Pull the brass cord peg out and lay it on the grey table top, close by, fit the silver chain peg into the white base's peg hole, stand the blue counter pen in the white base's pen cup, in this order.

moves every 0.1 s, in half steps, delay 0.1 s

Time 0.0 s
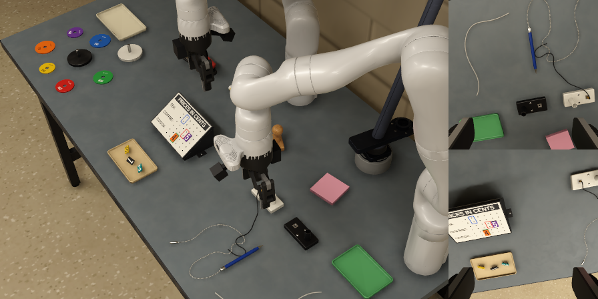C547 R468771559500600500538500408085e506679627 L499781475500600500462500592085e573679459

hold
R502502497500504500500 L496500495
R505508496500508500500 L491500489
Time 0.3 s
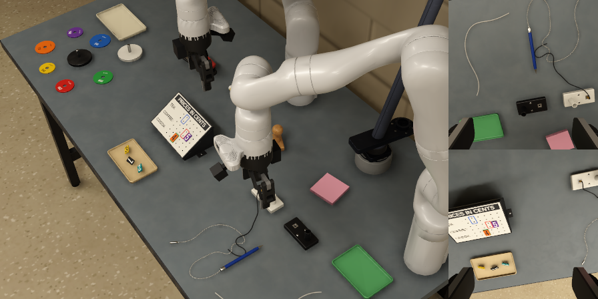C547 R468771559500600500537500407085e506679626 L499781475500600500462500592085e573679459

R510516492500516500500 L482500473
R516524487500528500500 L471500458
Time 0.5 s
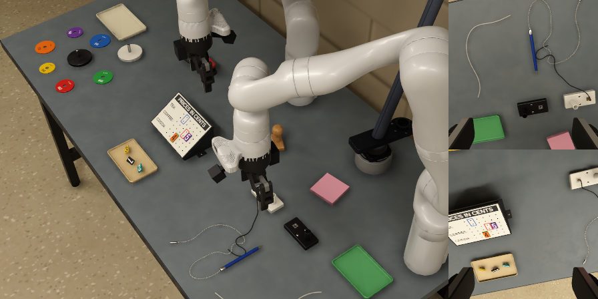C547 R469773558500600500532500405085e506679626 L497781472500600500462500592085e571680458

R521530483500534500500 L459500443
R521532483500536500500 L450502434
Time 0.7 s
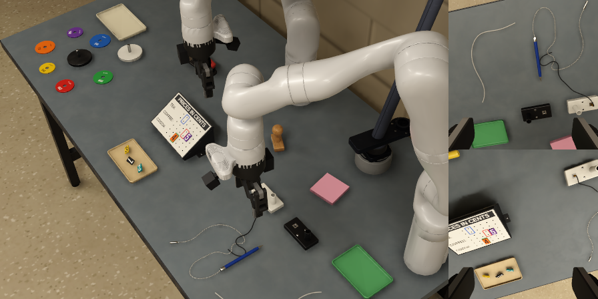C547 R471776556500600500519500402085e506679624 L492781466500600500462500592085e568681455

R520532485500536500500 L452500433
R521532483499536502500 L458502442
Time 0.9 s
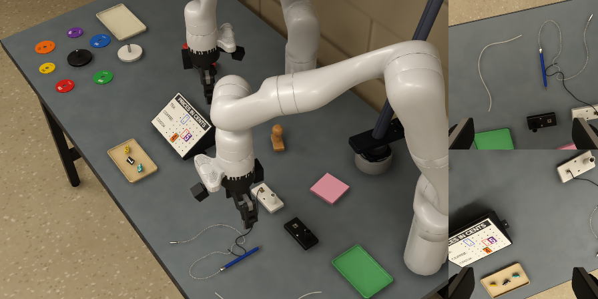C547 R473780554500600501504501400085e506679622 L487781459500600500462500592085e563684451

R521532483499536502500 L468500458
R522530481499536502500 L480502472
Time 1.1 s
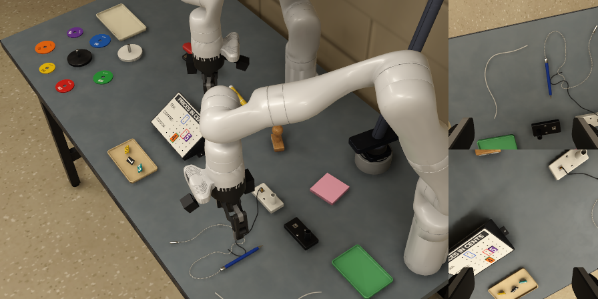C547 R476784552500600501490501400085e506679620 L483781454500600500462500592085e560686449

R521532483498536499500 L487500487
R521532483498536499500 L496500495
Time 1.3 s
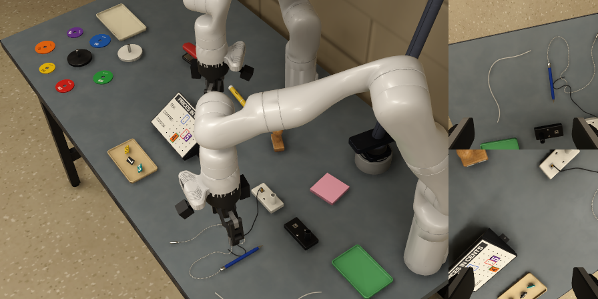C547 R478787550500600500476500403085e506680618 L482781452500600500462500592085e559686448

R521532483500536500500
R522532481500534500500
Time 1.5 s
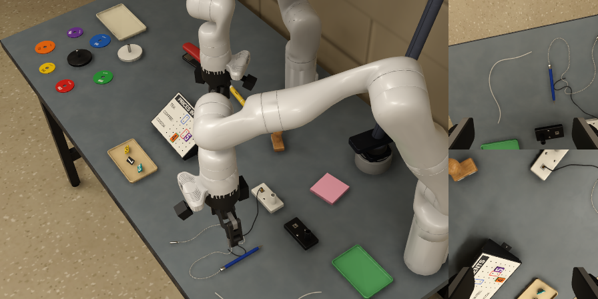C547 R481791548500600501462501407085e505680616 L482782452500600500462500592085e559686448

R520532482499536502500
R521532483499536502494
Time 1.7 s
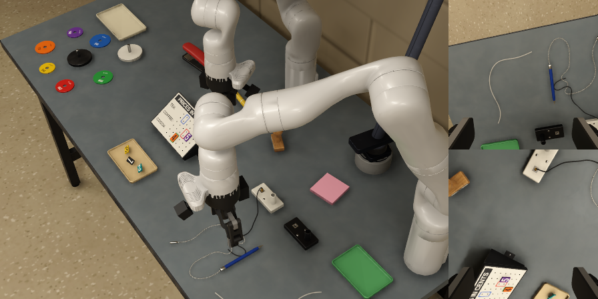C547 R483795546500600501450501414085e504681613 L482781452500600500462500592085e559686448

R521530483497536501500
R523530484498536499486
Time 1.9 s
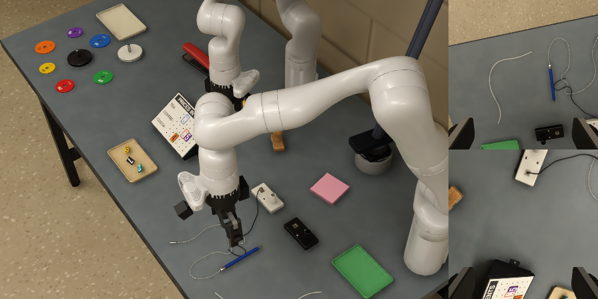C547 R485798545500600500438500422079e504681611 L482781452500600500462500592085e559686448

R522532481500536500500
R521534483500536500491
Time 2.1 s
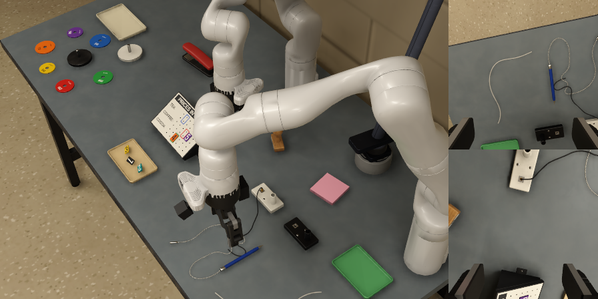C547 R488802542500600500427501431071e504682608 L482781452500600500462500592085e559686448

R521532483499536502500
R521530483499536502491
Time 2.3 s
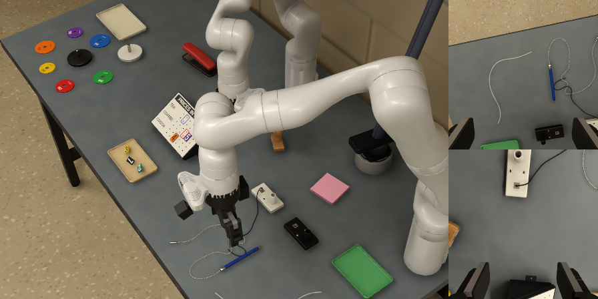C547 R490806541500600500418500443062e503682605 L482781452500600500462500592085e559686448

R521532483500536500500
R521532483500536500491
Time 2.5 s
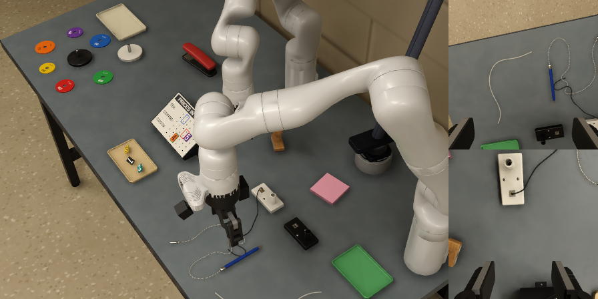C547 R492809539500600501411501455053e503683601 L482781452500600500462500592085e559686448

R522530481497536501500
R522532481499536502489
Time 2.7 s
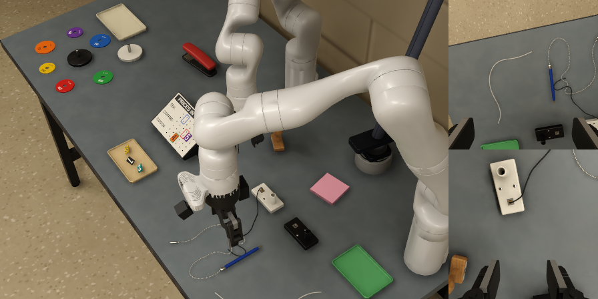C547 R495813537500600500405500468044e504684598 L482781452500600500462500592085e559686448

R521534483500536500500
R521532483500534500487
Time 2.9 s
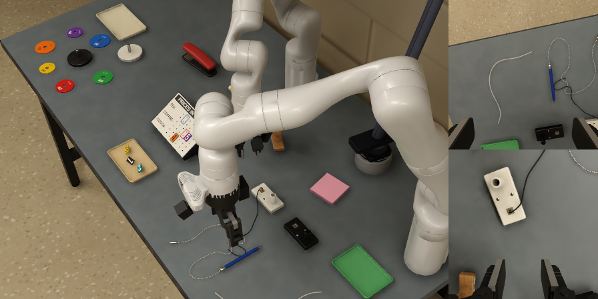C547 R497817535500600500402500482033e504685593 L482781452500600500462500592085e559686448

R520532485499536502500
R520534485499536502500
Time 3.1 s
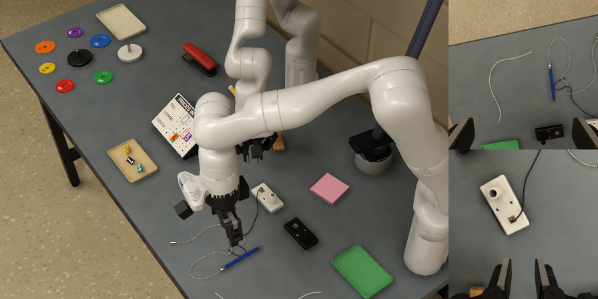C547 R500820533500600501400500496021e505686589 L482781452500600500462500592085e559686448

R517536485500536500500
R516538487500536500500
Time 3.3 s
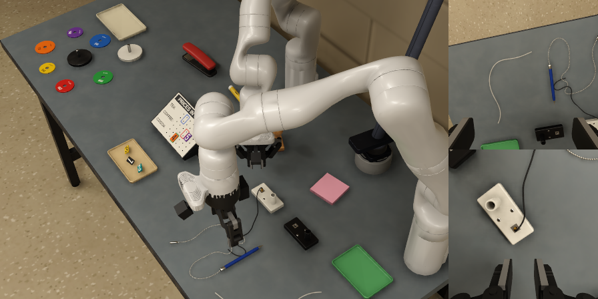C547 R502825531500600501401500510021e505688585 L482781452500600500462500592085e559686448

R515542489499536502500
R509546494499534502500
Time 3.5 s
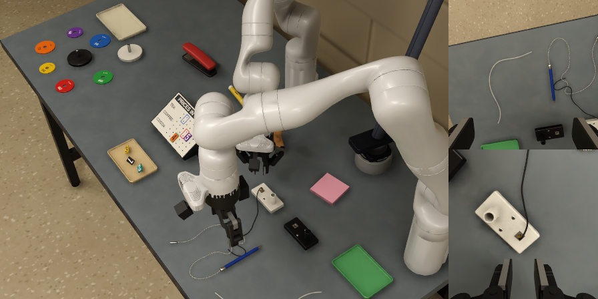C547 R503829530500600501403500524021e506689581 L482781452500600500462500592085e559686448

R504542498498526499500
R501530498498518499500
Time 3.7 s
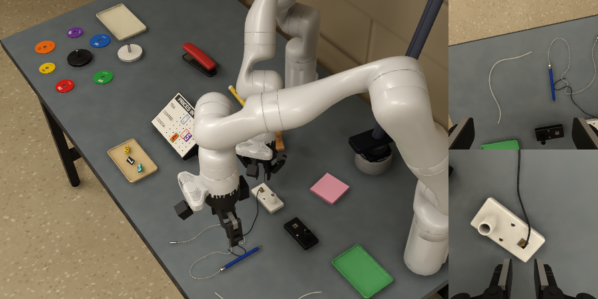C547 R504834530501600500406500535021e506691577 L482781452500600500462500592085e559686448

R500516500499510502500
hold
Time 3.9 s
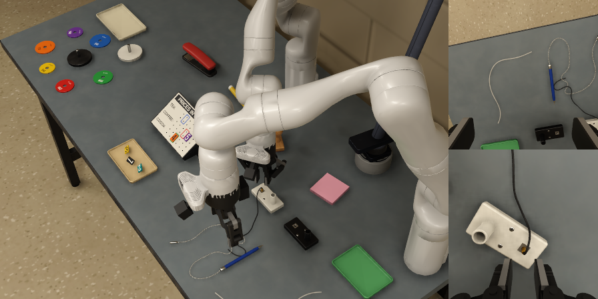C547 R504836529500600500408500539021e506692575 L482781452500600500462500592085e559686448

R500500500
hold
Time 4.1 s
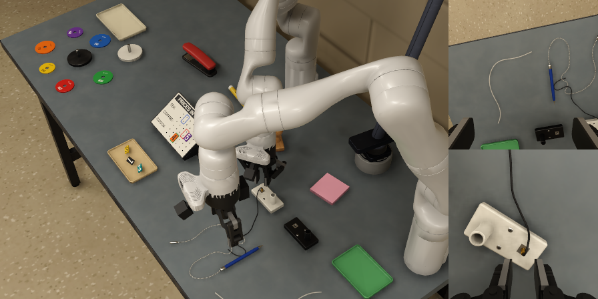C547 R504836530500600500408500539021e507692575 L482781452500600500462500592085e559686448

hold
R500504500
R498514499
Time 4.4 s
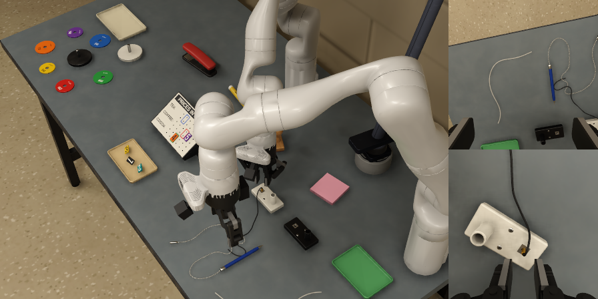C547 R504837529500600500408500539021e507692575 L482781452500600500462500592085e559686448

R500524500
R500528500
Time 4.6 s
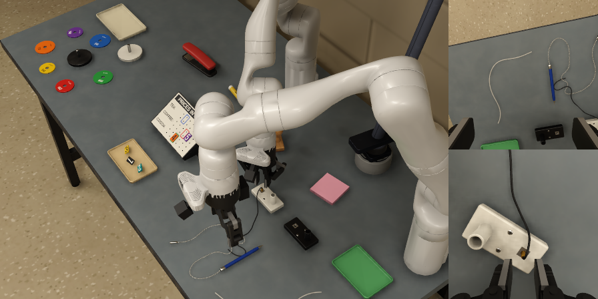C547 R504839529500600500408500539021e506694573 L482781452500600500462500592085e559686448

R500528500
R500524500
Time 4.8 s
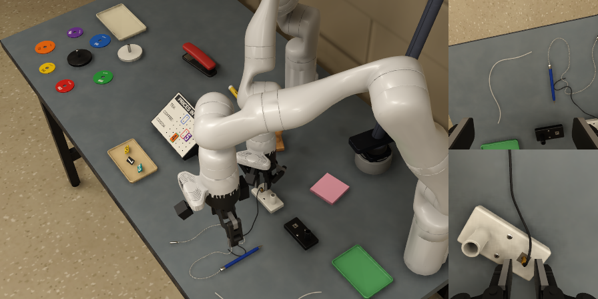C547 R504842529500600500408500539021e505695571 L482781452500600500462500592085e559686448

R500514500
hold
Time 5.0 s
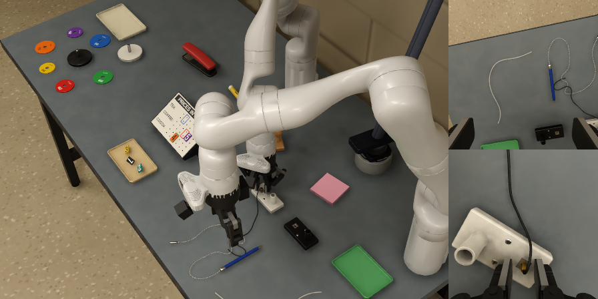C547 R504844529500600500408500539021e505696569 L482781452500600500462500592085e559686448

hold
R500498500500500500479
hold
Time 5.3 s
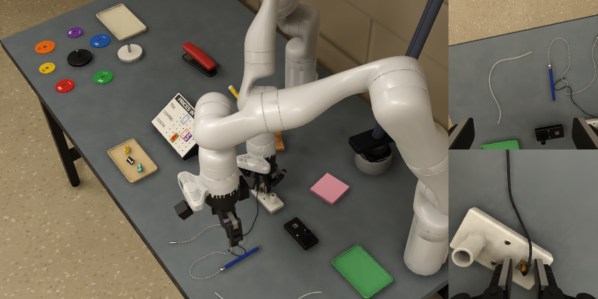C547 R504844529500600500408500539021e505696569 L482781452500600500462500592085e559686448

hold
hold
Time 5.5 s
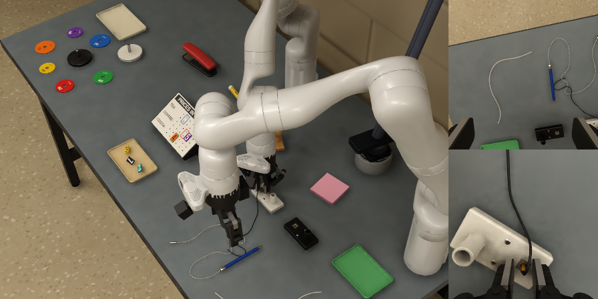C547 R504844529500600500408500539004e505696569 L482781452500600500462500592085e559686448

hold
hold
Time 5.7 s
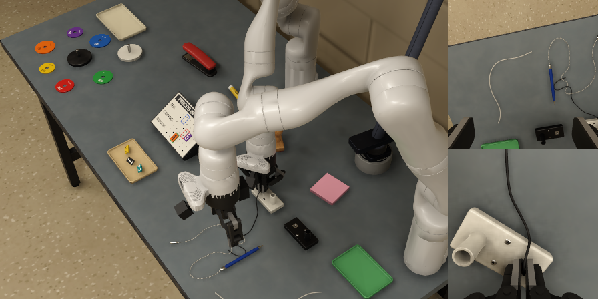C547 R504844529500600500408500539004e505696569 L482781452500600500462500592085e559686448

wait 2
R500498500
R500494500
R500488500
R500482500
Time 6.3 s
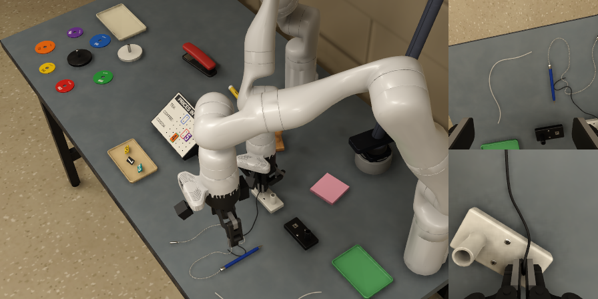C547 R504844529500600500408500539004e505696570 L482781452500600500462500592085e559686448

R500480500
R500482500
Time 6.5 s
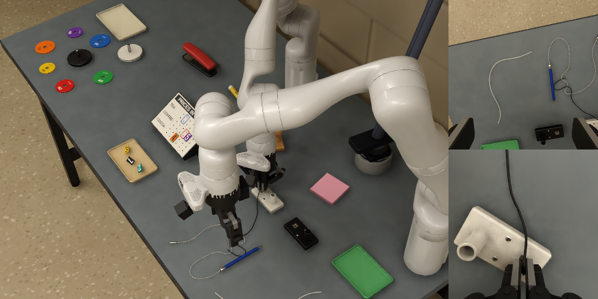C547 R504841529500600500408500539004e506695572 L482781452500600500462500592085e559686448

R500484500
R497484501
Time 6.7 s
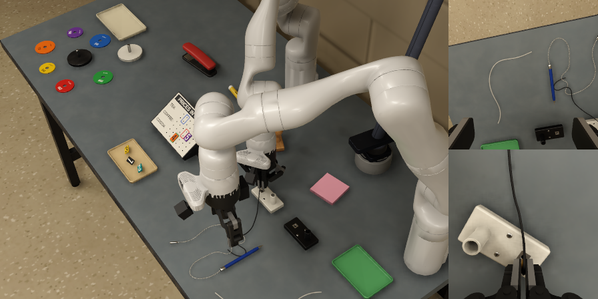C547 R504839529500600500408500539004e506694573 L482781452500600500462500592085e559686448

R494492508
R486498520
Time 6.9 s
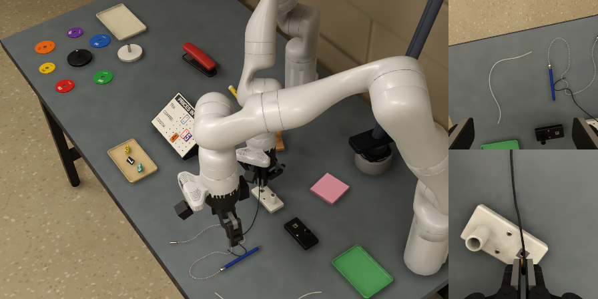C547 R503838530500600500408500539004e506693574 L482781452500600500462500592085e559686448

R472502537
R460500550
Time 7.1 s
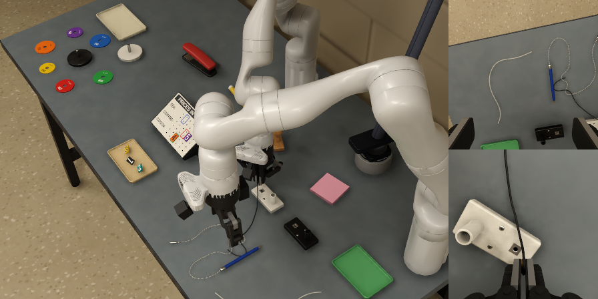C547 R500838534500600500408500539004e505692577 L482781452500600500462500592085e559686448

R457502555
R461506553
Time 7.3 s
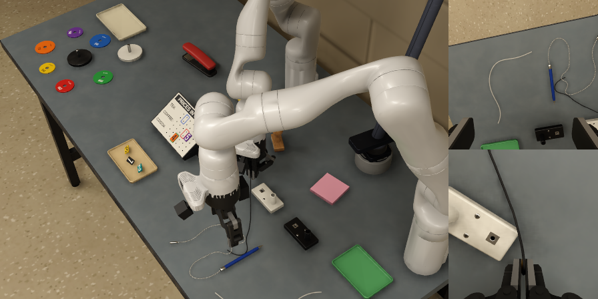C547 R495838540500600500408500539004e502691581 L482781452500600500462500592085e559686448

R466516547
R471522538
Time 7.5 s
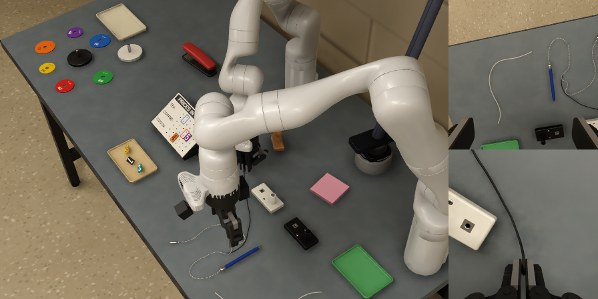C547 R492840545500600500408500539004e499691583 L482781452500600500462500592085e559686448

R476526532
R480524525
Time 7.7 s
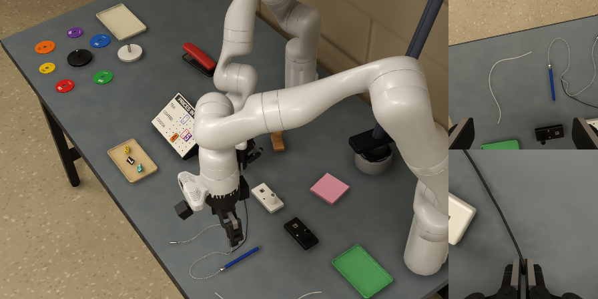C547 R489843549500600500408500539004e496692583 L482781452500600500462500592085e559686448

R487518515
R494510508
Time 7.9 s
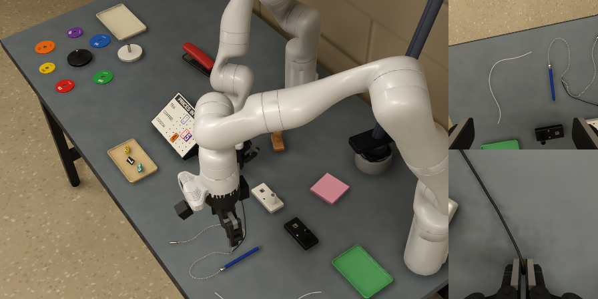C547 R487845551500600500408500539004e495693583 L482781452500600500462500592085e559686448

R498504503
hold
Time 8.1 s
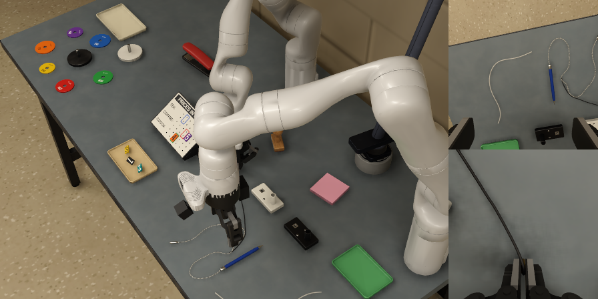C547 R487845551500600500408500539004e495693583 L482781452500600500462500592085e559686448

hold
R499504502500500500511
hold
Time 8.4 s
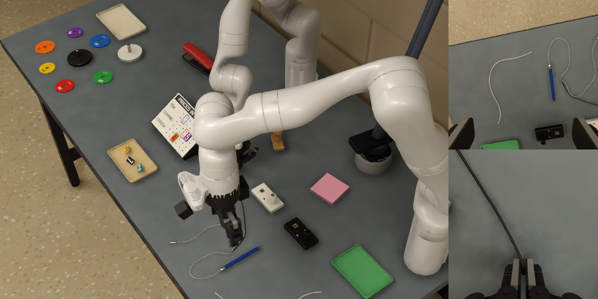C547 R487845551500600500408500539004e495693583 L482781452500600500462500592085e559686448

hold
hold
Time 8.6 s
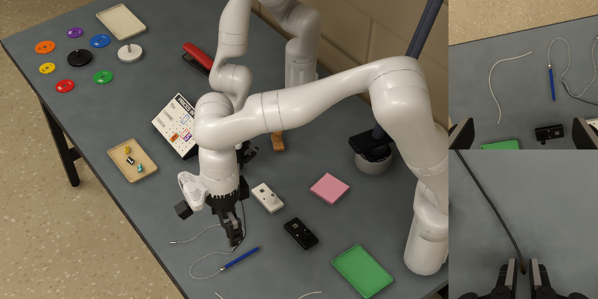C547 R487846551500600500408500539017e494694583 L482781452500600500462500592085e559686448

R501492498
R501482498
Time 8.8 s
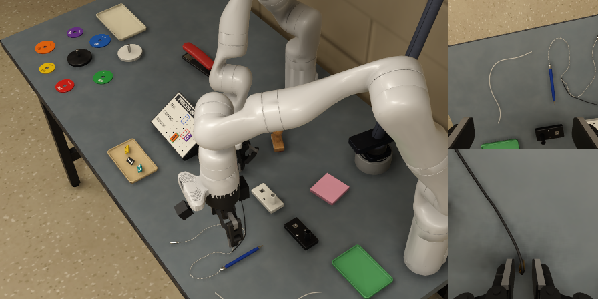C547 R487845551500600500408500539017e494693583 L482781452500600500462500592085e559686448

R498466496500502500500
R496450492498504503500
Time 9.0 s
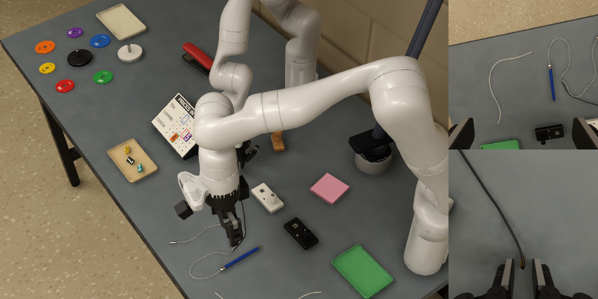C547 R487842551500600500408500539017e496691586 L482781452500600500462500592085e559686448

R488442479494510508500
R478446461490518515500
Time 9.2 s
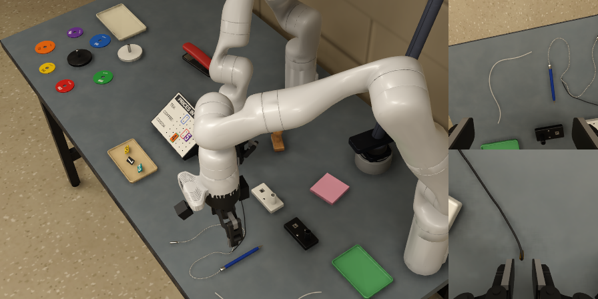C547 R486835549497600497409498542017e501688590 L482781452500600500462500592085e559686448

R470448448486522520500
R468448444485524521500
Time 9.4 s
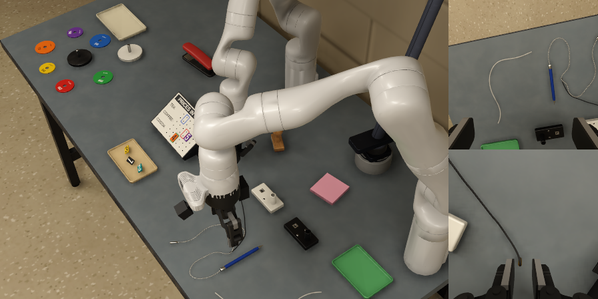C547 R482829543489599493414494550017e507685591 L482781452500600500462500592085e559686448

R471450444484524523500
R471454444484524523500e574490481
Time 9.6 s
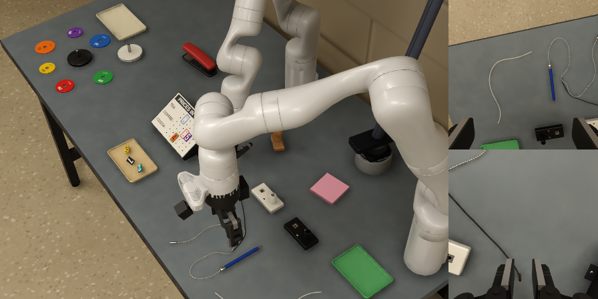C547 R479824537480597488420490559017e514683590 L482781452500600500462500592085e559686448

R471462446484524523500e579498469
R470470448487524523500e579504459
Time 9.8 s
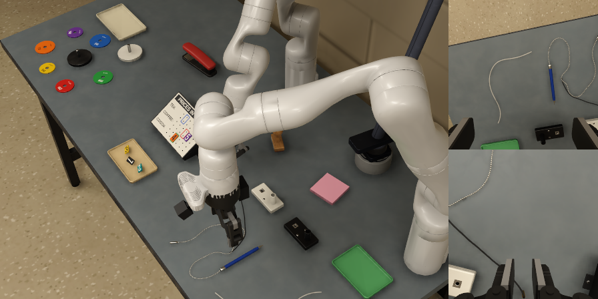C547 R476819531471594485426488567017e522683587 L482781452500600500462500592085e559686448

R472478449487524523500e581514446
R472488449487522523500e586524438
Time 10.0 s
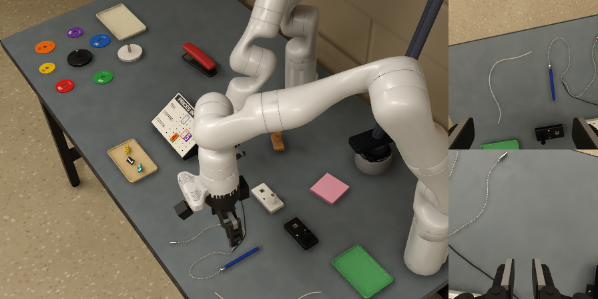C547 R472817526462591483434486574017e530684582 L482781452500600500462500592085e559686448

R474496450487522523500e588534429
R473504447486522524500e592548420
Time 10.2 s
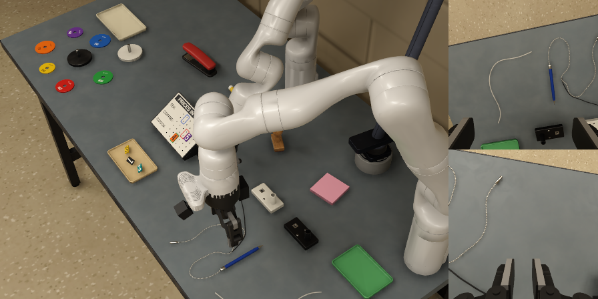C547 R469816520454587482442485580017e538687575 L482781452500600500462500592085e559686448

R471512444483524525500e598566410
R471524444485526526500e603588399
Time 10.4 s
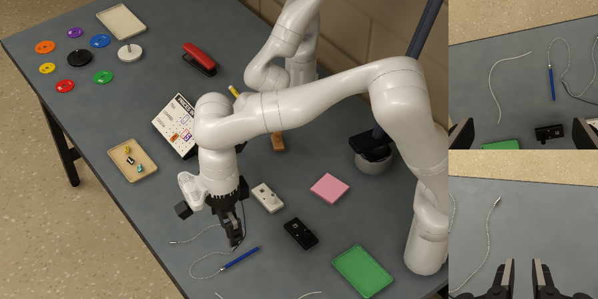C547 R466817514445582482451486586017e548694566 L482781452500600500462500592085e559686448

R470532441485524526500e603608396
R472540442485524526500e600626401
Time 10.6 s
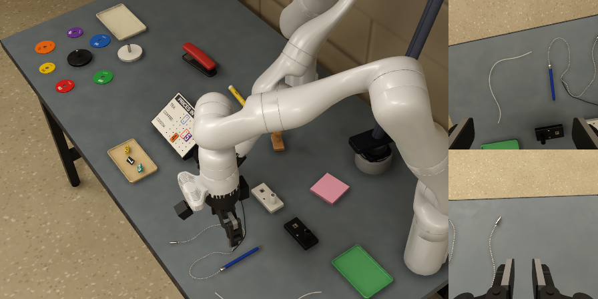C547 R463821507436575483461487591017e558704555 L482781452500600500462500592085e559686448

R471544444485526526500e589638409
R472548445484524523500e579650421
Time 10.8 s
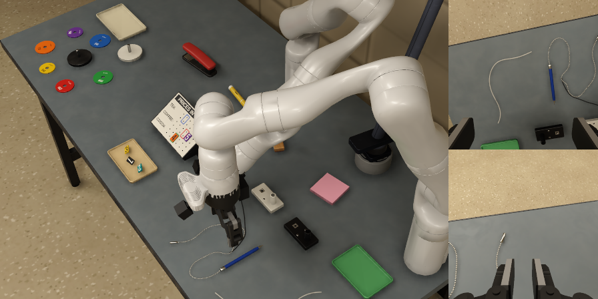C547 R460825501428568485471490595017e567719545 L482781452500600500462500592085e559686448

R474552450484524523500e566656432
R482558463486524524500e558656448
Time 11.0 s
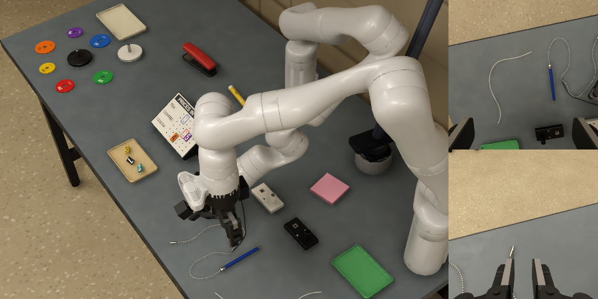C547 R457830496422561489481494598017e574735537 L482781452500600500462500592085e559686448

R491564477488520521500e549650464
R494552491491514516500e536616479
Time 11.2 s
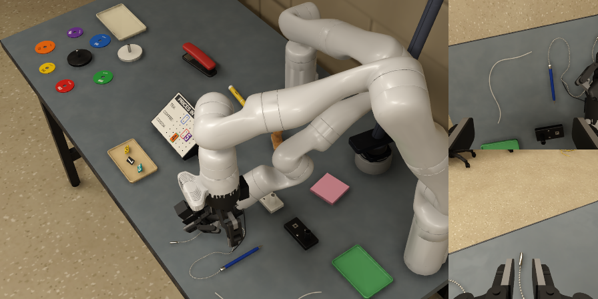C547 R456837493416554493490497599017e579751533 L482781452500600500462500592085e559686448

R497534498493508510500
R501516498497504505500
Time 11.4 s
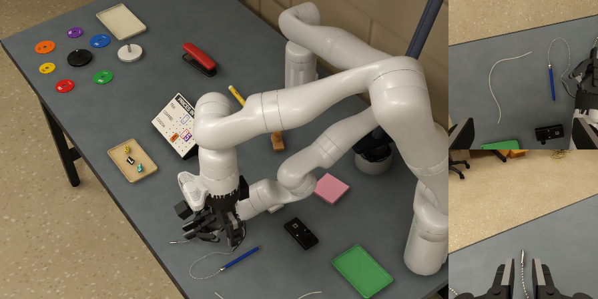C547 R455841492414551494493500600017e582760532 L482781452500600500462500592085e559686448

hold
R500500500
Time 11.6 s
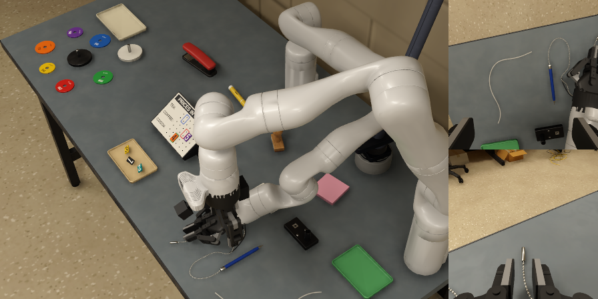C547 R455842492413550495494500600017e582762532 L482781452500600500462500592085e559686448

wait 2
R493504500
R484508499
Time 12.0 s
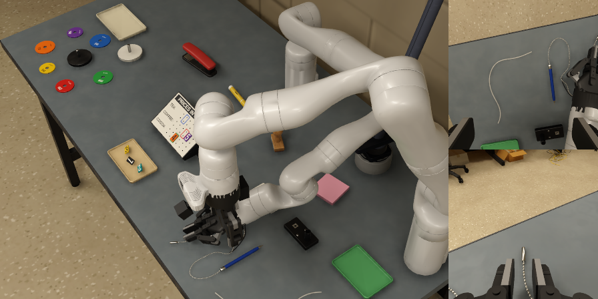C547 R455842492413550495494500600017e582762531 L482781452500600500462500592085e559686448

R474512499
R468514497
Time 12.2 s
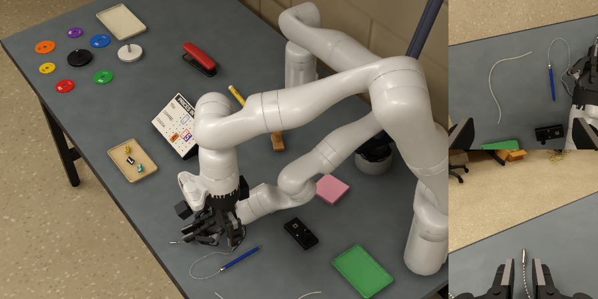C547 R453843492413550495494500600017e580763530 L482781452500600500462500592085e559686448

R472516498
R484516499
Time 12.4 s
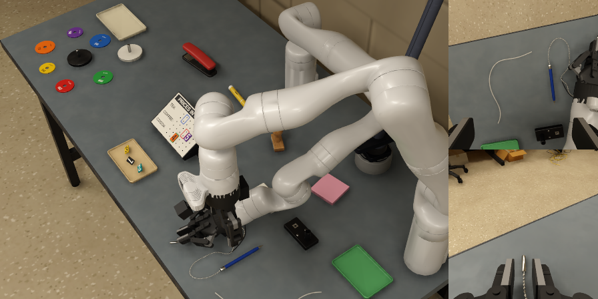C547 R449845492413550495494500600017e577765529 L482781452500600500462500592085e559686448

R494514498
R497512501
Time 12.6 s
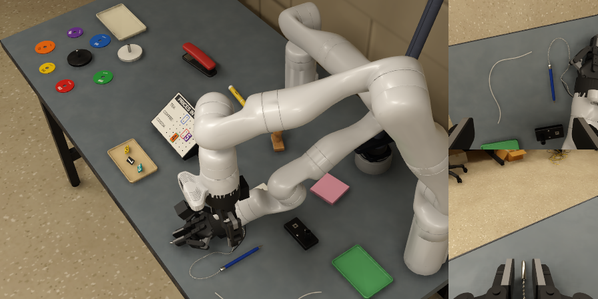C547 R448847492413550495494500600017e576766528 L482781452500600500462500592085e559686448

R499508502
hold
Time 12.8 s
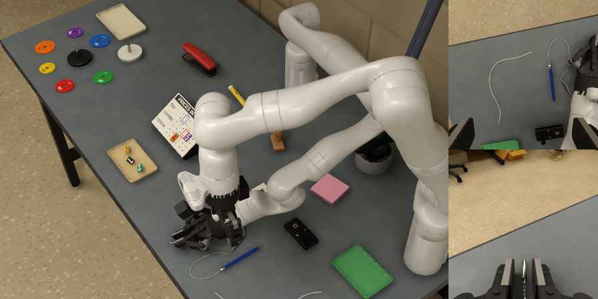C547 R448847492413550495494500600017e576767528 L482781452500600500462500592085e559686448

R502504501500500500491
R502504501500500500491
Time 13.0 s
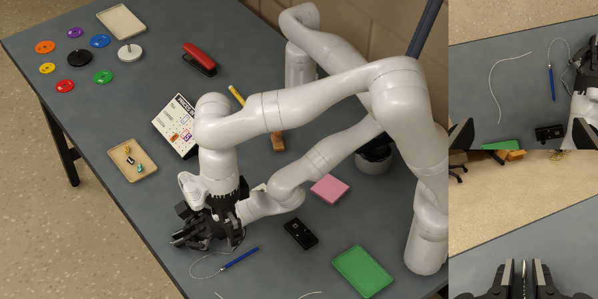C547 R448847492413550495494500600017e576767528 L482781452500600500462500592085e559686448

R500504500501500498483
hold
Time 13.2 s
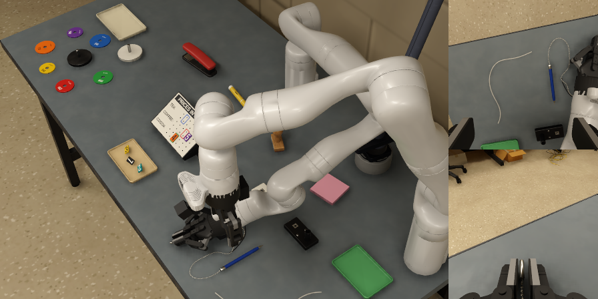C547 R448847492413550495494500600004e576767528 L482781452500600500462500592085e559686448

R501504498
hold
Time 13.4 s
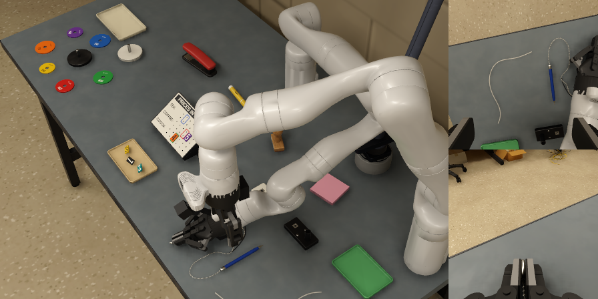C547 R448847492414550495494500600004e576766528 L482781452500600500462500592085e559686448

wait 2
R503492499499500497500
R502478501500498493500
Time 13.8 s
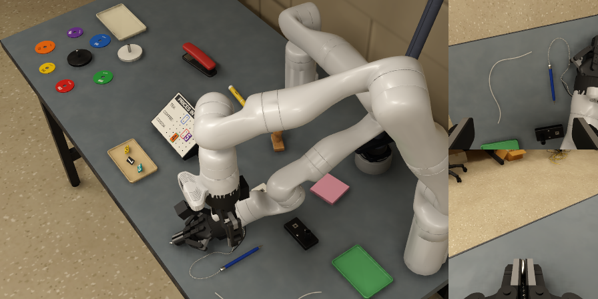C547 R448847492414550495494500600004e576766528 L482781452500600500462500592085e559686448

R505456503501500484500
R512446511501502474500
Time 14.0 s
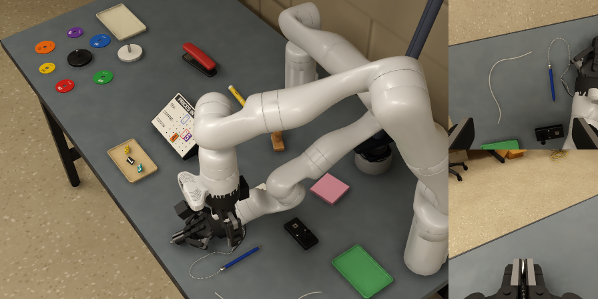C547 R448844492415553495493500600004e572756529 L482781452500600500462500592085e559686448

R530452516501500467500
R545466526503500463500
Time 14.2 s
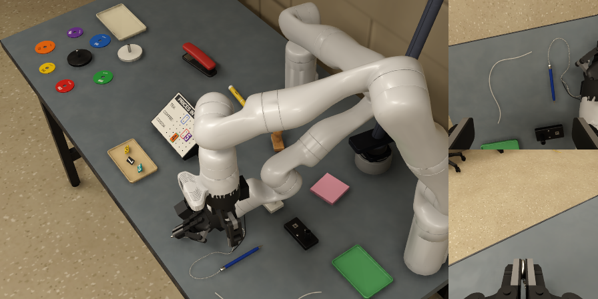C547 R450838493422562495494500600004e565738532 L482781452500600500462500592085e559686448

R553474529504500462500
R551474528503500461500
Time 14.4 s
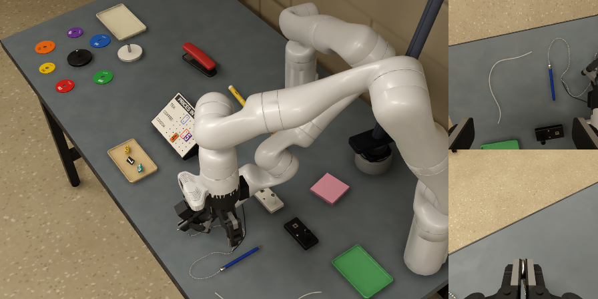C547 R456835496431572496494500600004e558724538 L482781452500600500462500592085e559686448

R550476530503500461500
R553478529503500461500
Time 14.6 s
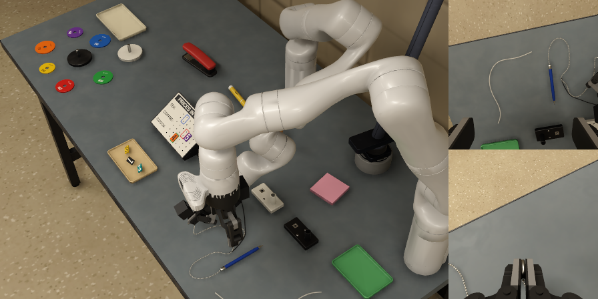C547 R462832500442582496494500600004e549713545 L482781452500600500462500592085e559686448

R553484529503500461500
R550486530503500461500
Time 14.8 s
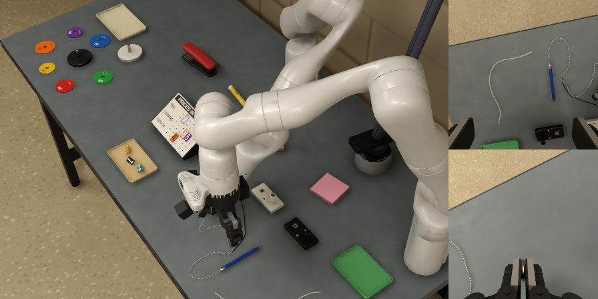C547 R468830503455589497493500600004e540705551 L482781452500600500462500592085e559686448

R552490531503502461500
R553494529503502461500
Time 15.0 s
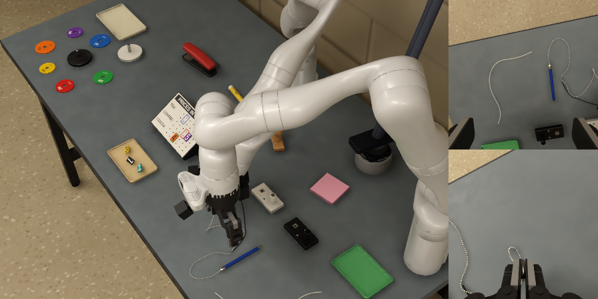C547 R472829505464593497493500600004e536702554 L482781452500600500462500592085e559686448

R552500531504500459500
R550502530504500459500
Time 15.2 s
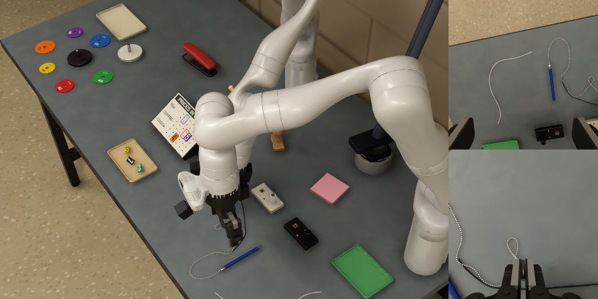C547 R479828509482598499494500600004e526697560 L482781452500600500462500592085e559686448

R551506528503500461500
R551508528503500461500
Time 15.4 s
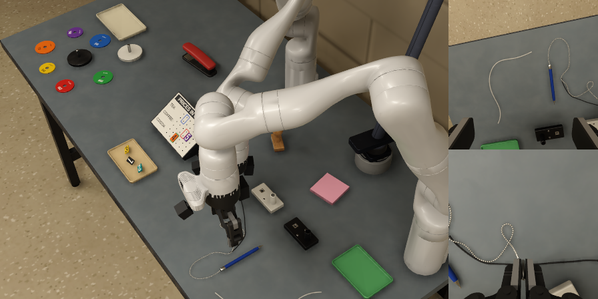C547 R485828512496600500493500600004e519697563 L482781452500600500462500592085e559686448

R551512532503500461500
R551516532504500459500
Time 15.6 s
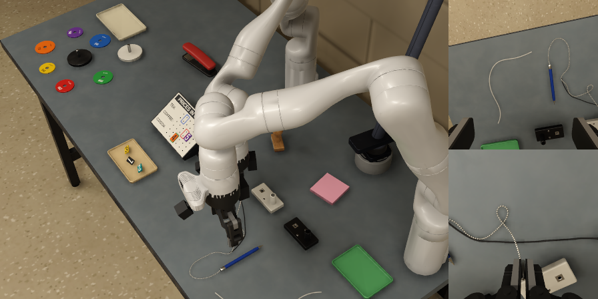C547 R490829515510599500493500600004e513697565 L482781452500600500462500592085e559686448

R548520533504502459500
R539526534503502461500
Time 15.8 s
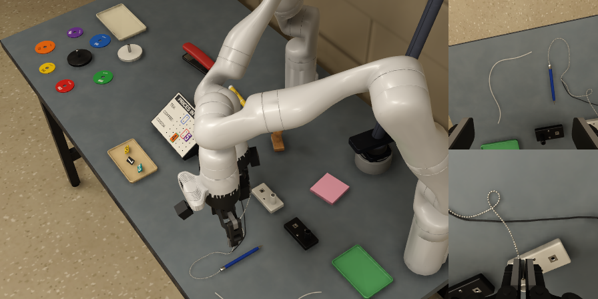C547 R496830519525597502493500600004e506699565 L482781452500600500462500592085e559686448

R526536540502500465500
R512544542502500470500
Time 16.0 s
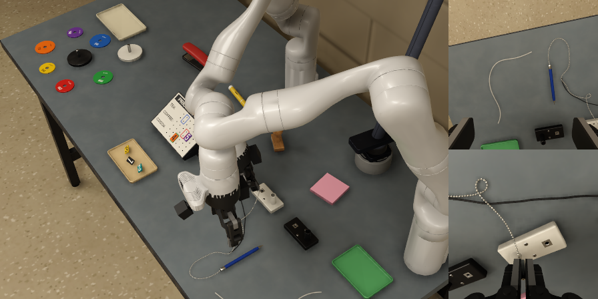C547 R500833523538593502493500600004e499702565 L482781452500600500462500592085e559686448

R501538534503502478500
R497526522502502487500
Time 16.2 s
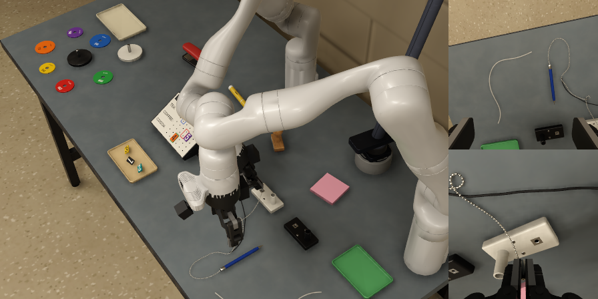C547 R501838527547588503493500600004e492707564 L482781452500600500462500592085e559686448

R498514511
hold
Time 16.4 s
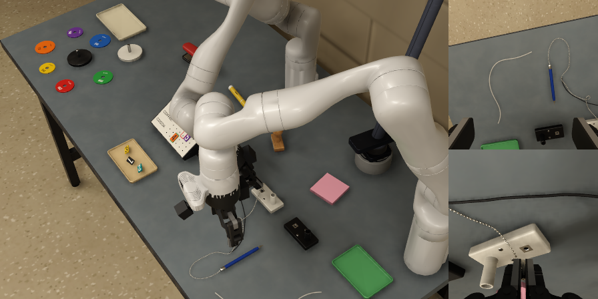C547 R500840529550586503494500600004e489708564 L482781452500600500462500592085e559686448

hold
hold
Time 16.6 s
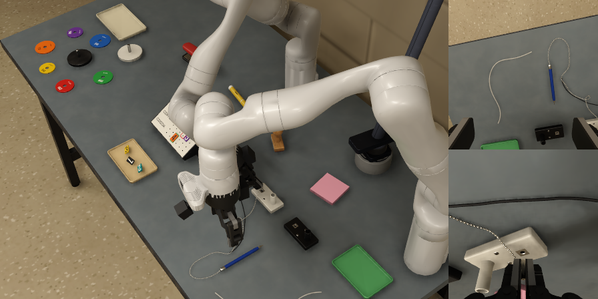C547 R500840529550586503494500600004e489708564 L482781452500600500462500592085e559686448

R498502499
R497506501
R499508502
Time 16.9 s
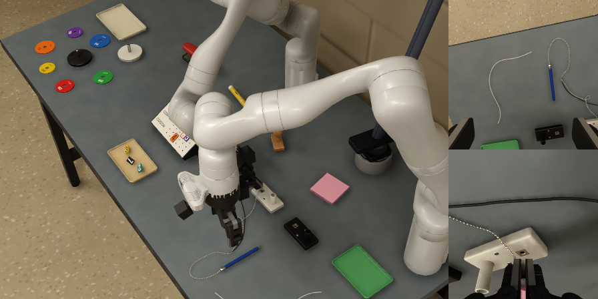C547 R500840529550586503494500600004e489709564 L482781452500600500462500592085e559686448

R500508500
R500508500
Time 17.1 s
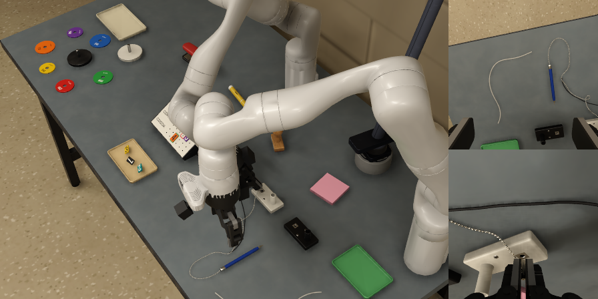C547 R500841529550586503494500600004e489709564 L482781452500600500462500592085e559686448

R500508500
R500506500
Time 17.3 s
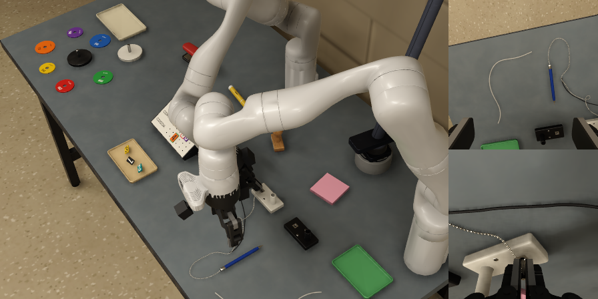C547 R500842529550586503494500600004e488710563 L482781452500600500462500592085e559686448

R500506500
hold
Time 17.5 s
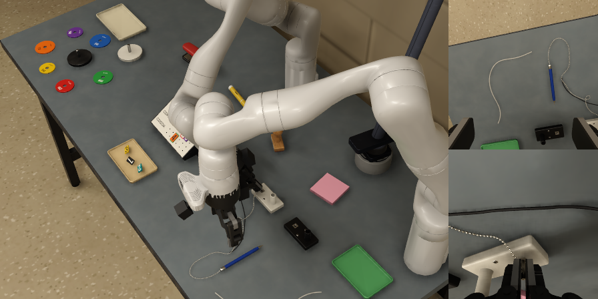C547 R500843529550586503494500600004e488710563 L482781452500600500462500592085e559686448

hold
hold
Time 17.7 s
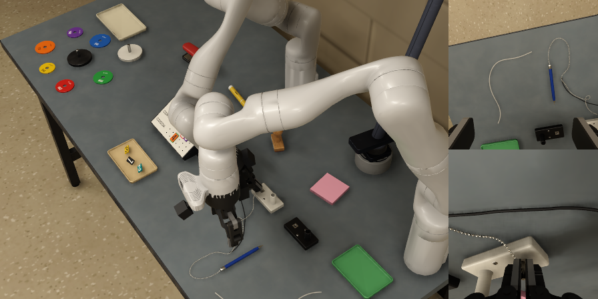C547 R500843529550586503494500600004e488710563 L482781452500600500462500592085e559686448

R499506502
R499510502
R498512503
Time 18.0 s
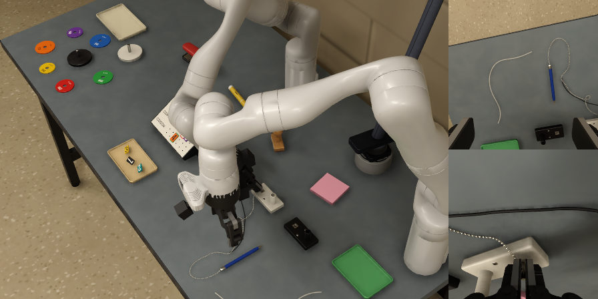C547 R500843529551586503494501600004e488710563 L482781452500600500462500592085e559686448

R498514503
hold
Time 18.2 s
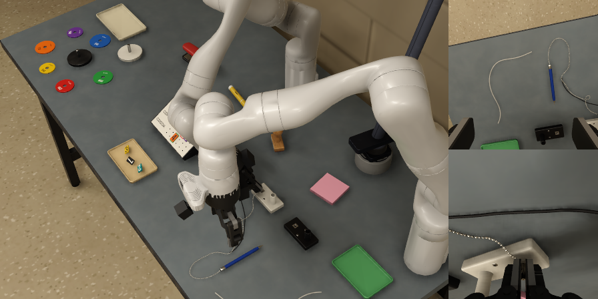C547 R500844529551586503494501600004e487711563 L482781452500600500462500592085e559686448

hold
R501510503
R501506503501500503510
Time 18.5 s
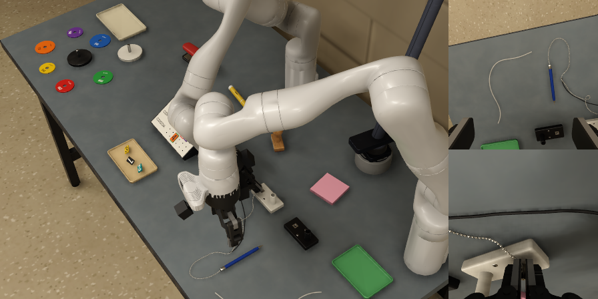C547 R500844529551586503494501600004e487711563 L482781452500600500462500592085e559686448

R502506501501500503507
hold
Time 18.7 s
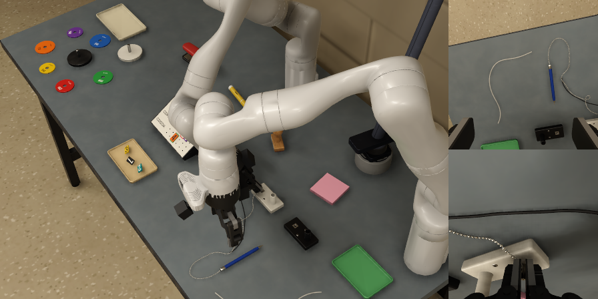C547 R500844529550586503494501600006e488710563 L482781452500600500462500592085e559686448

hold
R500504500
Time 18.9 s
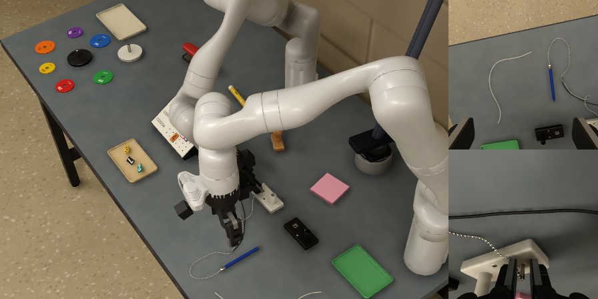C547 R500844529550586503494501600013e488710563 L482781452500600500462500592085e559686448

R500500500502500504500
R502494501500500510500
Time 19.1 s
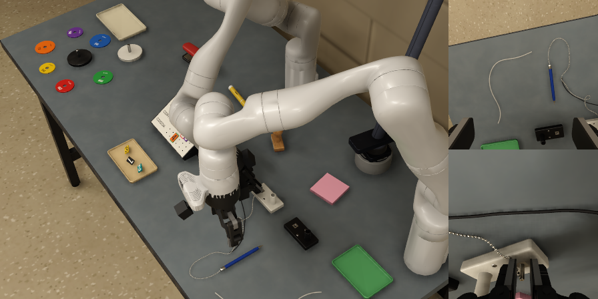C547 R500844530549587503494500600013e489710563 L482781452500600500462500592085e559686448

R503488499498500518500
R503484499497500525500
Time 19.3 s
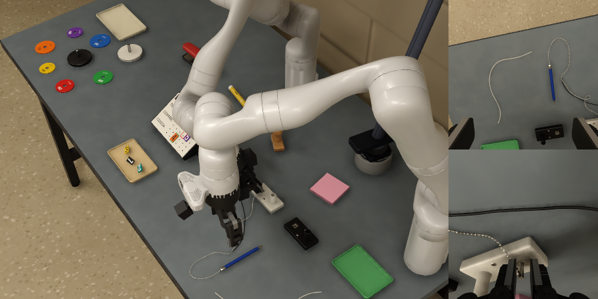C547 R500843530544590503494500600013e493706564 L482781452500600500462500592085e559686448

R507486497500500529500
R508490498498500530487
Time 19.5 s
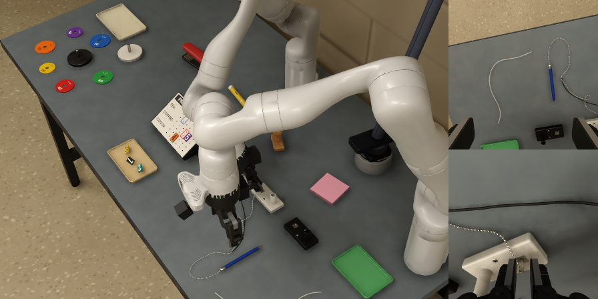C547 R501841529534594502494500600013e500702565 L482781452500600500462500592085e559686448

R509494501497500532500
R510494500499500533500
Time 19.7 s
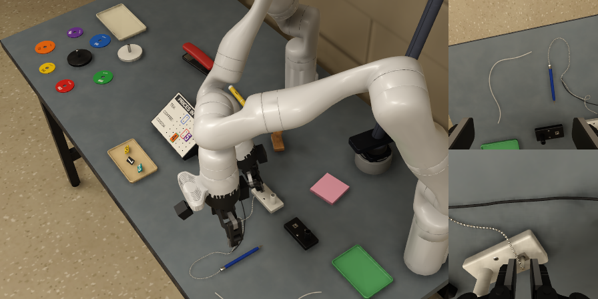C547 R502840530523597501494500600006e509698566 L482781452500600500462500592085e559686448

R510496500498500530500
R507498500498500528500
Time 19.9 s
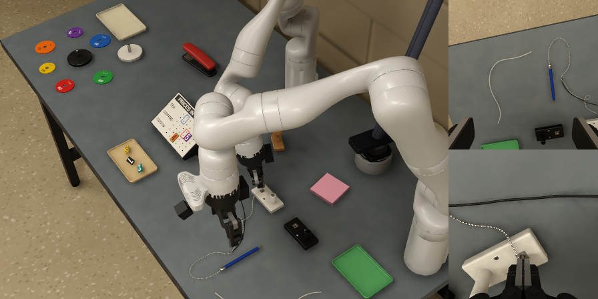C547 R503840529511599500494500600000e517695566 L482781452500600500462500592085e559686448

R504502501500500522500
R504504498500498514500
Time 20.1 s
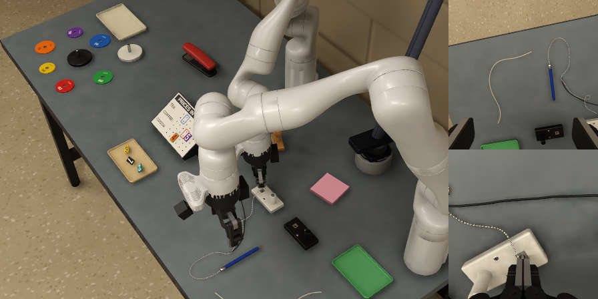C547 R504840529503600500494500600000e524694566 L482781452500600500462500592085e559686448

R500506500
R502508501
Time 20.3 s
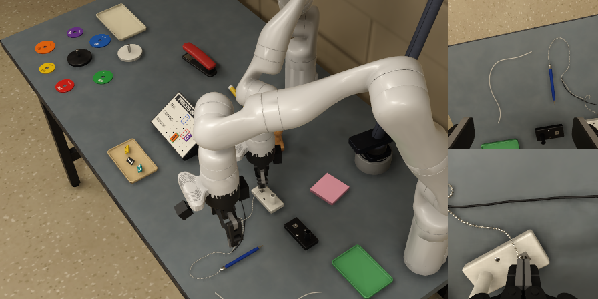C547 R504841529500600500493500600000e526694565 L482781452500600500462500592085e559686448

R501508503
R502510504
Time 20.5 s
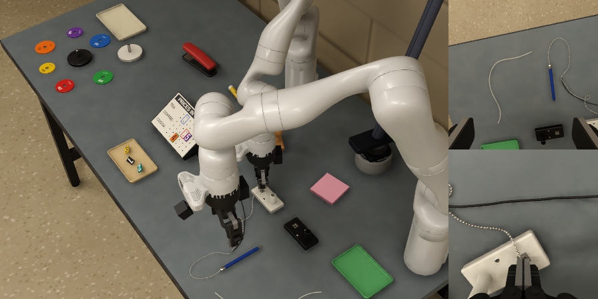C547 R504841529500600500493500600000e526694565 L482781452500600500462500592085e559686448

R501514506
R501516506
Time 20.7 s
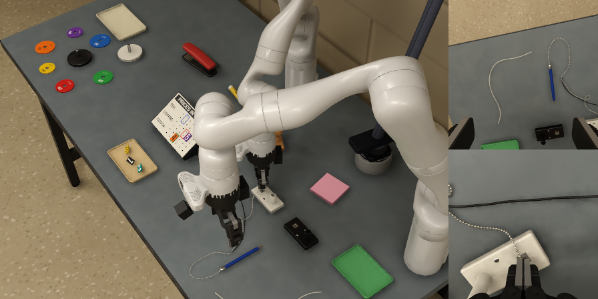C547 R504841529500600499493501600000e526694565 L482781452500600500462500592085e559686448

R503518507
R504520505
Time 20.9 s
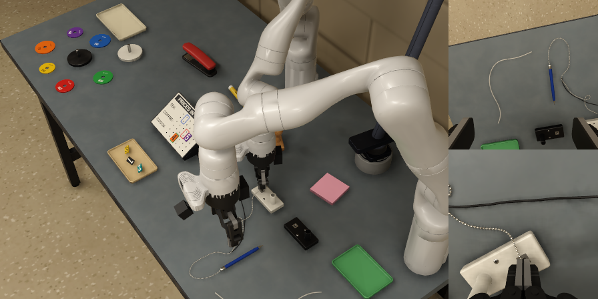C547 R504842529500600499493501600000e526695564 L482781452500600500462500592085e559686448

R502516504
R501516506
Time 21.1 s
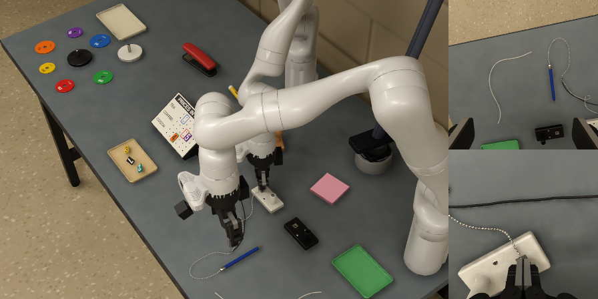C547 R504842529500600499493501600000e526695564 L482781452500600500462500592085e559686448

hold
hold
hold
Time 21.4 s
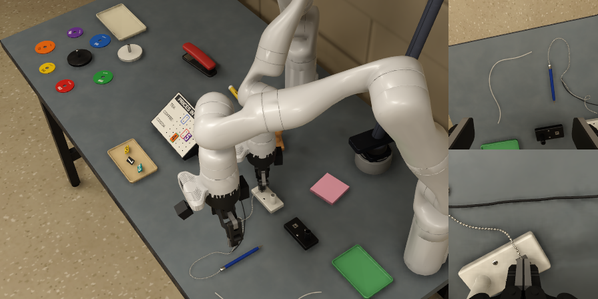C547 R504842529500600499493501600000e525695564 L482781452500600500462500592085e559686448

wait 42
R501508503 L499508504502500497500
R499500502 L500520510505498493500
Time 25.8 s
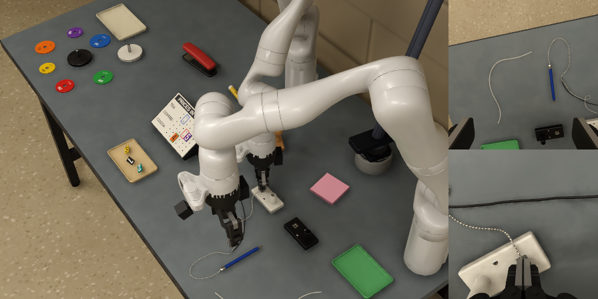C547 R504842529500600499493501600000e525695564 L482781452500600500462500592085e558687448

R500484500 L504540519506496487500
R499468502 L504554527507496483500
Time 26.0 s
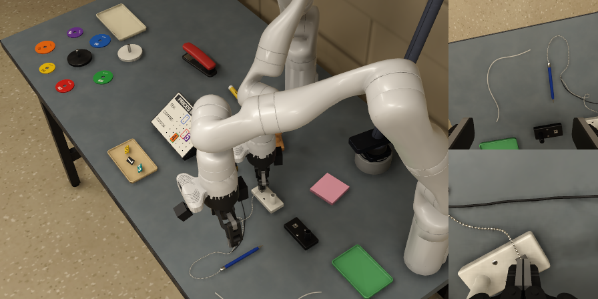C547 R504842530500600500493500600000e526694565 L482784453504600502461499592085e554689447

R494454513 L503574534510494478500
R486448531 L504584539513492475489
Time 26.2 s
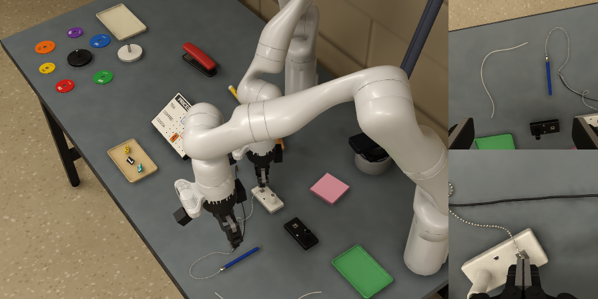C547 R503838530500600500493500600000e527691569 L482791457511599506459499591085e547693445

R476452556 L505590542515492471500
R468460578 L504588544516492472465
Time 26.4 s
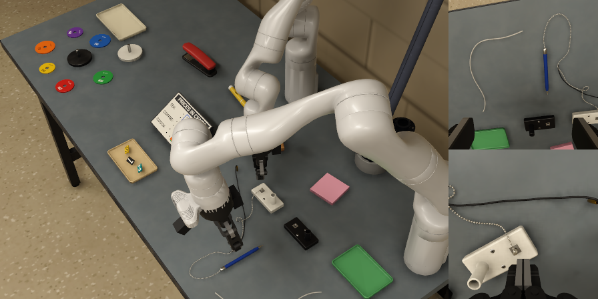C547 R501831534500600500493500600000e527687576 L483801461521597511456499590085e538701443

R464462587 L505592542516492472500
R464460587 L505590542514494473460
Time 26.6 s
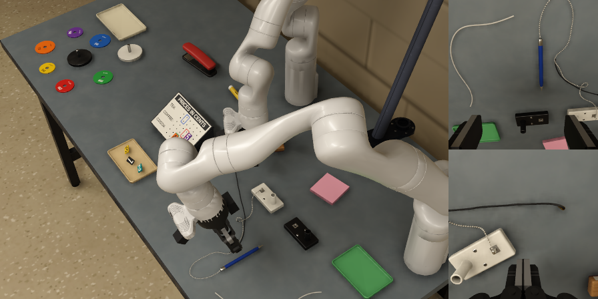C547 R498827544500600500493500600000e525683585 L483811466531593518453499588054e529709441

R464460587 L504590539514494473500
R466462586 L503586534514492476500
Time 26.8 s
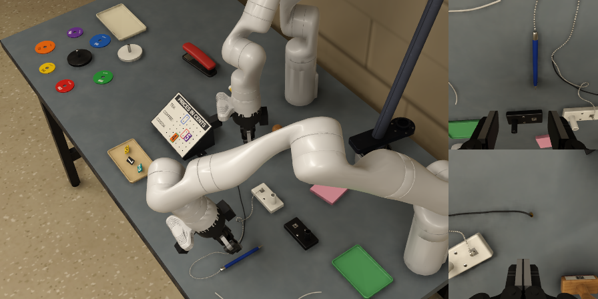C547 R494823554500600500493500600000e525680594 L484821471540588523451499587029e520720441

R470466576 L502576521511494481500
R476472563 L499564512507496486500
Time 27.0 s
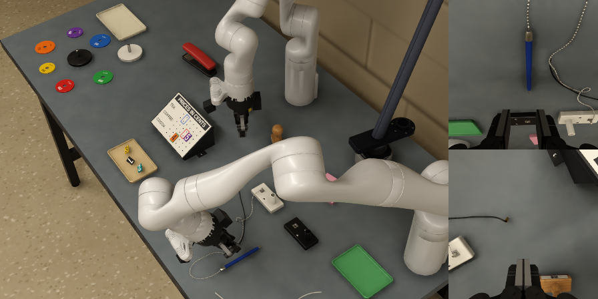C547 R490818563500600500493501600000e526678601 L484831474547583529448500586025e514730440

R481480542 L499546504506496492500
R489490526 L501528503503498495500
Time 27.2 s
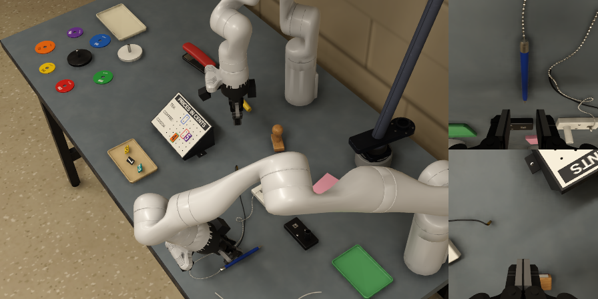C547 R488816569500600499493501600000e527677606 L484837475551580532447500585025e511736439

R495496511 L497510501
L500504500
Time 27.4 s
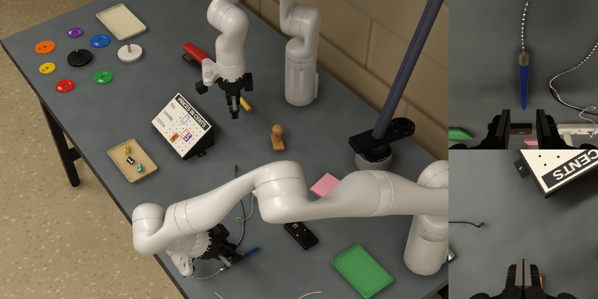C547 R487815572500600500493500600000e527677607 L484839475552579533447500585025e510738439

R498500499
hold
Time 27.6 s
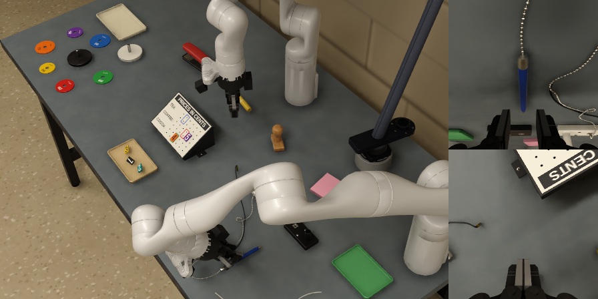C547 R487815572500600500493500600000e527677607 L484840475552579533447500585025e510738439

hold
hold
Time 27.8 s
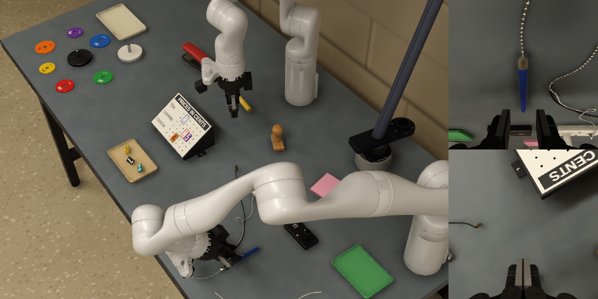C547 R487815572500600500493500600000e527677607 L484840475552579533447500585025e510738439

L503508502
L507516505
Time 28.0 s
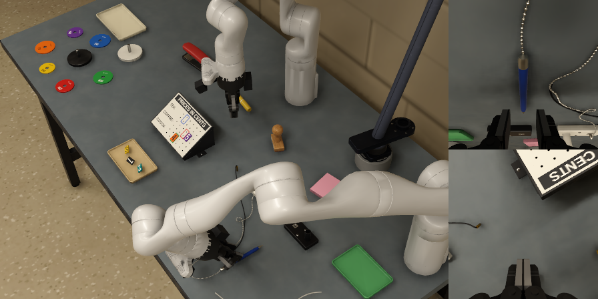C547 R487815572500600500493500600000e527677607 L484840475552579533447500585025e510738439

L509524504e495506504
L507526505e495508504
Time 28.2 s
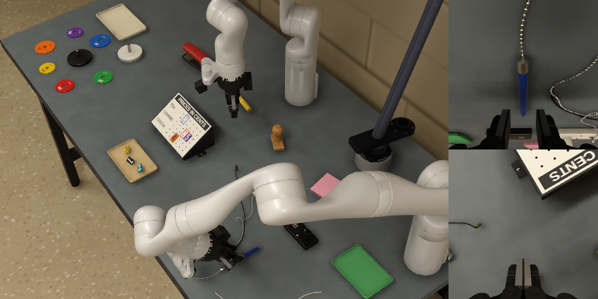C547 R487815572500600500493500600000e527677606 L485843476552579533447500585025e510738439

L503524502e494512501
L502520501e496510499
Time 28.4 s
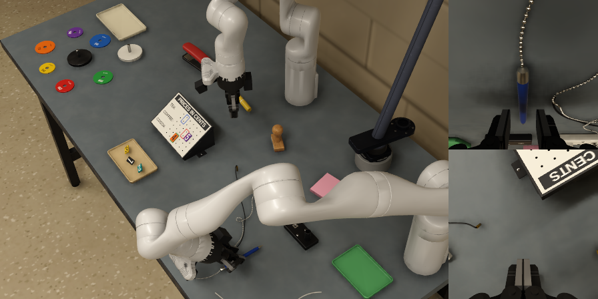C547 R487815572500600500493500600000e527677606 L486845476552579533447500585025e509740439

Le497506501
hold
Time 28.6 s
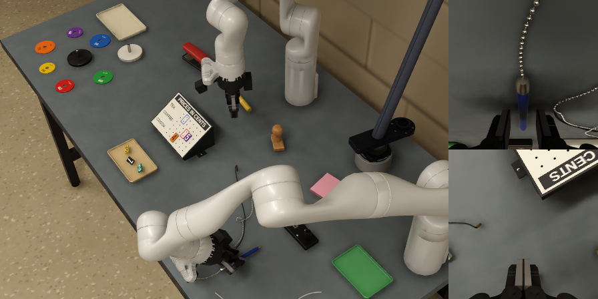C547 R487815572500600500493500600000e527677606 L486847476552579533447500585025e509740439

hold
L501500498500500500475
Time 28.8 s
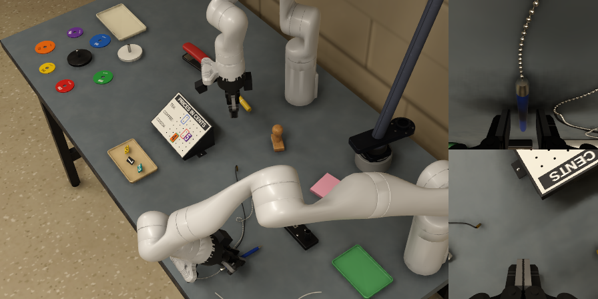C547 R487815572500600500493500600000e527677606 L486847476552579533447500585025e509740439

hold
hold
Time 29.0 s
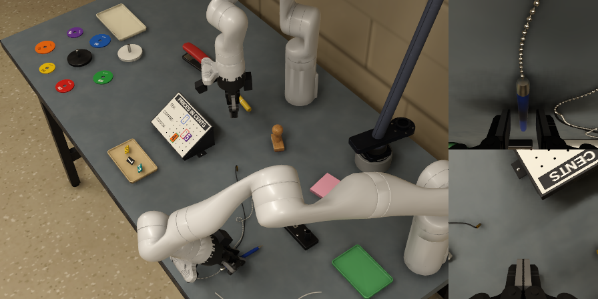C547 R487815572500600500493500600000e527677606 L486847476552579533447500585011e509740439

hold
hold
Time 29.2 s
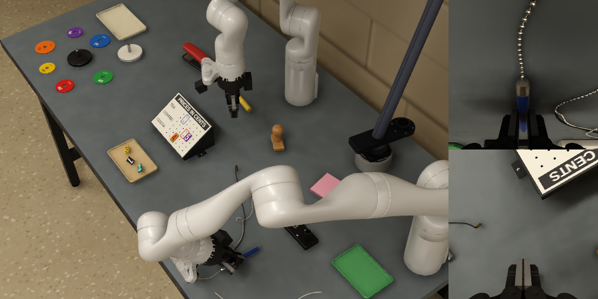C547 R487815572500600500493500600000e527677606 L486847476552579533447500585008e509740439

hold
L500490500498498503500
L500476500493498507500
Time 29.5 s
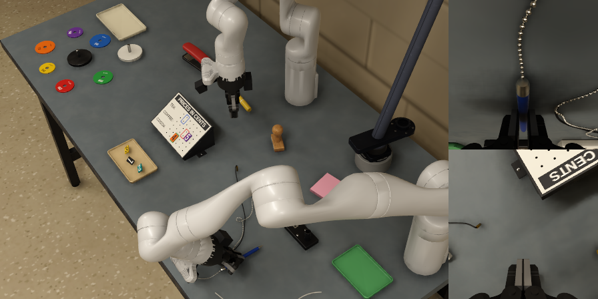C547 R487815572500600500493500600000e527677606 L486847476552579533447500584008e509739439

L502454501488496514500
L507438505482496519500
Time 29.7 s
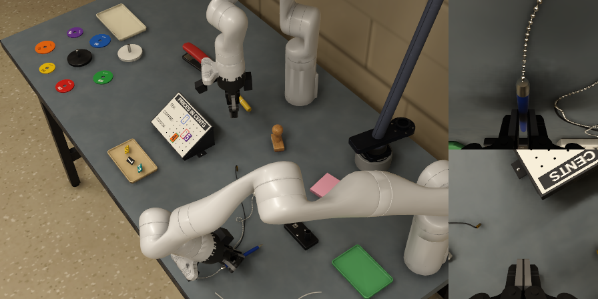C547 R487815572500600500493500600000e527677606 L486843476549582530446501584008e513732440

L508434513479494524500
L511438522477494526500
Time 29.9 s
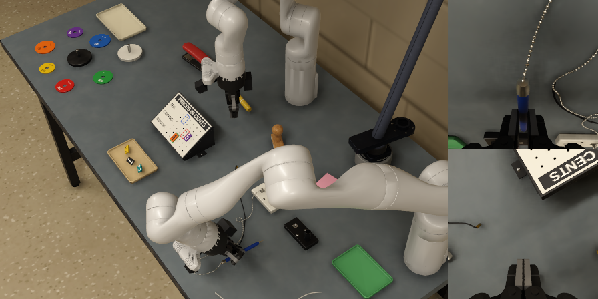C547 R487815572500600500493500600000e527677606 L487836477541588525444503583008e520719444

L517448529475494526500
L519452532476494527500
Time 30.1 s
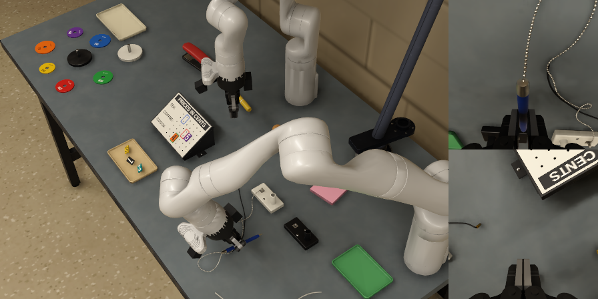C547 R487815572500600500493500600000e527677606 L488830480531593518441505581008e527708450

L522458539476494527500
L520460538475494526500
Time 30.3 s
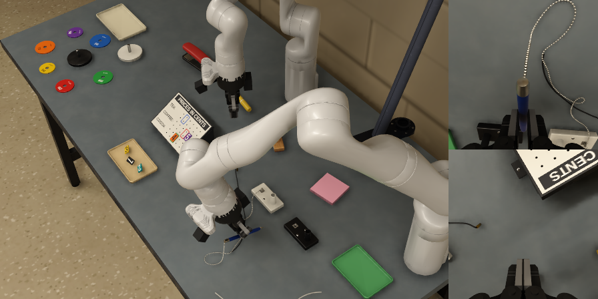C547 R487815572500600500493500600000e527677606 L491825484521597510439506579008e536698457

L522462542475494526500
L523466540476494527500e575446588
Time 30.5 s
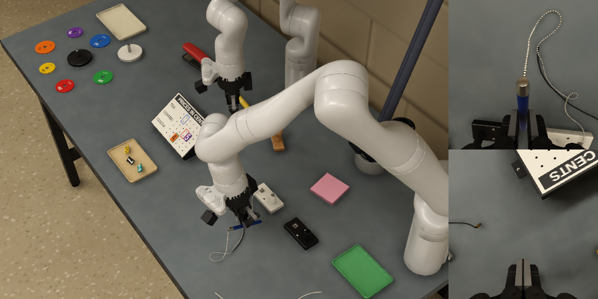C547 R487815572500600500493500600000e527677606 L493821488511599500436507577008e543692465

L522470539477496526500e573456591
L520474538477496523500e565470586
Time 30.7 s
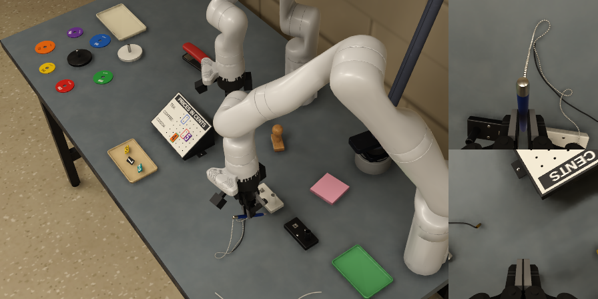C547 R487815572500600500493500600000e527677606 L496817493501600492434507575008e552687475

L520478538478496521500e559478580
L521484536481496521500e553486575
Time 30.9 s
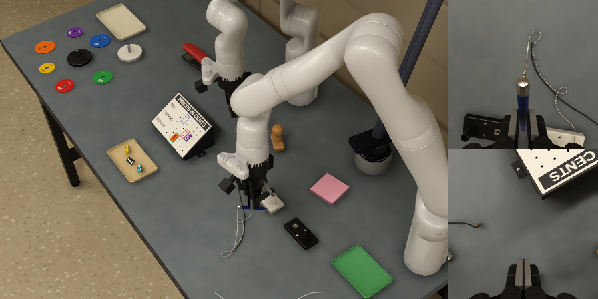C547 R487815572500600500493500600000e527677606 L498815497493598484432507573008e558684484

L521488534481494521500e548492572
L519490535479494520500e544500574
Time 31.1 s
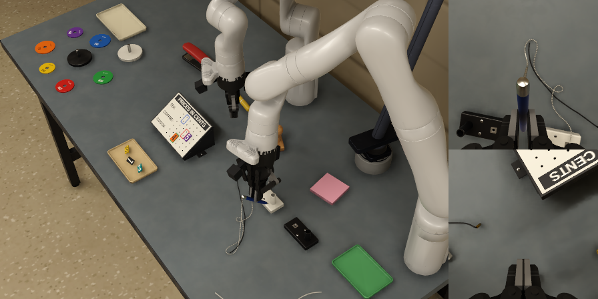C547 R487815572500600500493500600000e527677606 L500813501486596477430507571008e564683492

L520490538479496520500e540504576
L520494538478496521500e539510580
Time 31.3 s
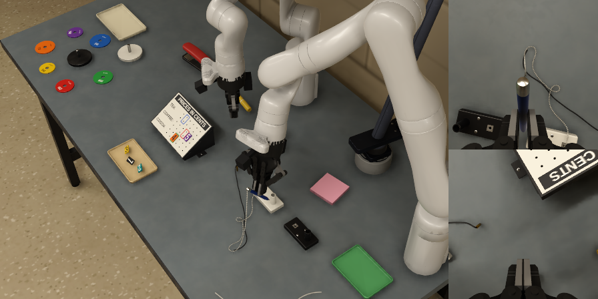C547 R487815572500600500493500600000e527677606 L502812505479593470428506569008e568683500

L523498537478496521500e543518590
L522500539477496523500e547526598
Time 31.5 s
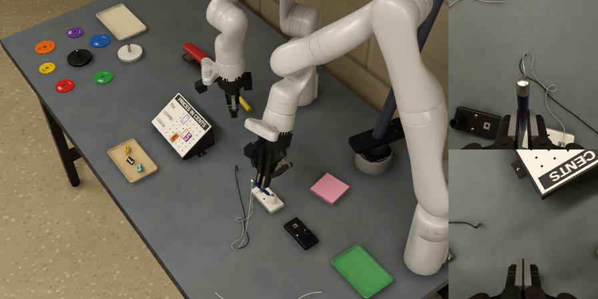C547 R487815572500600500493500600000e527677606 L505811509472588462426505567008e573685509

L522504542476494525500e550536604
L524508543475494526500e546546607
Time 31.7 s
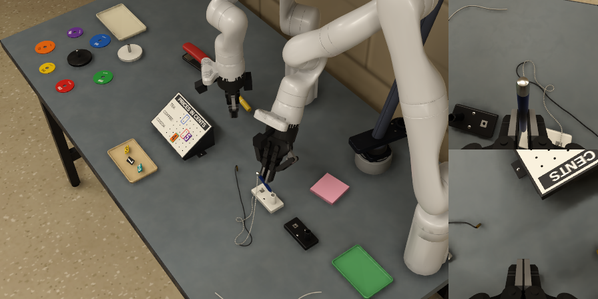C547 R487815572500600500493500600000e527677606 L507811513465582455425504566008e578689520

L523516537475494526500e540556608
L520526531476494525500e535566604
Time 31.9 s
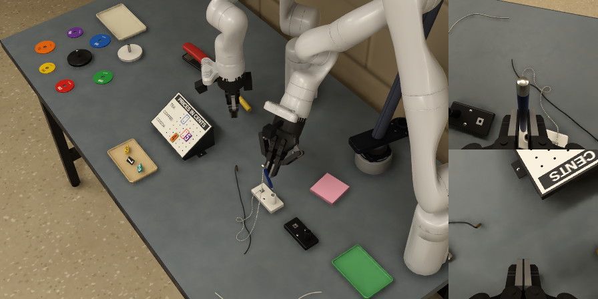C547 R487815572500600500493500600000e527677606 L510812518459574447423502563008e583694531

L512528521482496519500e525560583
L508524510488498511500e518544556
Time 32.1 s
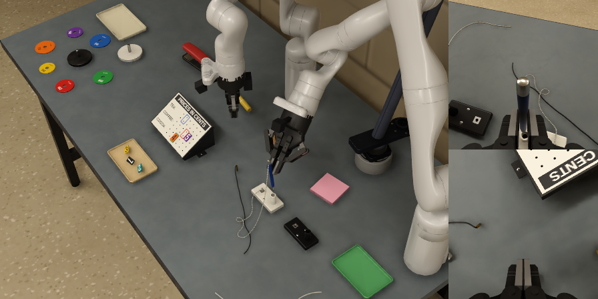C547 R487815572500600500493500600000e527677606 L512815521454566440421500562008e586701541

L503514502494500505500
hold
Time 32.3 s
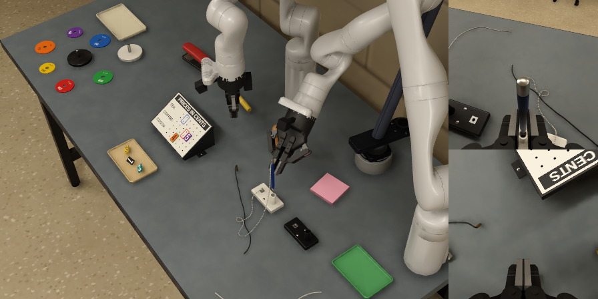C547 R487815572500600500493500600000e527677606 L513817522452562438421500561008e587704544

hold
L500500500501500498500
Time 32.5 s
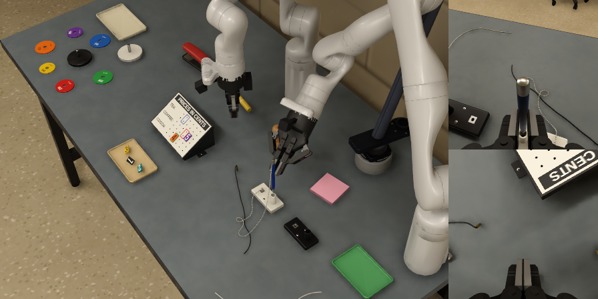C547 R487815572500600500493500600000e527677606 L513818522451561438421500561008e587704544

L500500500
hold
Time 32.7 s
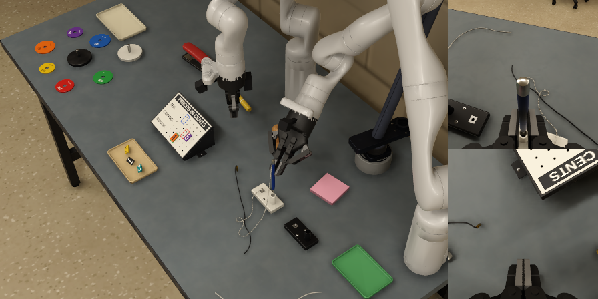C547 R487815572500600500493500600000e527677606 L513818522451561438421500561008e587704544

hold
hold
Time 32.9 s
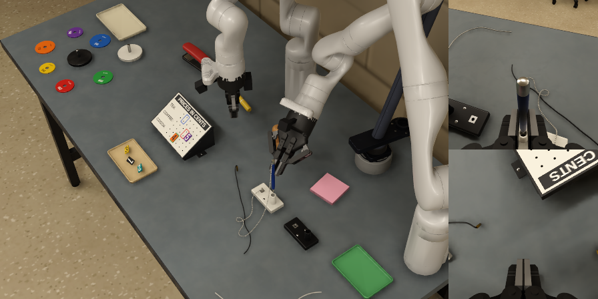C547 R487815572500600500493500600000e527677606 L513818522452562438421500561008e587704544

hold
hold
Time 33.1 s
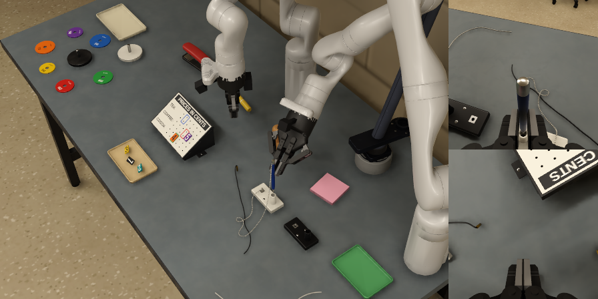C547 R487815572500600500493500600000e527677606 L513818522452562438421500561008e587704544

hold
L500506500
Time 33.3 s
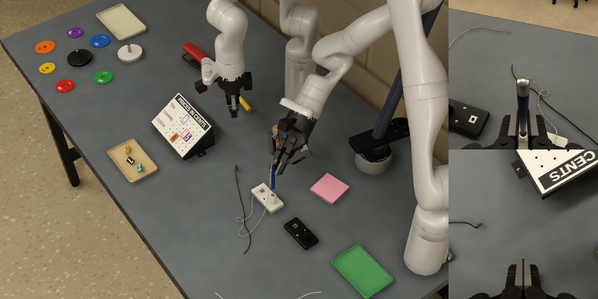C547 R487815572500600500493500600000e527677606 L513818522452562438421500561008e587704544

L498512499
L499520497499500497500
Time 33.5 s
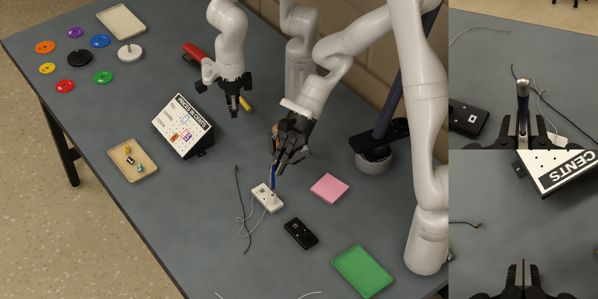C547 R487815572500600500493500600000e527677606 L513818522452562438421500561008e587704544

L498522499
L500524500
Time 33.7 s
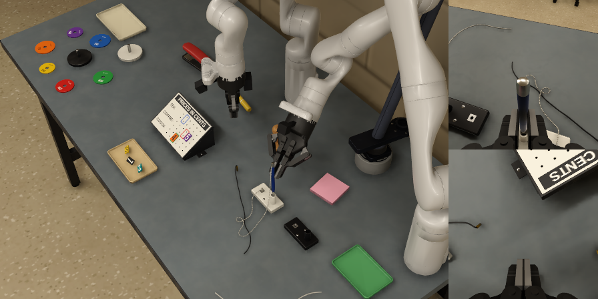C547 R487815572500600500493500600000e527677606 L512821521452562438421501561008e586706546

L502526501
L500524500
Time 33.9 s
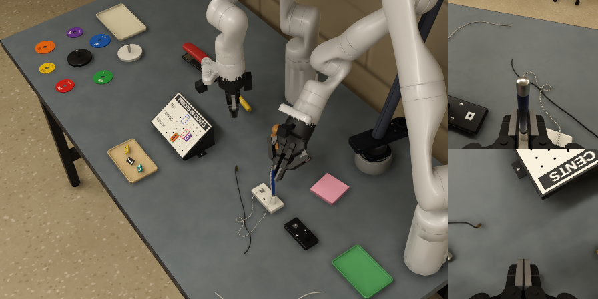C547 R487815572500600500493500600000e527677606 L513824521452562438421501561008e585708548

L500522500
L500516500
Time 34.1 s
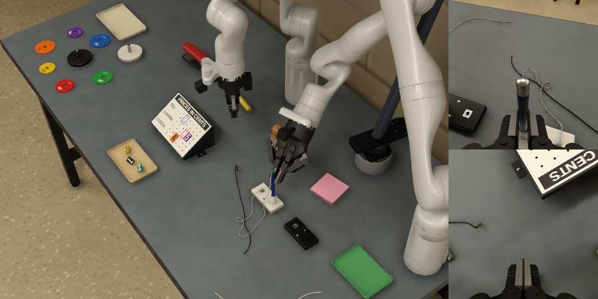C547 R487815572500600500493500600000e527677606 L512827521452562438421501561008e585710549

L500514500
hold
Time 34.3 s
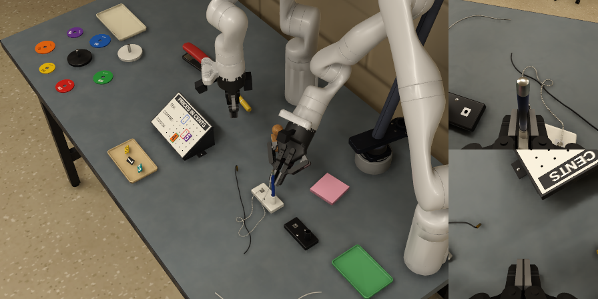C547 R487815572500600500493500600000e527677606 L512828521452562438421501561008e584711550

hold
hold
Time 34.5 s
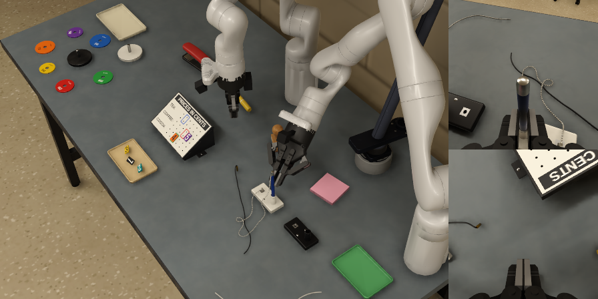C547 R487815572500600500493500600000e527677606 L512828521452562437421501561008e584711550

hold
hold
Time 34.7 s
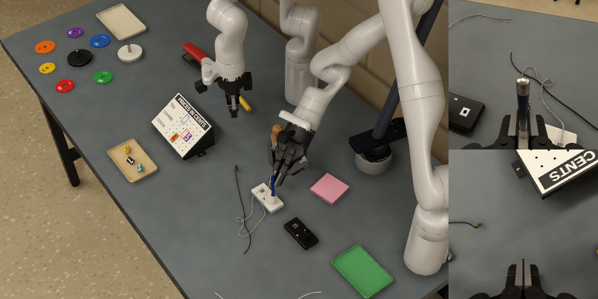C547 R487815572500600500493500600000e527677606 L512828521452562437421501561008e584711550

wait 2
L502502501500500500516
hold
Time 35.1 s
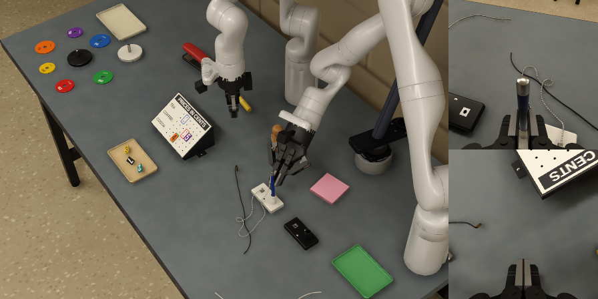C547 R487815572500600500493500600000e527677606 L512828521452562437421501561008e585711550

hold
hold
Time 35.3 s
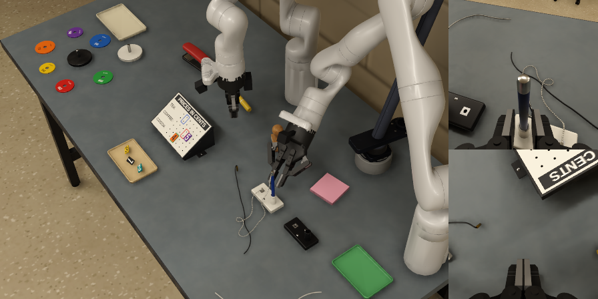C547 R487815572500600500493500600000e527677606 L513829521452562437421501561024e585711551

L501498503
L506496509
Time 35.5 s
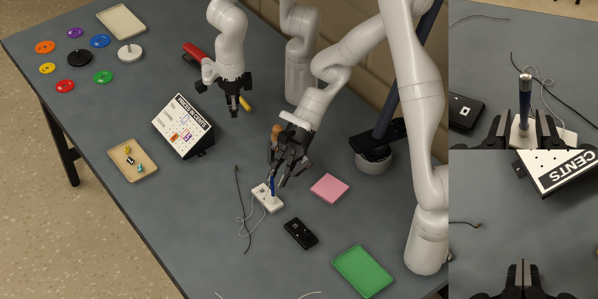C547 R487815572500600500493500600000e527677606 L513828521452562437421501561024e585711551

L514492519
L525484531
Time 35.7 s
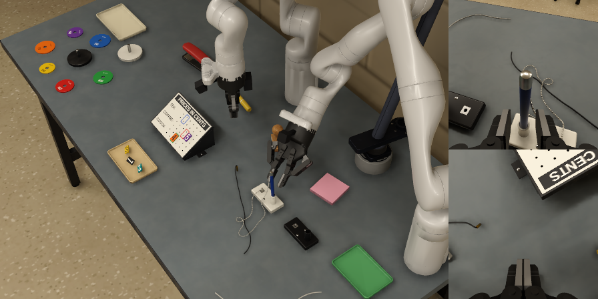C547 R487815572500600500493500600000e527677606 L514828523452562437421501561024e586711550

L530474538500500500510
L530460540
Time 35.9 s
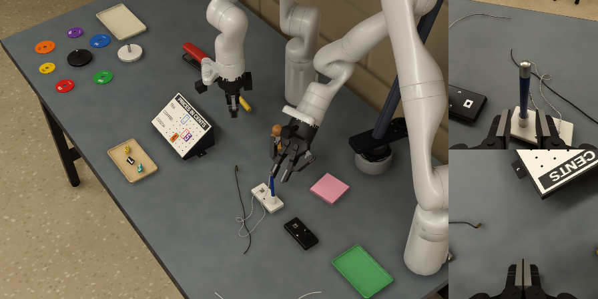C547 R487815572500600500493500600000e527677606 L517826527452562438421501561024e588709549

L527446535500498500518
L523438530e523472474
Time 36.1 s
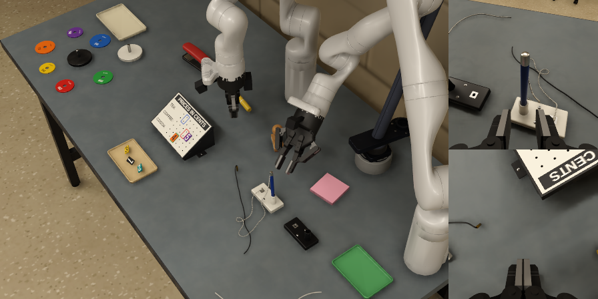C547 R487815572500600500493500600000e527677606 L520820531452562438421500562032e590706547

L519440525500500500505
L512456518
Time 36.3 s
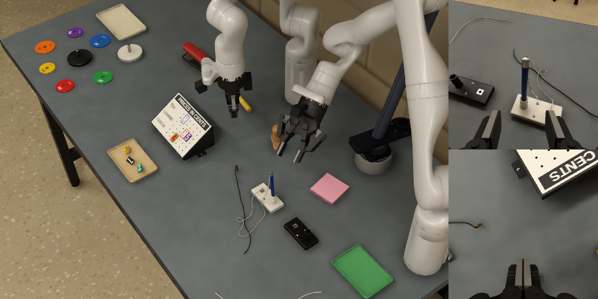C547 R487815572500600500493500600000e527677606 L522814535452562438421500561044e593703543

L508474510
L505490503
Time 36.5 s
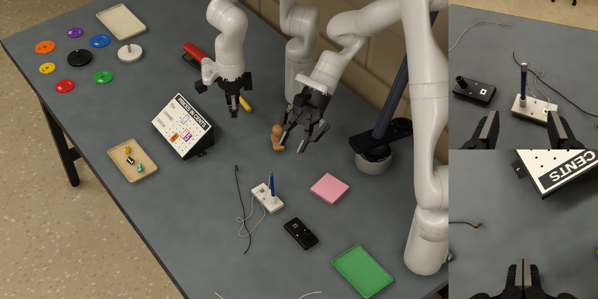C547 R487815572500600500493500600000e527677606 L524809536452562438421500561045e593701542

hold
hold
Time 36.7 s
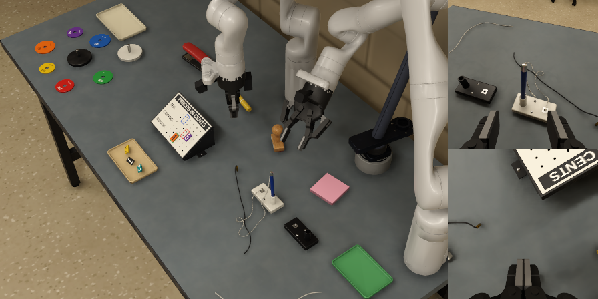C547 R487815572500600500493500600000e527677606 L524808536452562438421500561045e594701542

hold
hold
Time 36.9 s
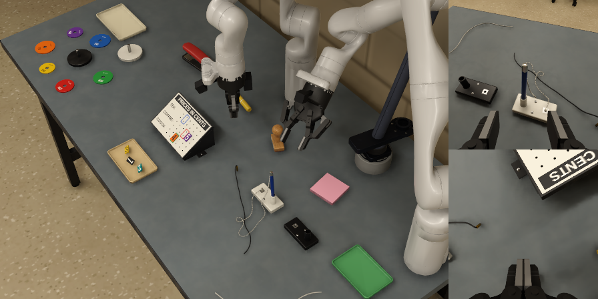C547 R487815572500600500493500600000e527677606 L524808536452562438421500561045e594701542

hold
hold
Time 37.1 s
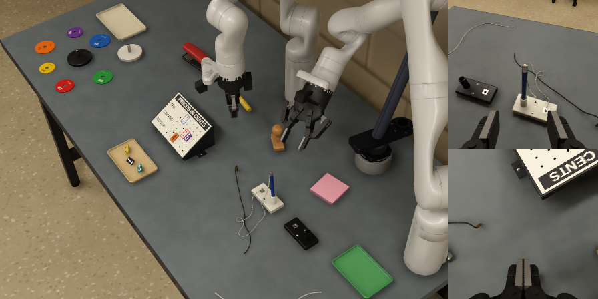C547 R487815572500600500493500600000e527677606 L524809536452562438421500561045e594701542

hold
hold
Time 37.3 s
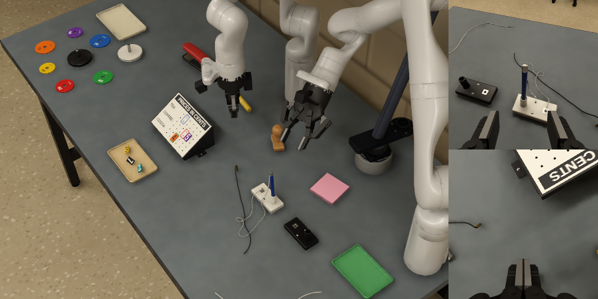C547 R487815572500600500493500600000e527677606 L524809536452562438421500561045e594701542

hold
hold
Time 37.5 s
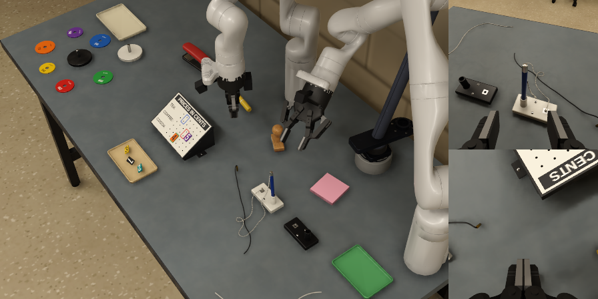C547 R487815572500600500493500600000e527677606 L524809536452562438421500561045e594701542

hold
hold
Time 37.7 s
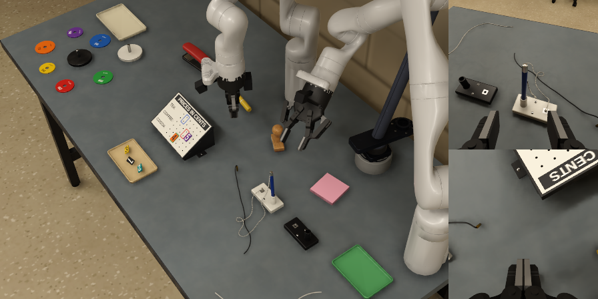C547 R487815572500600500493500600000e527677606 L524809536452562438421500561045e594701542

done
